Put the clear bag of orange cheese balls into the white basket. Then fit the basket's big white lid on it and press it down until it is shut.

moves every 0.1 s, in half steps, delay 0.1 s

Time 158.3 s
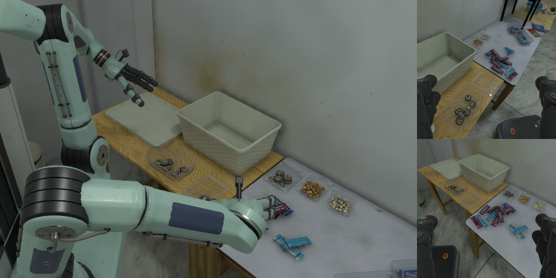C537 R527703447507558581600499492152t500408677i515590678m485590678e446624366 L451704583578559479489481403152t500592677i515409678m485409678e400616523

hold
L511504499t500496500i500504500m500504500
L530512497501502502500t500493500i500508500m500508500
L556522494503502501500t500490500i500510500m500510500
L579532493503504501500t500490500i500510500m500510500
L591538491504504503500t500496501i500501500m500501500
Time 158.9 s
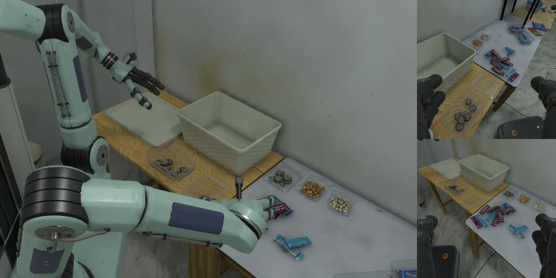C537 R527703447507558581600499492152t500408677i515590678m485590678e446624366 L459708582577560479487481403141t500583677i515419678m485419678e400616524

L600540491505504502500t500489503i500509502m500509502
L602540490505504502500t500503500i500502500m500502500
L603542489505504502500t500501498i500503499m500503499
L604542491505504502500t500501498
L604542491504504503500t500497500i500501500m500501500
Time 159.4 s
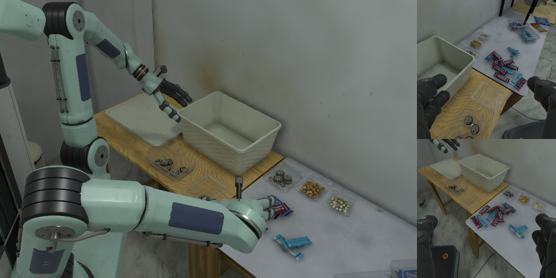C537 R527703447507558581600499492152t500408677i515590678m485590678e446624366 L486719580575562477482485403131t500579677i515426679m485426679e405617533

L604540491504502503500t500484502i500512502m500512502
L604538491505502502500t500499500i500499500m500499500
L606536490505504502500i500497499m500497499
L608530489505504502500t500507498
L609524490505504502500
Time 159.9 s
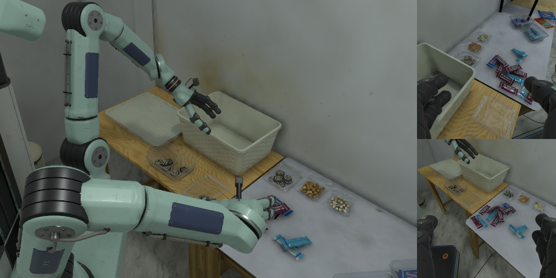C537 R527703447507558581600499492152t500408677i515590678m485590678e446624366 L513729577572565475478487403125t500575677i515427678m485427678e415622548

L611518489507504501500
L612510488504504500500
L612504488504504500500
L613500490505504502500e560534533
L613500490505502502500
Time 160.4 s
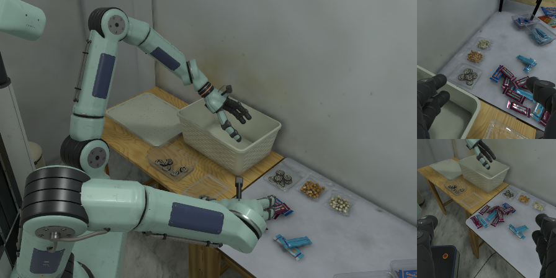C537 R527703447507558581600499492152t500408677i515590678m485590678e446624366 L543733574570567474474491404128t500576676i515426678m485426678e430630560

L613502490505502502500
L613506490505504502500
L610518492505504502500
L605534492504504500500
L598552492504504500500
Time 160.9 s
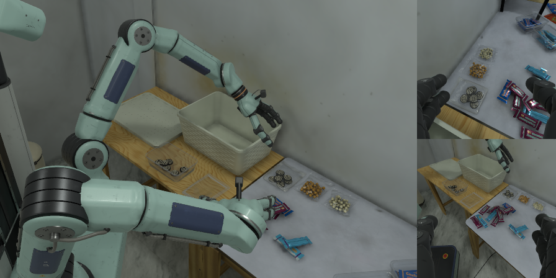C537 R527703447507558581600499492152t500408677i515590678m485590678e446624366 L572735571567569474470494405128t500576676i515426678m485426678e450640565

L589566492505504502500
L580576492507504501500
L572584494507504501500
L569590496504504500500
L569592496504504500500
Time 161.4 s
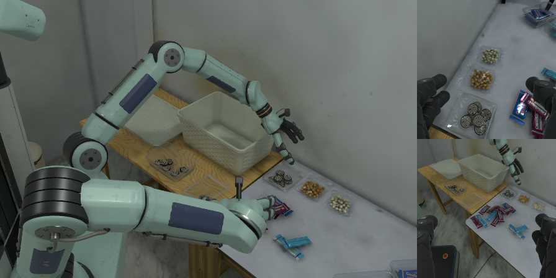C537 R527703447507558581600499492152t500408677i515590678m485590678e446624366 L594754568565571474466497406128t500576676i515426678m485426678e472658565

L563588495505504502500
L557580496505504502500
L545562498
L531544499
L518524499502500499500
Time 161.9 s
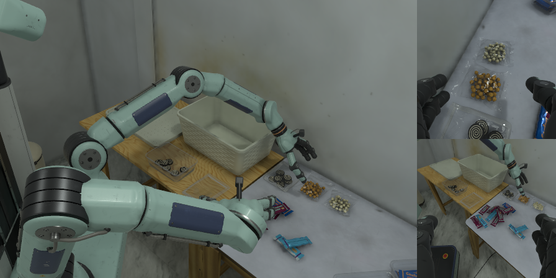C537 R527703447507558581600499492152t500408677i515590678m485590678e446624366 L608774567563573474462499407128t500576676i515426678m485426678e489680563

hold
hold
hold
hold
L511518499
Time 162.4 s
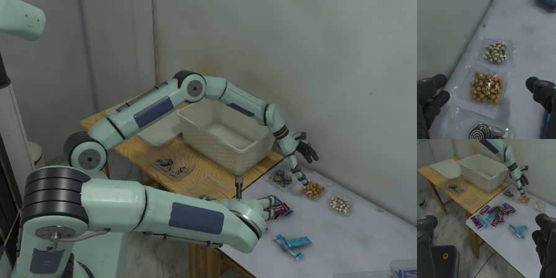C537 R527703447507558581600499492152t500408677i515590678m485590678e446624366 L610776567563573474462500407128t500576676i515426678m485426678e491683562

L520536496
L528556494
L529562495
L520558496
L512548498
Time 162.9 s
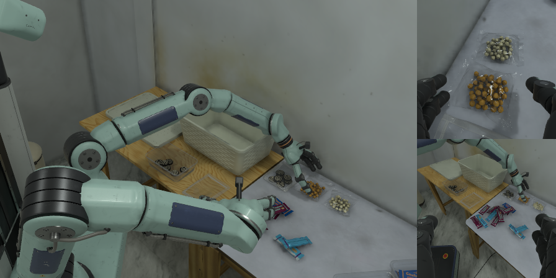C537 R527703447507558581600499492152t500408677i515590678m485590678e446624366 L616788565563573474462499408128t500576676i515426678m485426678e496695560

L505538502
L501532502
L500520500
hold
hold
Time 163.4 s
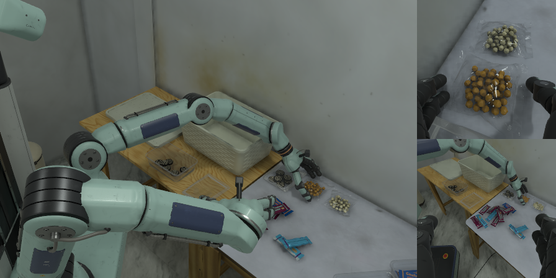C537 R527703447507558581600499492152t500408677i515590678m485590678e446624366 L617797566563573474462500407128t500576676i515426678m485426678e498704559

Lt500496500i500502500m500502500
Lt500493500i500505500m500505500
Li500505500m500505500
Lt500497500i500505500m500505500
Li500505500m500506500
Lt500499500i500505500m500506500
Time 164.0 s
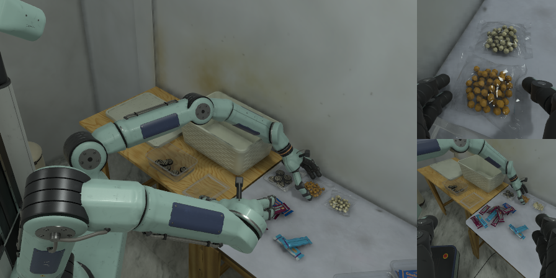C537 R527703447507558581600499492152t500408677i515590678m485590678e446624366 L617797566563573474462500407116t500570676i515432678m485431678e498704559

Lt500498500i500505500m500506500
Lt500497500i500505500m500506500
Lt500496500i500506500m500506500
Lt500496500i500506500m500506500
Lt500496500i500506500m500506500
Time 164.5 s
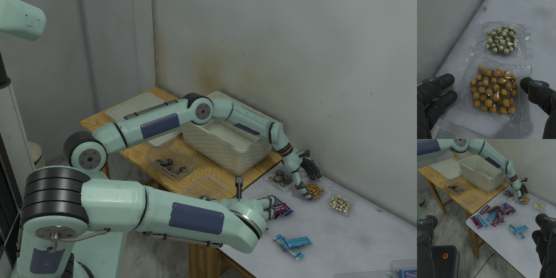C537 R527703447507558581600499492152t500408677i515590678m485590678e446624366 L617796566563573474462500407104t500566676i515440678m485440678e498704559

Lt500496500i500506500m500506500
Lt500496500i500505500m500506500
Lt500495500i500505500m500506500
Lt500495500i500505500m500506500
Lt500495500i500505500m500506500
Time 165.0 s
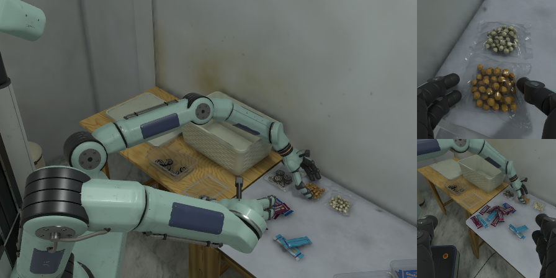C537 R527703447507558581600499492152t500408677i515590678m485590678e446624366 L617796566563573474462500407090t500560676i515448678m485447678e498704559

Lt500496500i500505500m500505500
Lt500495500i500505500m500505500
Lt500495500i500505500m500505500
Lt500495500i500505500m500505500
Lt500495500i500505500m500505500
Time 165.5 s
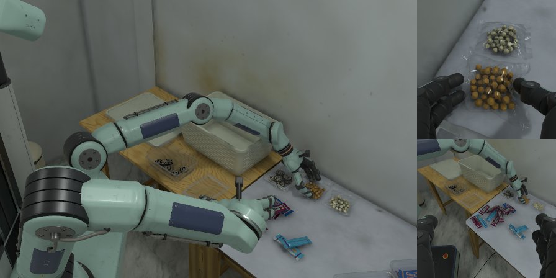C537 R527703447507558581600499492152t500408677i515590678m485590678e446624366 L617796566563573474462500407077t500554676i515455678m485454678e498704559

Lt500495500i500505500m500505500
Lt500495500i500505500m500505500
Lt500495500i500505500m500505500
Lt500495500i500505500m500505500
Lt500495500i500505500
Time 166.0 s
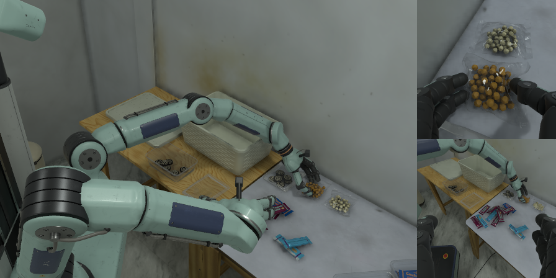C537 R527703447507558581600499492152t500408677i515590678m485590678e446624366 L617796566563573474462500407065t500548676i515462678m485459678e498704559

Lt500495500i500505500m500505500
Lt500495500i500505500
Lt500495500i500505500m500505500
Lt500495500i500505500m500505500
Lt500495500i500505500
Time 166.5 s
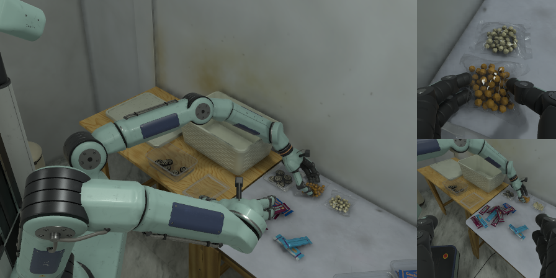C537 R527703447507558581600499492152t500408677i515590678m485590678e446624366 L617796565563573474462500407055t500543677i515468678m485464678e498704559

Lt500495500i500505500m500505500
Lt500495500i500505500m500505500
Lt500495500i500506500m500505500
Lt500499500i500506500m500505500
Li500506500m500506500
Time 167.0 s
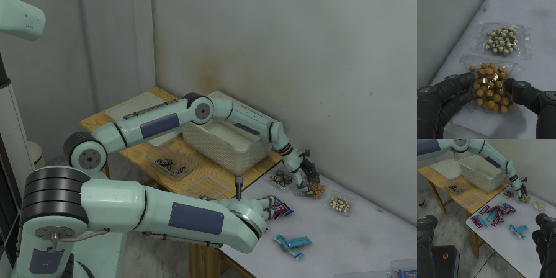C537 R527703447507558581600499492152t500408677i515590678m485590678e446624366 L617796566563573474462500407047t500540677i515473679m485468678e498704560

Li500507499
Li500507499m500507499
Lt500499499i500507499m500507499
Li500507499m500507499
Lt500499499i500507499m500507499
Lt500499500i500507499m500506499
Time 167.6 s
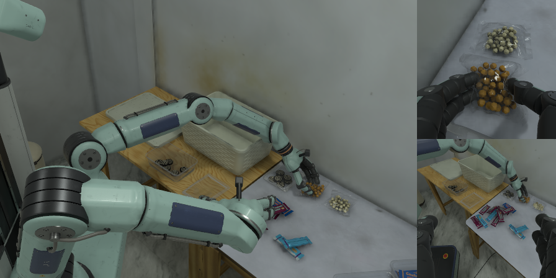C537 R527703447507558581600499492152t500408677i515590678m485590678e446624366 L617796566563573474462500407044t500543677i515480679m485473679e498704560

Lt500500501m500506499
Li500507499m500506499
Lt500499500m500506500
Lt500499499i500506499
Lt500499499i500507499m500506499
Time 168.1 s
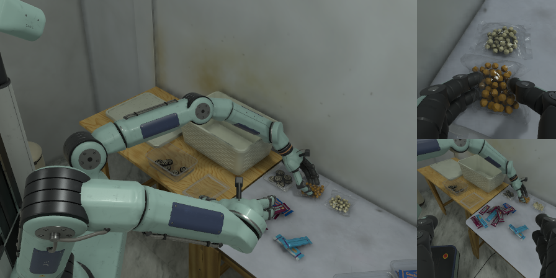C537 R527703447507558581600499492152t500408677i515590678m485590678e446624366 L617796566563573474462500407044t500547677i515485679m485477679e498704560

Lt500499499m500508499
Lt500499500i500507499
Lt500499500i500507499m500507499
Lt500499500i500507499m500508499
Lt500499500i500507499
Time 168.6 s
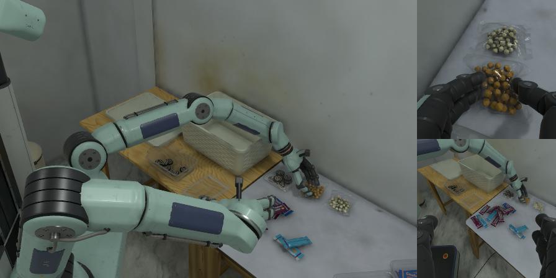C537 R527703447507558581600499492152t500408677i515590678m485590678e446624366 L617796566563573474462500407043t500551677i515489679m485482679e498704560

Lt500499500i500508499m500508499
Lt500499500m500508499
Lt500499500i500502498m500508498
Lt500499500m500509498
Lt500499500m500509498
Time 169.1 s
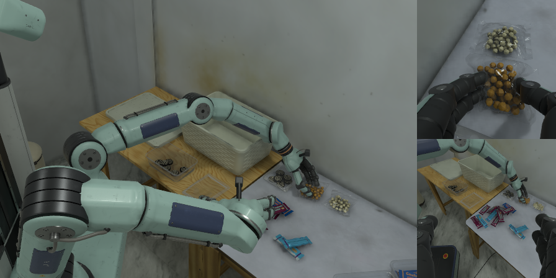C537 R527703447507558581600499492152t500408677i515590678m485590678e446624366 L617796566563573474462500407042t500555676i515493679m485487679e498704560

Lt500499500m500508499
Lm500503498
Lt500492500i500505498m500506497
Lt500486499i500509496m500510495
Lt500482499i500512495m500513494
L500494500t500483499
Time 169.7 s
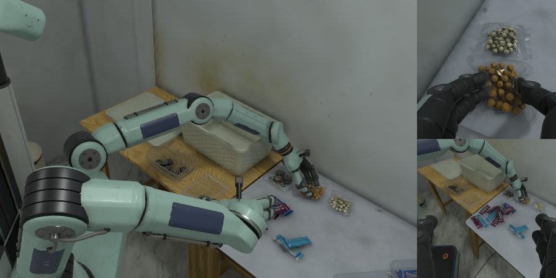C537 R527703447507558581600499492152t500408677i515590678m485590678e446624366 L617796566563573474462499407039t500554676i515494677m485491678e498704560

L500482500t500484499i500510496m500513495
L499472498t500485498i500510496m500513495
L499464498i500510496m500513495
L500452500t500486498i500510497m500513495
L501440502m500513495
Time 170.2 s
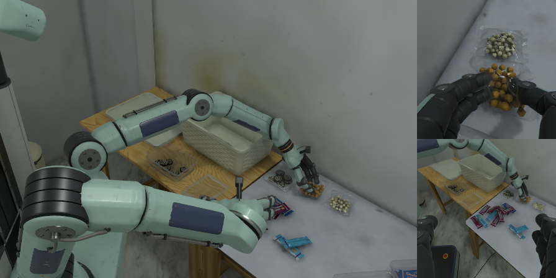C537 R527703447507558581600499492152t500408677i515590678m485590678e446624366 L616791565563573474462500407028t500547676i515499676m485495678e497699559

L500446500t500486498m500513495
L500458500t500485498
L500478500
L500492500
Li500509495
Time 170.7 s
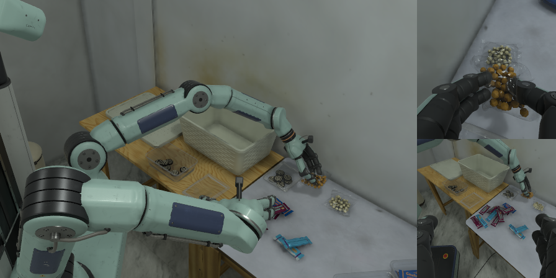C537 R527703447507558581600499492152t500408677i515590678m485590678e446624366 L617779566563573474462500407026t500546676i515499677m485496678e496691558

hold
hold
hold
hold
hold
hold
hold
hold
hold
hold
hold
hold
hold
hold
hold
Lt500486498
hold
hold
Lt500486498
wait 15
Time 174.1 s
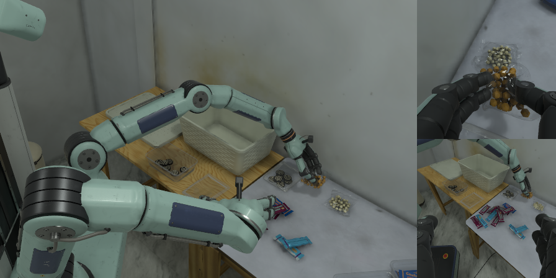C537 R527703447507558581600499492152t500408677i515590678m485590678e446624366 L617779566563573474462500407024t500545676i515500677m485497678e496691558

hold
hold
hold
hold
hold
Lt500486498
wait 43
L490484508501498502500
L480464518501494502500
L467440527501488502500
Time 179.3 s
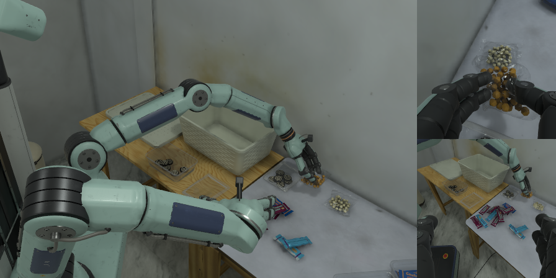C537 R527703447507558581600499492152t500408677i515590678m485590678e446624366 L615777567563574475463500407024t500544676i515500677m485497678e495690558

L458428535499486503500
L451416540500484504500
L449414544500484504500
L447414545500482504500
L442418548498482505500
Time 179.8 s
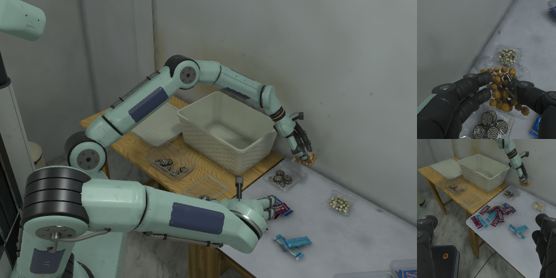C537 R527703447507558581600499492152t500408677i515590678m485590678e446624366 L604757577565575484477500403023t500544676i515500677m485497678e485669560

L438428553498482505500
L432440558501482506500
L423456563501480506500
L418470566500480504500
L414484568500482504500
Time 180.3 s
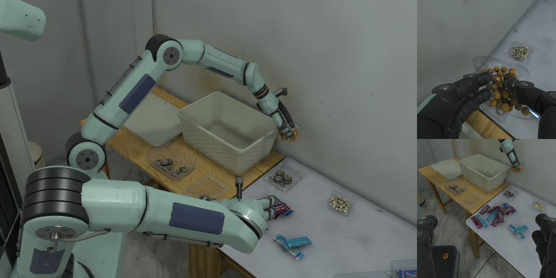C537 R527703447507558581600499492152t500408677i515590678m485590678e446624366 L585741593563577496495499400023t500544676i515500677m485497678e471651558

L414494568500484504500
L414500568500482504500
L414500568498482505500
L413498566498482505500
L412500569500482504500
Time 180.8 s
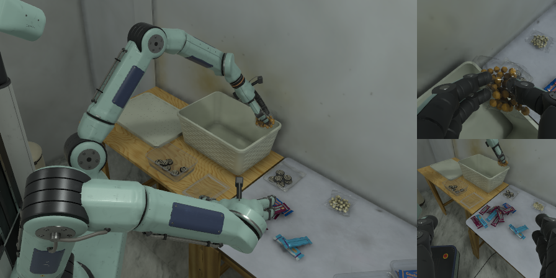C537 R527703447507558581600499492152t500408677i515590678m485590678e446624366 L563740611560579506511499401023t500544676i515500677m485497678e458643561

L416508567500484504500
L419522568500484504500
L431546561500484504500
L447572550500486504500
L471592534
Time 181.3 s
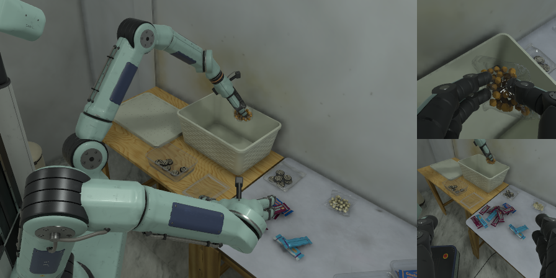C537 R527703447507558581600499492152t500408677i515590678m485590678e446624366 L542747629556581514526499403023t500544676i515500677m485497678e450641565

L493604520501496502500
L503610510
L509608504
L508596502
L507582501
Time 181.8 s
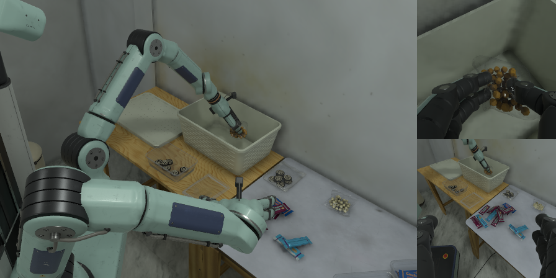C537 R527703447507558581600499492152t500408677i515590678m485590678e446624366 L541774633554582516528500404023t500544676i515500677m485497678e454655577

L507566501
L504556500
L502546499
L500536500i500508496
L500518500t500489498i500497499m500500498
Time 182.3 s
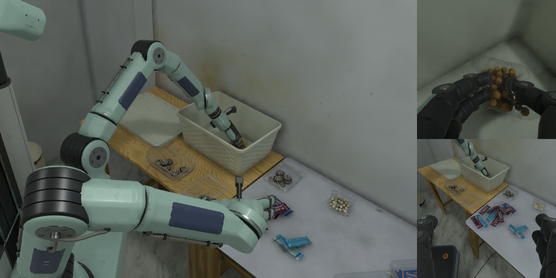C537 R527703447507558581600499492152t500408677i515590678m485590678e446624366 L542791633555582516528500404023t500544676i515500677m485497678e455667586

Lt500494500i500477502m500479501
L497504499t500498501i500466501m500472500
Lt500499500i500473499m500475498
L500500500t500499500i500474498m500476497
Li500484499
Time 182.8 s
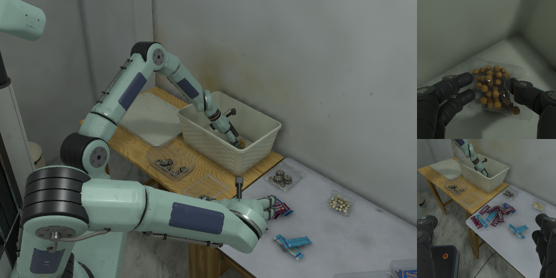C537 R527703447507558581600499492152t500408677i515590678m485590678e446624366 L542792633555582516528500404054t500542677i515466678m485467678e455669587

Li500495500m500495500
Li500503501m500502501
Lm500504501
hold
Li500501500
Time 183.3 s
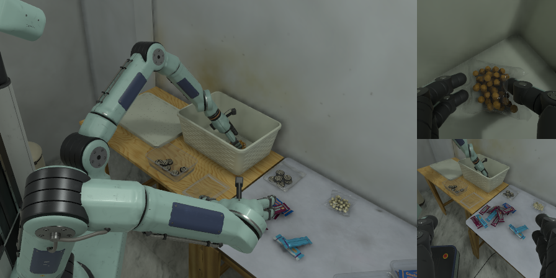C537 R527703447507558581600499492152t500408677i515590678m485590678e446624366 L542792633555582516528500404060t500542677i515459678m485459678e455669587

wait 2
R499482498502500499500 L497480499
R498460496504500500500 L495456498
R495436496504502500500 L489428497
R497418495506502499500 L488410495
R495404496509502500500 L486396496
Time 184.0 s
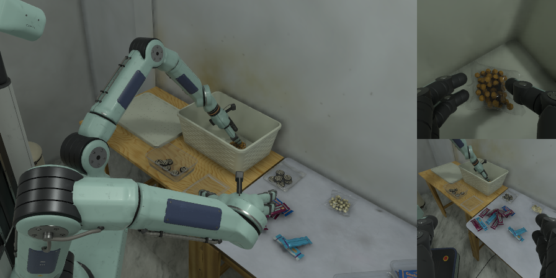C537 R527696446508556582600499491152t500408677i515590678m485590678e443623366 L541784633555582516529500404060t500542677i515459678m485459678e454663583

R495398496509502500500 L485392494
R497398495509502500500 L484388495
R497396495509502500500 L480390497498498501500t500498500i500502500m500502500
R497398495509500500500 L473394501497494499500t500495500i500505500m500505500
R495396496511500499500 L462400505494488497500t500495500i500505500m500505500
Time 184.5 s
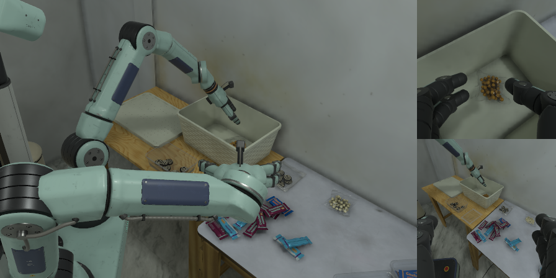C537 R526669445510550586599499489152t500408677i515590678m485590678e434621365 L536755632555582517529500404059t500541677i515460678m485460678e449644570

R495396496511502499500 L445412512490478494500t500495500i500506500m500505500
R495396496509502500500 L434426518485472494500t500498500i500502500m500502500
R495396496509502500500 L429440521485468494500t500493499i500506499m500505499
R497398495511502499500 L428450523485466494500t500499500i500502500m500501500
R497398495511502499500 L428454523484466493500i500501500m500501500
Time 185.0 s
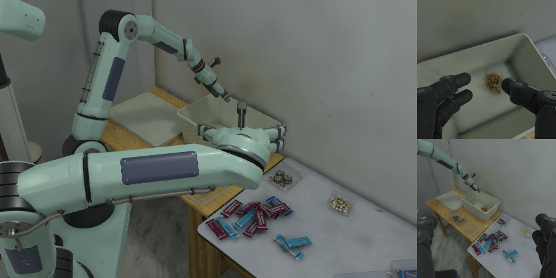C537 R525641444511543590599500488152t500408677i515590678m485590678e430620365 L522733635555581521548490413046t500534677i515466678m485466678e436632560

R495398496511502499500 L428452523484468493500
R495398496509502500500 L428452523484468493500
R495398496509502500500 L430452522484466493500
R497406495509502500500 L430452522484466493500
R498420496509502500500 L429452521484466493500
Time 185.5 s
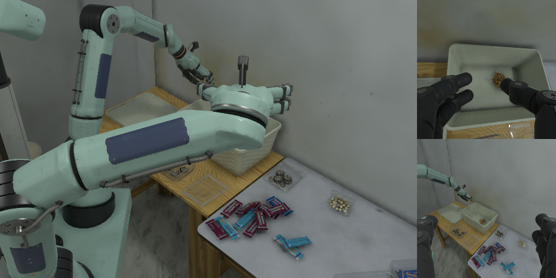C537 R524614442513536592599500486152t500408677i515590678m485590678e433620366 L503721642554580526571474434045t500534677i515468678m485467678e424626555

R499442498506500499500 L428452523485466494500
R499462498506500499500 L428452523485468494500
R500482500 L428452523484468493500
R500494500 L428452523484466493500
L428452523484466493500
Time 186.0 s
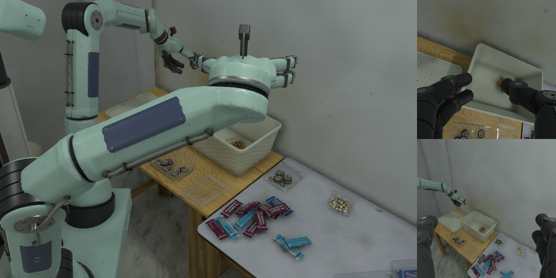C537 R523600442514531594599500485152t500408677i515590678m485590678e436621367 L484708648551580531584461463045t500534677i515468678m485467678e412623550

L430452522484468493500
L430452522484468493500
L430452522484466493500
L428452523485466494500
L430452522485466494500
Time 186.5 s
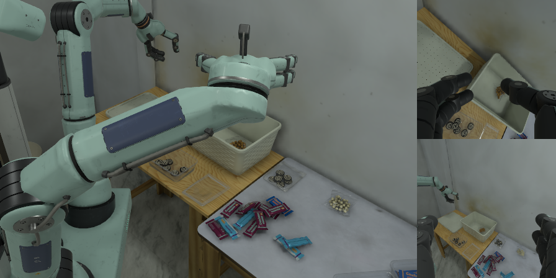C537 R523599442514531594599500485152t500408677i515590678m485590678e436621367 L464695654546582535588452496045t500534677i515468678m485467678e406622547

L430452522484466493500
L428452523484468493500
L428452523484468493500
L428452523484466493500
L431452524486466492500
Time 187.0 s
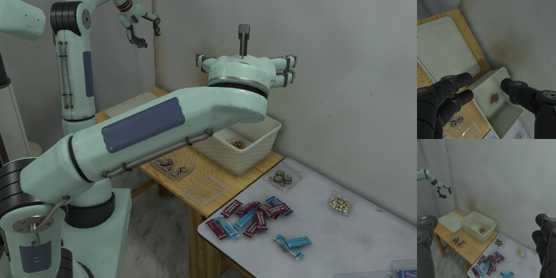C537 R523599442514531594599500485152t500408677i515590678m485590678e436621367 L445682660541584536580448530045t500534677i515468678m485467678e406622547

L431454524487468493500
L436456521487470493500
L444462519488474495500
L458472514491480496500
L472482511494486497500
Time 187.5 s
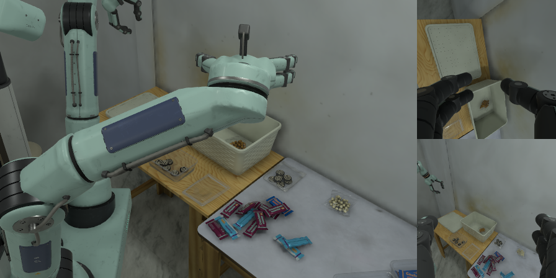C537 R523599442514531594599500485152t500408677i515590678m485590678e436621367 L428670666536586537564449557045t500534677i515468678m485467678e411625553

L487490505
hold
hold
hold
R500506500 L500506500
R500514500e500514500 L500514500e500514500
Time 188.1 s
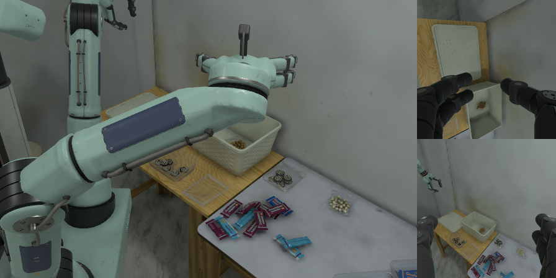C537 R523599442514531594599500485152t500408677i515590678m485590678e436621367 L424668667535586536560450562045t500534677i515468678m485467678e413626556

R500524500e501528502 L500524500e500528500
R500534500e503538501 L500534500e500538500
R500542500e500540500 L500542500e499540498
R499552498e495542498 L500550500e499542498
R500554500e495542498 L500552500e498542496
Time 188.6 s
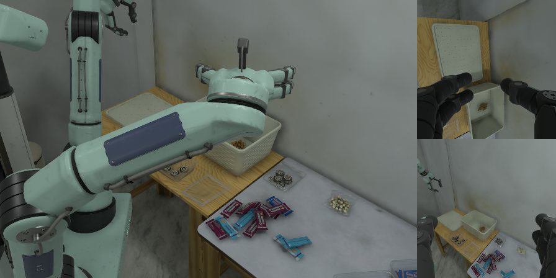C537 R523607442514531594599500485152t500408677i515590678m485590678e436628367 L424675668535586536560450562045t500534677i515468678m485467678e413633556

R500546500e499542498 L500546500e499542498
R500540500e500542500 L499542498e500542500
R500540500e501542502 L499542498e500542500
R500544500e500542500 L500544500e500542500
R500542500e500542500 L500540500e500542500
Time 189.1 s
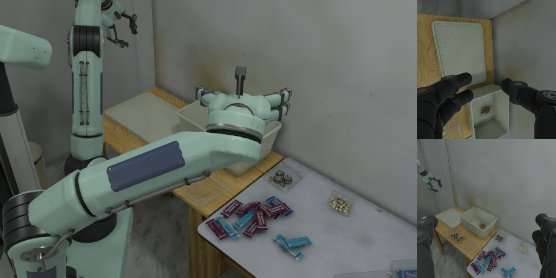C537 R523620442514531594599500485152t500408677i515590678m485590678e435639367 L424688667535586536560450562045t500534677i515468678m485467678e413644556

R499542498e500542500 L500540500e500542500
R500540500e503542501 L500540500e500542500
R500542500e502542499 L500542500e500542500
R500540500e503542501 L500540500e500542500
R500540500e500542500 L500542500e500542500
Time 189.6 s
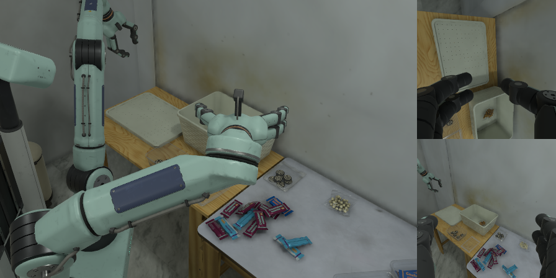C537 R523631442514531594599500485152t500408677i515590678m485590678e435650367 L424699668535586536560450562045t500534677i515468678m485467678e413656556

R500542500e500542500 L500542500e500542500
R500542500e500542500 L502542499e500542500
R500540500e501542502 L500540500e500542500
R499542498e500542500 L500540500e500542500
R500542500e500542500 L500542500e500542500
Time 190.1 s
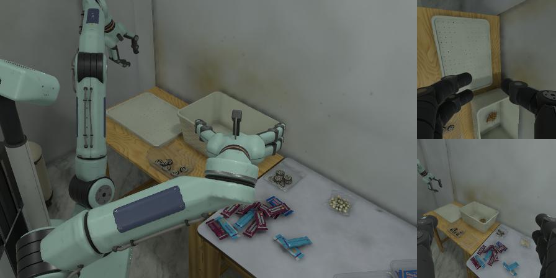C537 R523642442514531594599500485152t500408677i515590678m485590678e435661367 L424710668535586536560450562045t500534677i515468678m485467678e412667556

R500542500e500542500 L500542500e502542499
R500540500e501542502 L499540498e500542500
R500538500e503542501 L500538500e501544502
R500532500e505544502 L500532500e502544504
R502524499e505536502 L500524500e502536504
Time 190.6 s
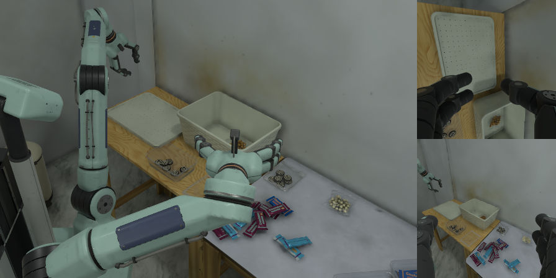C537 R523653442514531594599500485152t500408677i515590678m485590678e435673367 L424721668535586536560450562045t500534677i515468678m485467678e413678556

R500512500e504520503 L500512500e501520502
hold
hold
hold
hold
R500504500 L500504500
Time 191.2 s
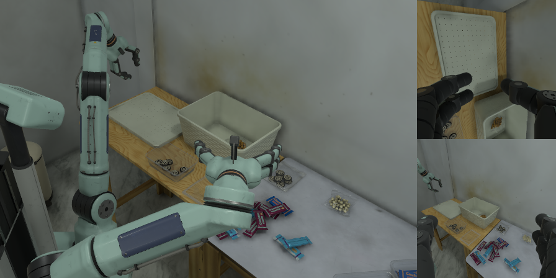C537 R523656442514531594599500485152t500408677i515590678m485590678e436677367 L424724668535586536560450562045t500534677i515468678m485467678e413683556

R500510500e499510498 L499510498e500508500
R499520498e500520500 L500520500e500520500
R502530499e501532502 L500530500e500532500
R500538500e500538500 L500538500e500538500
R500548500e496542497 L500546500e499540498
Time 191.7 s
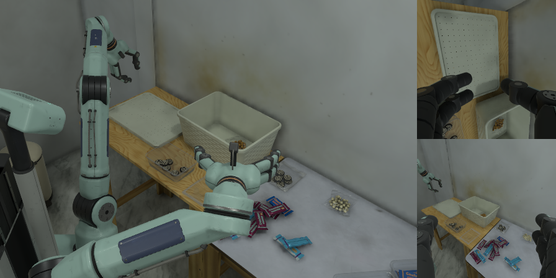C537 R523661442514531594599500485152t500408677i515590678m485590678e436681367 L424729668535586536560450562045t500534677i515468678m485467678e413687556

R500554500e494542497 L502552499e498540496
R500550500e496542497 L500550500e498540496
R500542500e500542500 L500542500e500542500
R500540500e501542502 L500538500e501542502
R500542500e501542502 L500540500e500542500
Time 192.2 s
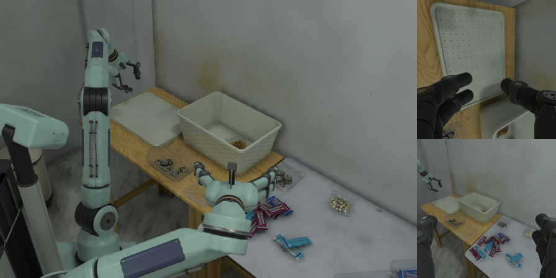C537 R523674442514531594599500485152t500408677i515590678m485590678e435692367 L424742668535586536560450562045t500534677i515468678m485467678e413697556

R500542500e500542500 L500544500e500542500
R500540500e500542500 L499542498e500542500
R500542500e500542500 L500542500e500542500
R500542500e500542500 L500540500e500542500
R499542498e500542500 L500542500e500542500
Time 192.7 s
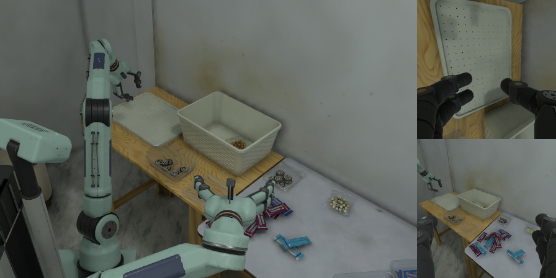C537 R523685442514531594599500485152t500408677i515590678m485590678e435703367 L424753668535586536560450562045t500534677i515468678m485467678e413709556

R499542498e500542500 L502544499e500542500
R500540500e502542499 L500542500e500542500
R500540500e502542499 L500540500e500542500
R500542500e500542500 L499540498e500542500
R500544500e500542500 L500542500e500542500
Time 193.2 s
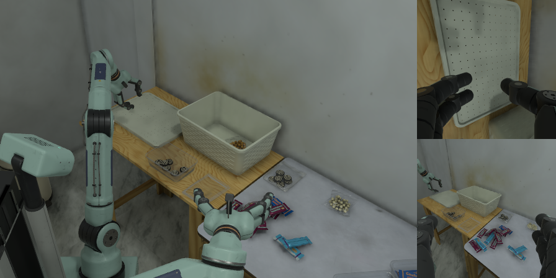C537 R523696442514531594599500485152t500408677i515590678m485590678e435714367 L424764668535586536560450562045t500534677i515468678m485467678e413720556

R500540500e501542502 L500540500e501542502
R500542500e501542502 L500542500e500542500
R500542500e500542500 L500542500e500542500
R500542500e500542500 L498540501e500542500
R500536500e503542501 L500536500e501542502
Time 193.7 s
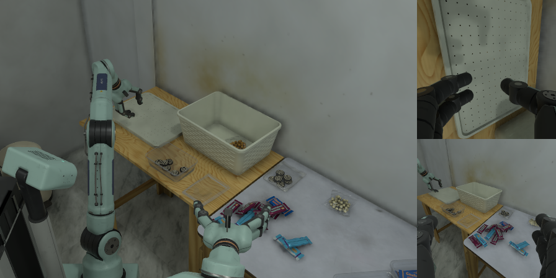C537 R523707442514531594599500485152t500408677i515590678m485590678e435726367 L424776668535586536560450562045t500534677i515468678m485467678e413731556

R500528500e506542503 L500530500e502544504
R500520500e506530503 L500520500e502532504
Re503514501
hold
hold
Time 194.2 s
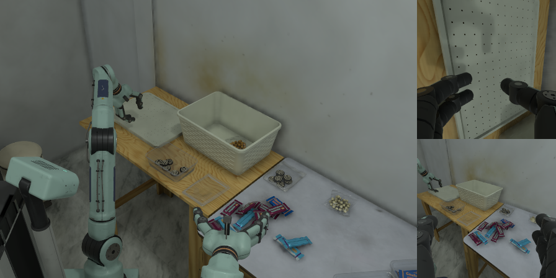C537 R523713442514531594599500485152t500408677i515590678m485590678e436734367 L424781668535586536560450562045t500534677i515468678m485467678e413740556

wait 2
E500499
E500487
E500468
E501455
E501461
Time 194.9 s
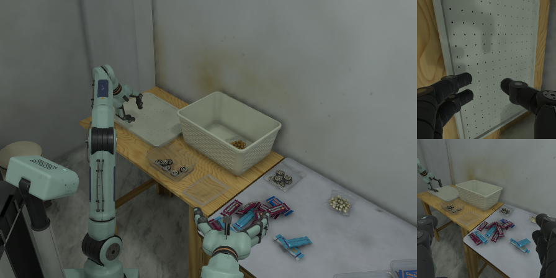C537 R523713442514531594599500485152t500408677i515590678m485590678e436734367 L424781668535586536560450562045t500534677i515468678m485467678e413740556

hold
hold
hold
hold
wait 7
Le492498498
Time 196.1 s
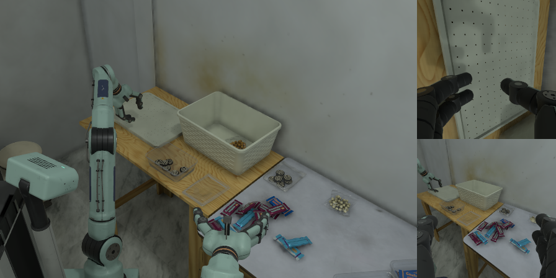C537 R523713442514531594599500485152t500408677i515590678m485590678e436734367 L424781668535586536560450562045t500534677i515468678m485467678e413740556

hold
hold
L502500499
hold
Le493500499
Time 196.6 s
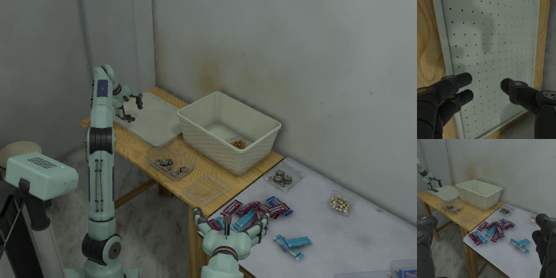C537 R523713442514531594599500485152t500408677i515590678m485590678e436734367 L424781668535586536560450562045t500534677i515468678m485467678e412739556

hold
hold
hold
L505518504
L507538508
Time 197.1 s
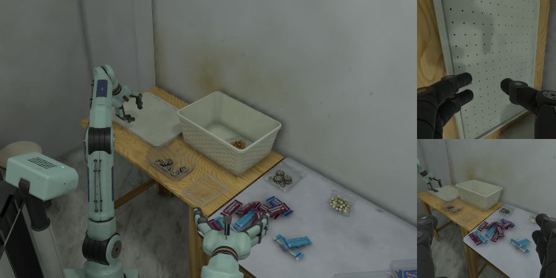C537 R523713442514531594599500485152t500408677i515590678m485590678e436734367 L424781668535586536560450562045t500534677i515468678m485467678e411739556

L508546510
L504542507
L497534499500498500500
L491528491
L477514474
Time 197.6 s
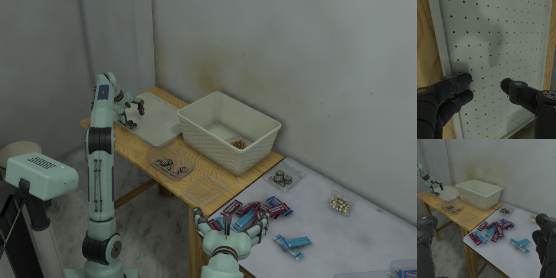C537 R523713442514531594599500485152t500408677i515590678m485590678e436734367 L425791669535587536560450563045t500535677i515468678m485467678e411739556

L462506459
L452502449i500497501
L451502447i500496501m500496501e488482454
L448502446i500495501
L443504442m500496501
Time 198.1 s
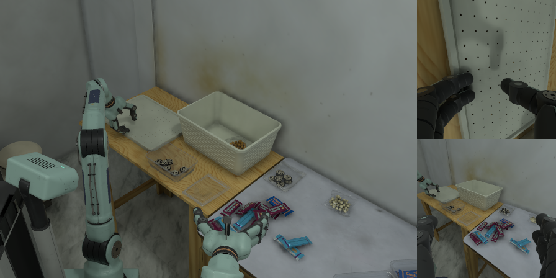C537 R523713442514531594599500485152t500408677i515590678m485590678e436734367 L416793660535586537559449563043t500535677i515470678m485469678e407735547

L444502439i500494500m500495501
R500500500 L451504447m500495501
L451504447
L448504446i500495501
L450504445i500495501m500495501
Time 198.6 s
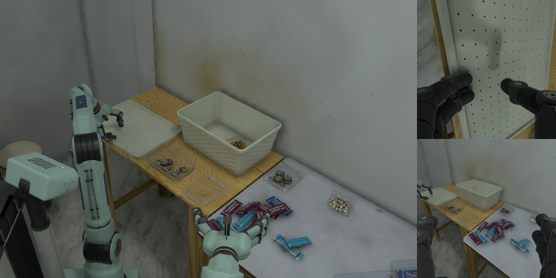C537 R523713442514531594599500485152t500408677i515590678m485590678e436734367 L402793645534586537559449563044t500535677i515468677m485469678e405731535

L453500451m500494501
L467484465
L481468481503500496500i500496501
L481472481510500490500i500500501m500500501
L474488473518500483500i500503500m500503500
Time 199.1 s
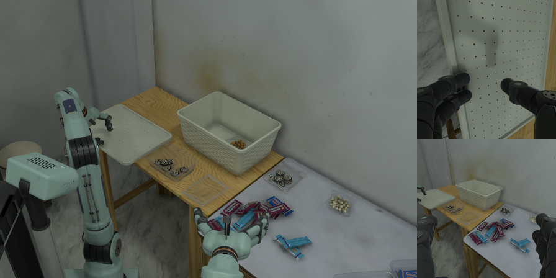C537 R523713442514531594599500485152t500408677i515590678m485590678e436734367 L393790635535586538559449562049t500535677i515464678m485463679e403730527

L469500464523502479500m500504499e488494457
L466502462526502477500
L467508465527500474500
L472516470527500474500
L476524477527500474500
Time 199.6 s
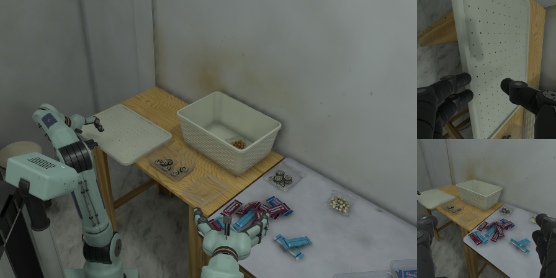C537 R523713442514531594599500485152t500408677i515590678m485590678e436734367 L385788627551568553547426549046t500535677i515466678m485467678e399729517

L480528479528500476500
L482530480528500476500
L482530480525500475500
L481532483525500475500
L481530483526500477500e432520496
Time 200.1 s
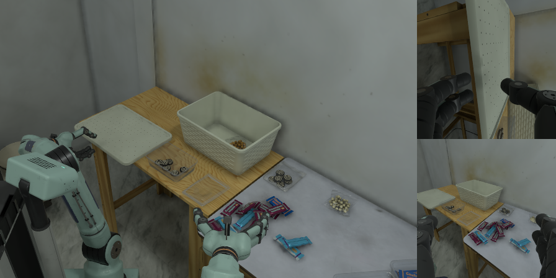C537 R523713442514531594599500485152t500408677i515590678m485590678e436734367 L380795621564539567527408528046t500535677i515466678m485467678e387731512

L484528484524498478500e427526492
L487524484521498480500e425530484
L489518488516500487500
L492512493510500492500
L498506496504500495500
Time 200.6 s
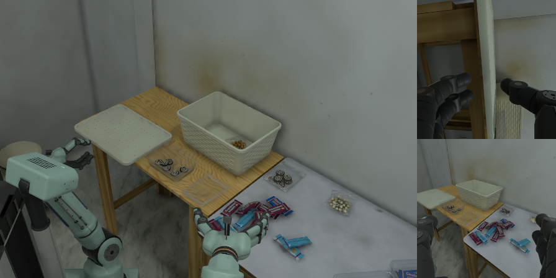C537 R523713442514531594599500485152t500408677i515590678m485590678e436734367 L376801618568511572508401508046t500535677i515466678m485467678e367738509

hold
L500500500
hold
L501500502
L511500512
L523500526500498500500
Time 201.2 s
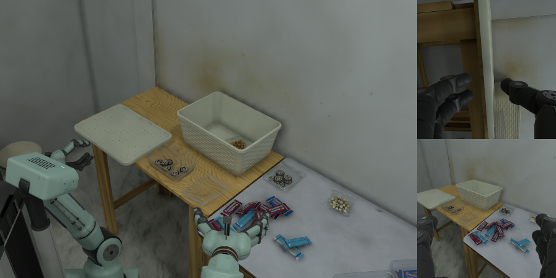C537 R523713442514531594599500485152t500408677i515590678m485590678e436734367 L376802617569508572506400506046t500535677i515466678m485467678e364739508

L534500536500496500500
L537500539
L537502539
L534500536
L528500530
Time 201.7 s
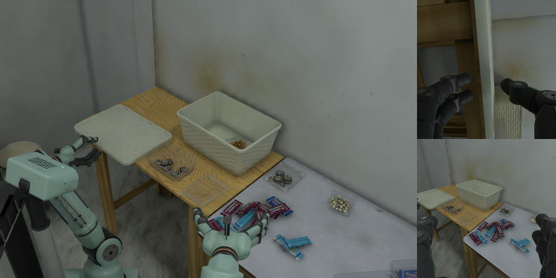C537 R523713442514531594599500485152t500408677i515590678m485590678e436734367 L384802626567508573506400506046t500535677i515466678m485467678e368737516

L521500523
L511500512
hold
hold
Lt500498500i500502500m500502500
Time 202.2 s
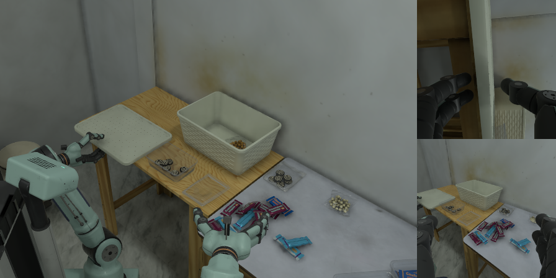C537 R523713442514531594599500485152t500408677i515590678m485590678e436734367 L389802631567508573506400506046t500535677i515466678m485467678e371737520

Lt500495500i500506500m500505500
Lt500495500
Lt500495500i500506500m500505500
Lt500495500i500506500m500505500
Lt500495500i500506500m500505500
Lt500495500i500506500m500505500
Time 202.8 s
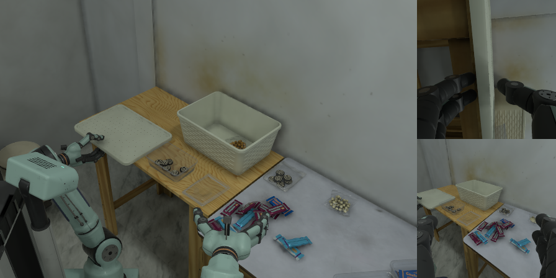C537 R523713442514531594599500485152t500408677i515590678m485590678e436734367 L389802631567508574506400506032t500528677i515474678m485473678e371737520

Lt500495500i500506500m500505500
Lt500495500i500506500m500505500
Lt500495500i500506500m500505500
Lt500495500i500506500m500505500
Lt500495500i500506500m500505500
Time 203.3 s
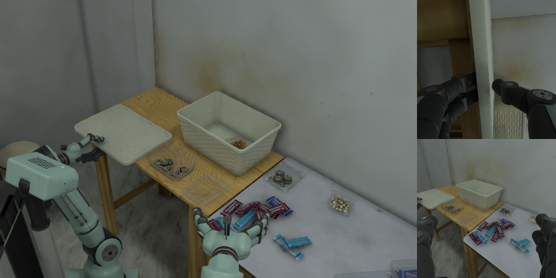C537 R523713442514531594599500485152t500408677i515590678m485590678e436734367 L389802631567508574506400506015t500520677i515483678m485481678e371737520

Lt500495500i500506500m500505500
Lt500495500i500506500m500505500
Lt500495500i500505499m500505500
Lt500498500i500501499m500505500
Lt500501500i500501499m500505500
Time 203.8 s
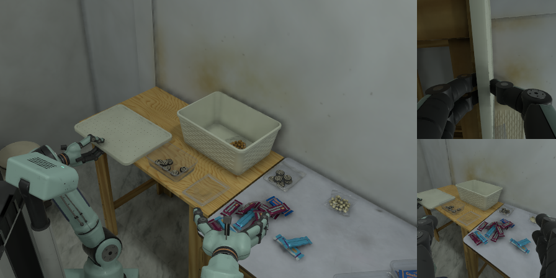C537 R523713442514531594599500485152t500408677i515590678m485590678e436734367 L389802631567508574506400506001t500513677i515490679m485488678e371737520

Lt500489495i500510496m500507497
Lt500478489i500518492m500514493
Lt500470483i500524488m500520489
Lt500472484
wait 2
L500480500
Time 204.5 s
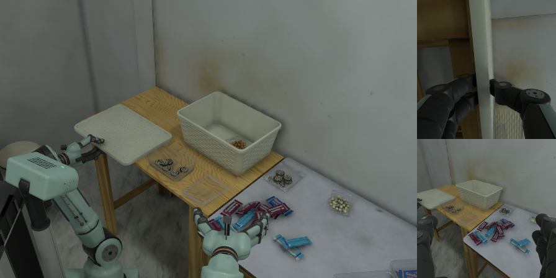C537 R523713442514531594599500485152t500408677i515590678m485590678e436734367 L389802631567508574506400506000t500510676i515492678m485491677e371737520

L500460500
L502446499
L500438500502500499500
L500418500505500497500
L500400500506502494500
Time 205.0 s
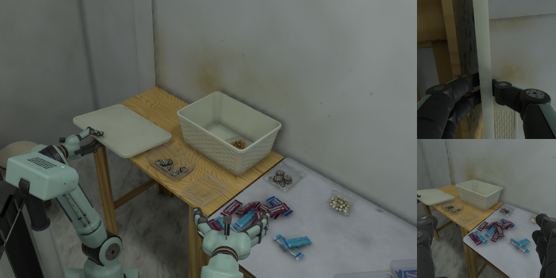C537 R523713442514531594599500485152t500408677i515590678m485590678e436734367 L389790631567508574506400506000t500511676i515492678m485491677e377734517

L500390500506504494500
L500388500506502494500
L499388498508502493500
L499388498508502493500
L502388499508502493500
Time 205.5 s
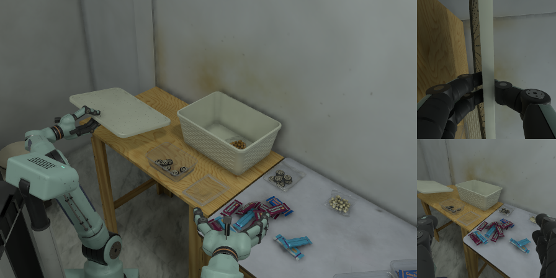C537 R523713442514531594599500485152t500408677i515590678m485590678e436734367 L389760631568503573502400502000t500511676i515492678m485491677e384731508

L511392499508502493500
L536408492506502494500
L566432482504502495500
R502500499 L590462476504502495500
L602490474
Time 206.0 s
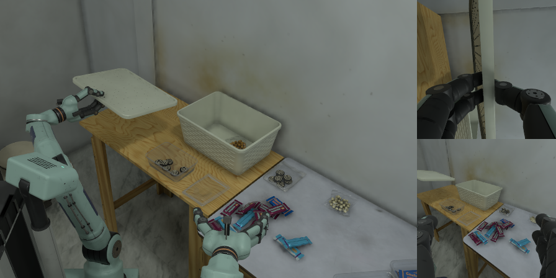C537 R523713442514531594599500485152t500408677i515590678m485590678e436734367 L399737629570498572499400498000t500511676i515492678m485491677e389730501

L608502473
L610502472
L608504473
L608504473e541504455
L608502473e543506458
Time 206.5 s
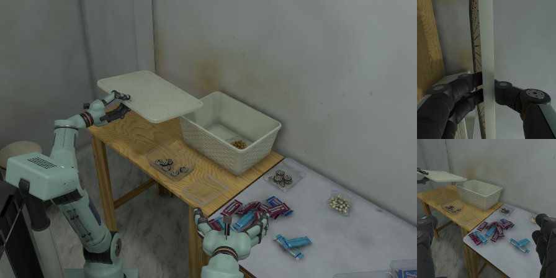C537 R523713442514531594599500485152t500408677i515590678m485590678e436734367 L427738622570497572498400498000t500511676i515492678m485491677e399730487

L608502473e540508460
L607504471e539510463
L607502471
L608502473
L608502473
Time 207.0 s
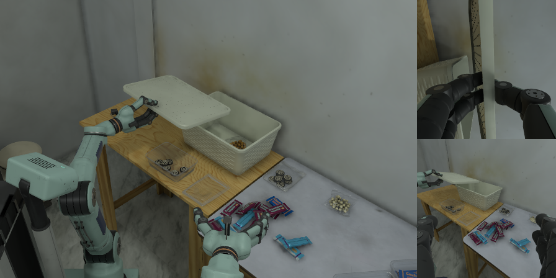C537 R523713442514531594599500485152t500408677i515590678m485590678e436734367 L456738614570497572498400498000t500511676i515492678m485491677e410733477

L608502473e549512473
L607502471e555512475
L607502471e556514477
L606502472e557516478
L598502476
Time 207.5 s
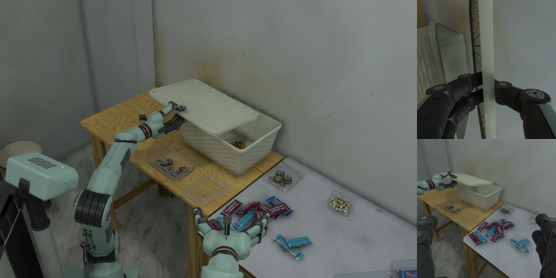C537 R523713442514531594599500485152t500408677i515590678m485590678e436734367 L485739607570497572498400498000t500511676i515492678m485491677e423736470

L586502478
L564500483
L543500488
L519500494
Li500522490
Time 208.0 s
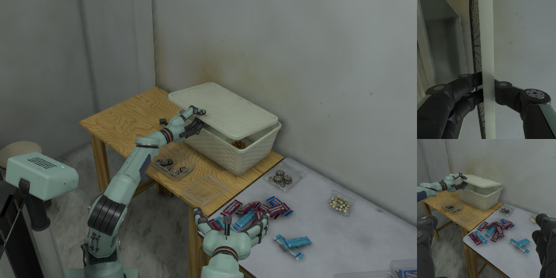C537 R523713442514531594599500485152t500408677i515590678m485590678e436734367 L503740602570497572498400498000t500511676i515492678m485491677e434739466

L500498500
hold
L500500500
L497514499499500498500
L497530499496500500500
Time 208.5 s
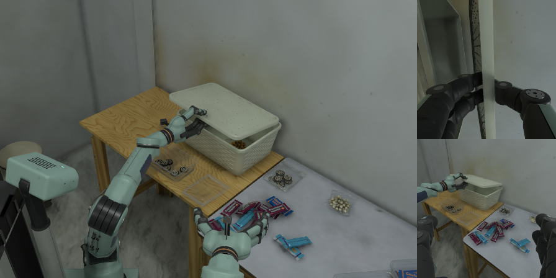C537 R523713442514531594599500485152t500408677i515590678m485590678e436734367 L503740602570497571498400498000t500511676i515492678m485491677e434740466

L497542499496500500500
L499548498497500499500e522508495
L499554498e532512496
L500556500e534512500
L500548500500500500500e530510502
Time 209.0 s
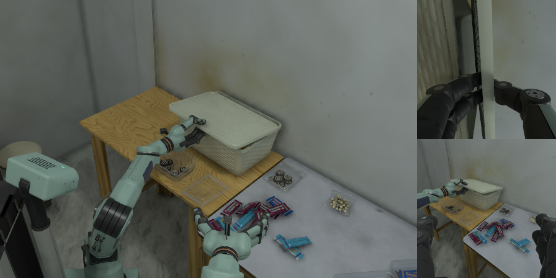C537 R523713442514531594599500485152t500408677i515590678m485590678e436734367 L503753602570499572498400501000t500511676i515492678m485491677e438741465

L498538501e524506503
L498530501e520504503
L500526500498500501500t500478488i500517492m500515493e515504503
L500516500t500492497i500506498m500505498e508502502
L500506500t500501500i500499500m500501500e501500502
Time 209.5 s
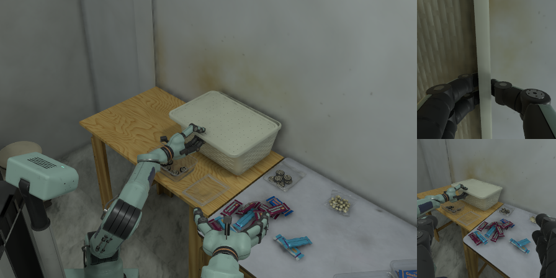C537 R523713442514531594599500485152t500408677i515590678m485590678e436734367 L503762602570500572498400501000t500511676i515492678m485491677e444743466

Lm500500499e498500501
Lt500501499m500500499
Li500500499m500500499
Lt500502500i500498500m500498500
Lt500507500i500491499m500493500
Lt500510500i500487499m500488500
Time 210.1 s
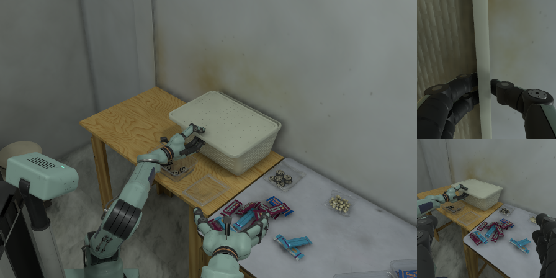C537 R523713442514531594599500485152t500408677i515590678m485590678e436734367 L503762602570500572499400502002t500514676i515489678m485488677e445743466

Lt500511500i500484499m500484500
Lt500511501i500488501
Lt500509501i500492501m500491501
Lt500506500m500496500
hold
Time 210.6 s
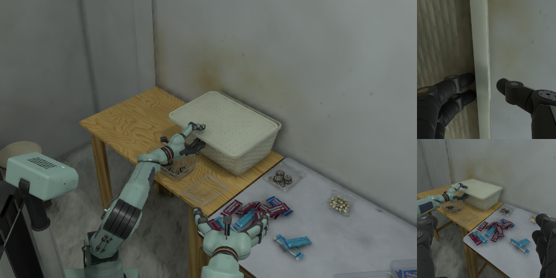C537 R523713442514531594599500485152t500408677i515590678m485590678e436734367 L503762602570500572499400502036t500529677i515471678m485471678e445743466

L499500498
L490500490
L480500479m500500501
L469500469
L465498465
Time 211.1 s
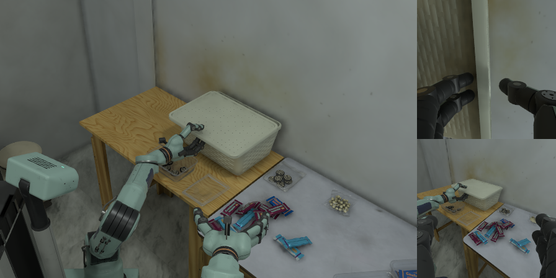C537 R523713442514531594599500485152t500408677i515590678m485590678e436734367 L501762600570500572499400502040t500532676i515470678m485469678e443743464

L469484469501500502500
L480470479
L490466490503500501500
L496472497503500501500
L500484500
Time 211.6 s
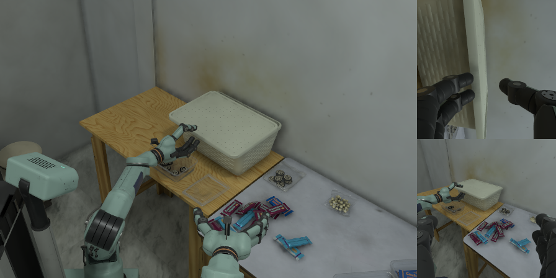C537 R523713442514531594599500485152t500408677i515590678m485590678e436734367 L494757593570500572499400500040t500532676i515470678m485469678e433745456

hold
hold
hold
L508502507
L515502515
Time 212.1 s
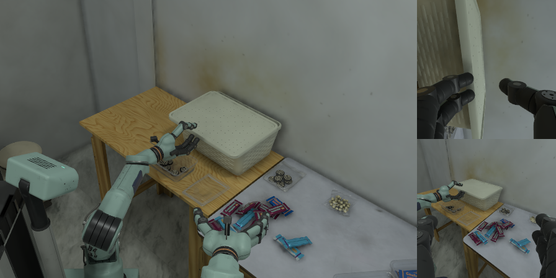C537 R523713442514531594599500485152t500408677i515590678m485590678e436734367 L494755593570500572500400500040t500532676i515470678m485469678e432744456

L517500518
L515498515
L515498515
L515500515
L512500514
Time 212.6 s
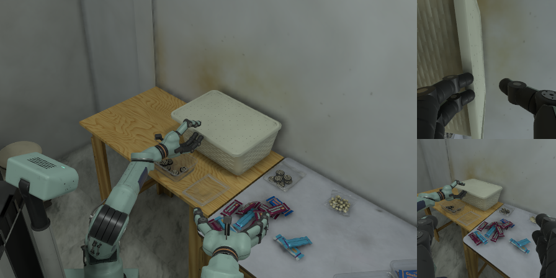C537 R523713442514531594599500485152t500408677i515590678m485590678e436734367 L498756597570500572500400500040t500532676i515470678m485469678e436743460

L514500513m500500499
L515500515
L513500516
L513500516
L513500511
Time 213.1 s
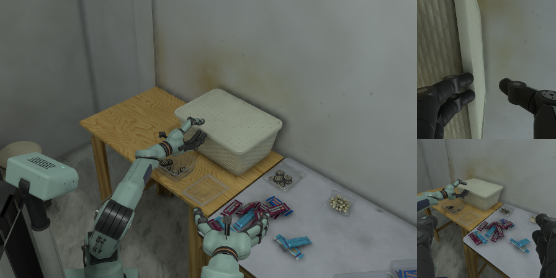C537 R523713442514531594599500485152t500408677i515590678m485590678e436734367 L502756601570500572500400500040t500532676i515470678m485470677e439742464

L508500507m500500501
hold
hold
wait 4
Le484492504
Le462484509
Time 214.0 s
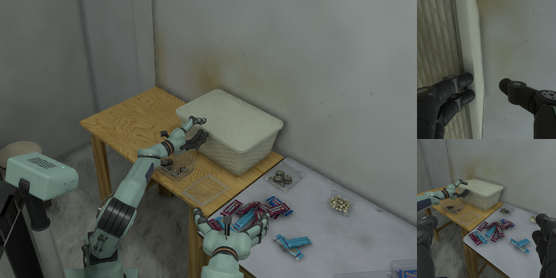C537 R523713442514531594599500485152t500408677i515590678m485590678e436734367 L503756602570500571500400500040t500532676i515470678m485470678e441742466

Le449480514
Le448480517
Le451480518
Le453482519
Lm500500499e456486519
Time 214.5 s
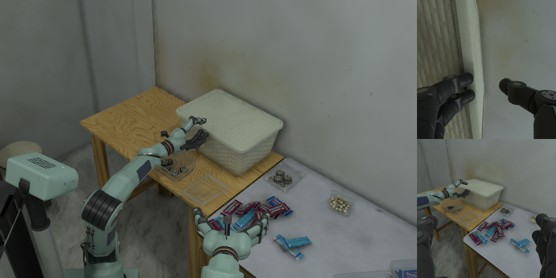C537 R523713442514531594599500485152t500408677i515590678m485590678e436734367 L503756602570500571500400500040t500532676i515470678m485470678e429737470

Le458488519
Le460488519
Le461488521
Lm500500501e463490520
Le465492519
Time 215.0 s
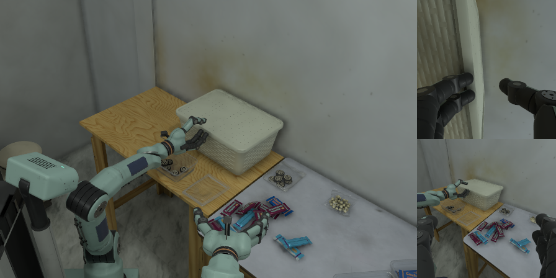C537 R523713442514531594599500485152t500408677i515590678m485590678e436734367 L503756602570500571500400500040t500532676i515470678m485470677e417733475

Le466494521
Le468494520
Le470494521
Le472494520
Le472496520
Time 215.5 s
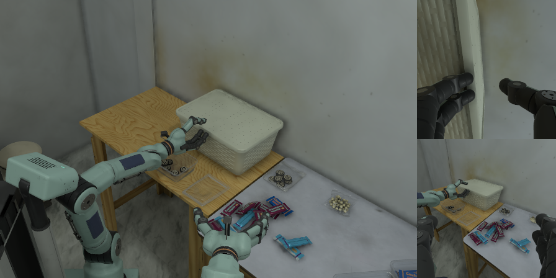C537 R523713442514531594599500485152t500408677i515590678m485590678e436734367 L503756602570500571500400500040t500532676i515470678m485470678e408731481

L500498500501500502500t500499500i500502500m500502500e474498519
L500486500501502506500t500495500i500505500m500506500e475500509
L497472499502504512500e472502504
L495460496503506519500t500495500i500505500m500506500e459502509
L494454494504506523500t500495500i500505500m500506500e442502523
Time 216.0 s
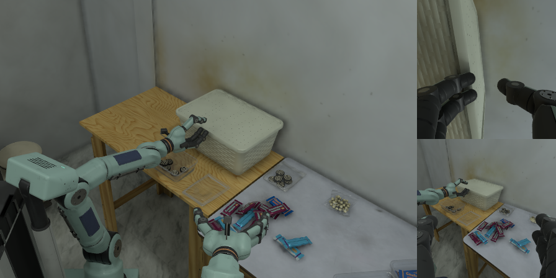C537 R523713442514531594599500485152t500408677i515590678m485590678e436734367 L503753602571502570504400499032t500528676i515473678m485474678e401731484

L495452496504506525500t500495500i500505500m500506500e430502543
L496456500505506522500t500495500i500505500m500506500
L498460501504506520500t500496500i500505500m500506500
L501464502503506521500t500496500i500505500m500506500
L511470512504506525500t500496500i500505500m500506500
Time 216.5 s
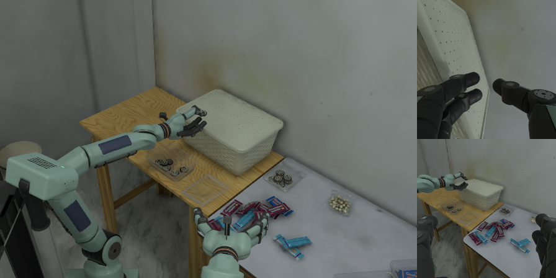C537 R523713442514531594599500485152t500408677i515590678m485590678e436734367 L502742601573515567525403494017t500521676i515481678m485483678e384732496

L521476525506508528500t500496500i500505500m500506500
L534484536506510531500t500496500i500505500m500506500
L543492545505510534500t500496500i500505500m500505499
L550496550507510537500t500496500i500505500
L551498552508510536500t500496500i500505500m500502500
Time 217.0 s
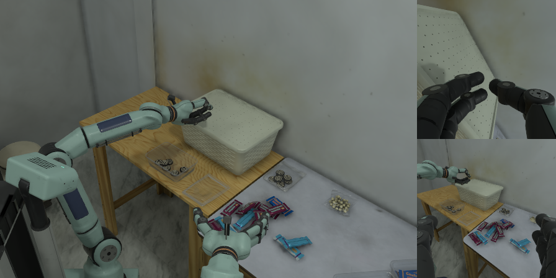C537 R523713442514531594599500485152t500408677i515590678m485590678e436734367 L509736608572532562549414487003t500515676i515488678m485491678e383733522

L551498552508510535500t500496500i500504500
L551498552508510535500t500498500i500501500m500499500
L550496550508510535500t500494497i500506497m500506497
L546496548507508533500t500484492i500513494m500513494
L543502545507508530500t500476487i500520490m500520490
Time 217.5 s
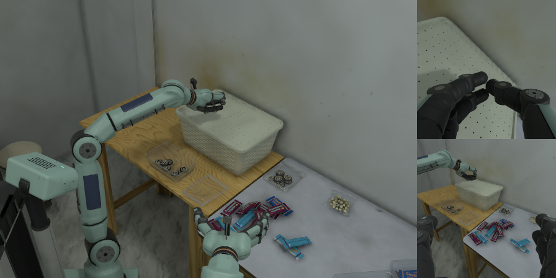C537 R523713442514531594599500485152t500408677i515590678m485590678e436734367 L522736622564551557573436476000t500509676i515494678m485494677e406733541

L538518541506506524500t500479488i500517491m500517491
L534534536506506519500t500485492i500512494m500512494
L527546529505504513500t500492496i500507497m500507497
L518556520t500498498i500502499m500502499
L510556510501500502500t500503501i500497501m500498501
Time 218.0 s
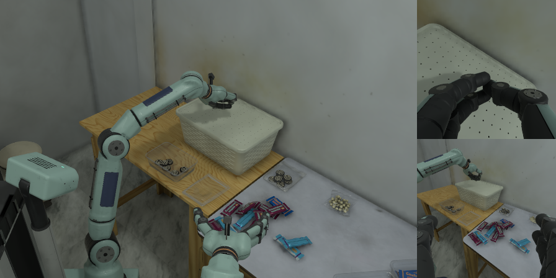C537 R523713442514531594599500485152t500408677i515590678m485590678e436734367 L532743631556561556583454468000t500506674i515497676m485497676e425737548

L503544505t500503501m500498501
L501532502m500498501
L500524500t500501500
L500522500
L500522500t500497499i500503499m500502499
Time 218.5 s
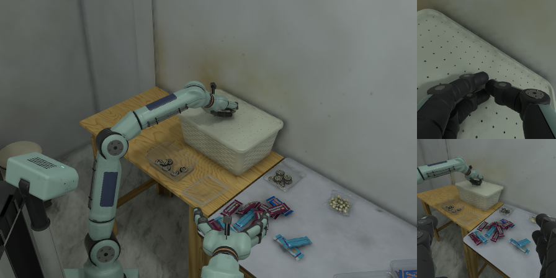C537 R523713442514531594599500485152t500408677i515590678m485590678e436734367 L533754633555561557583455468000t500509675i515494677m485495677e423736548

L502526499t500491496i500507497m500506497
L504532498t500496498i500503499m500499500
L505534497t500501500i500499501m500496502
L506534499m500494502
hold
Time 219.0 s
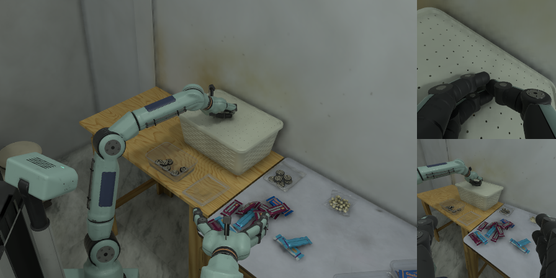C537 R523713442514531594599500485152t500408677i515590678m485590678e436734367 L532756633555560557583455467000t500511675i515496677m485501675e421736548

Lm500492503
hold
L510526497
L510510497m500491503
L508490498t500500499i500499500m500490503
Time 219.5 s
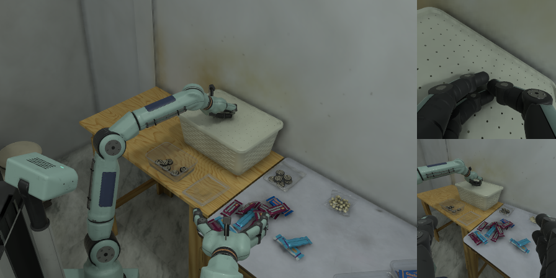C537 R523713442514531594599500485152t500408677i515590678m485590678e436734367 L532756633555561557583455467000t500512676i515495678m485502675e422736548

L503460494t500509501i500490501m500482504
L491434487t500521501i500477501m500474503
L468428467t500525501i500476500m500473501
R499500498 L452440449i500479500m500479500
R499500498 L441444441m500489500
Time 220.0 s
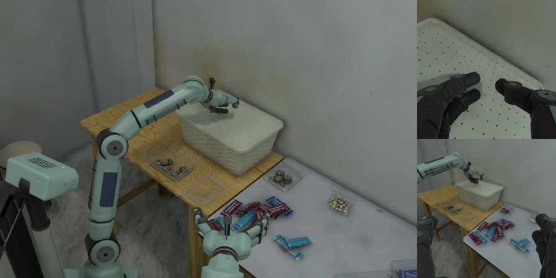C537 R523713442514531594599500485152t500408677i515590678m485590678e436734367 L531745630555562556583455468032t500530676i515477678m485474679e422736547

R500500500 L440446440t500502500
R500500500 L441450439
L443450438
L450456445
L458464457t500499500m500501500
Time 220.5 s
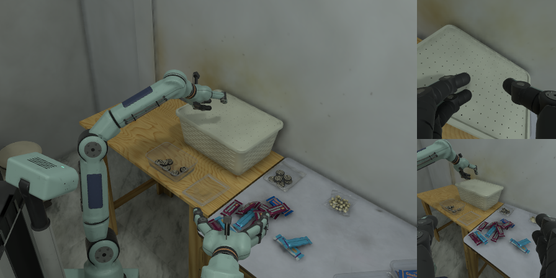C537 R523713442514531594599500485152t500408677i515590678m485590678e436734367 L515731614555561557583455468051t500538676i515465678m485464679e407733541

R501500502 L469474469
L480484479
L491492491
hold
hold
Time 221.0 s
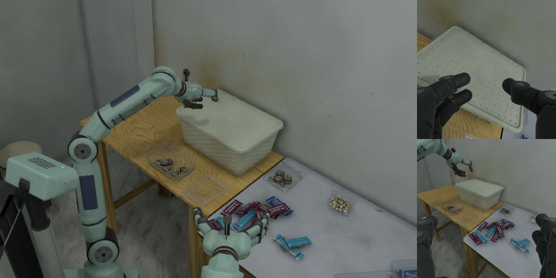C537 R523713442514531594599500485152t500408677i515590678m485590678e436734367 L507725606555561557583455468050t500537676i515465678m485465679e401733539

hold
hold
hold
hold
hold
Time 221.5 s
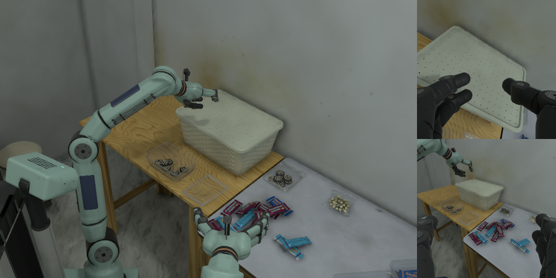C537 R523713442514531594599500485152t500408677i515590678m485590678e436734367 L507725606555561557583455468050t500537676i515465678m485465679e402733539

hold
hold
hold
hold
hold
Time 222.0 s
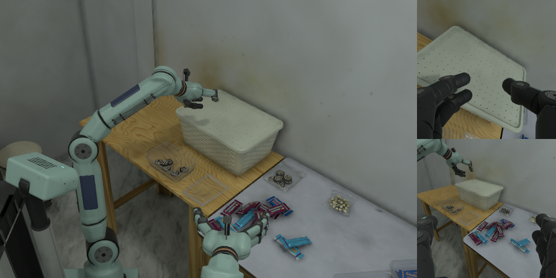C537 R523713442514531594599500485152t500408677i515590678m485590678e436734367 L507725606555561557583455468050t500537676i515465678m485465679e402733539

done
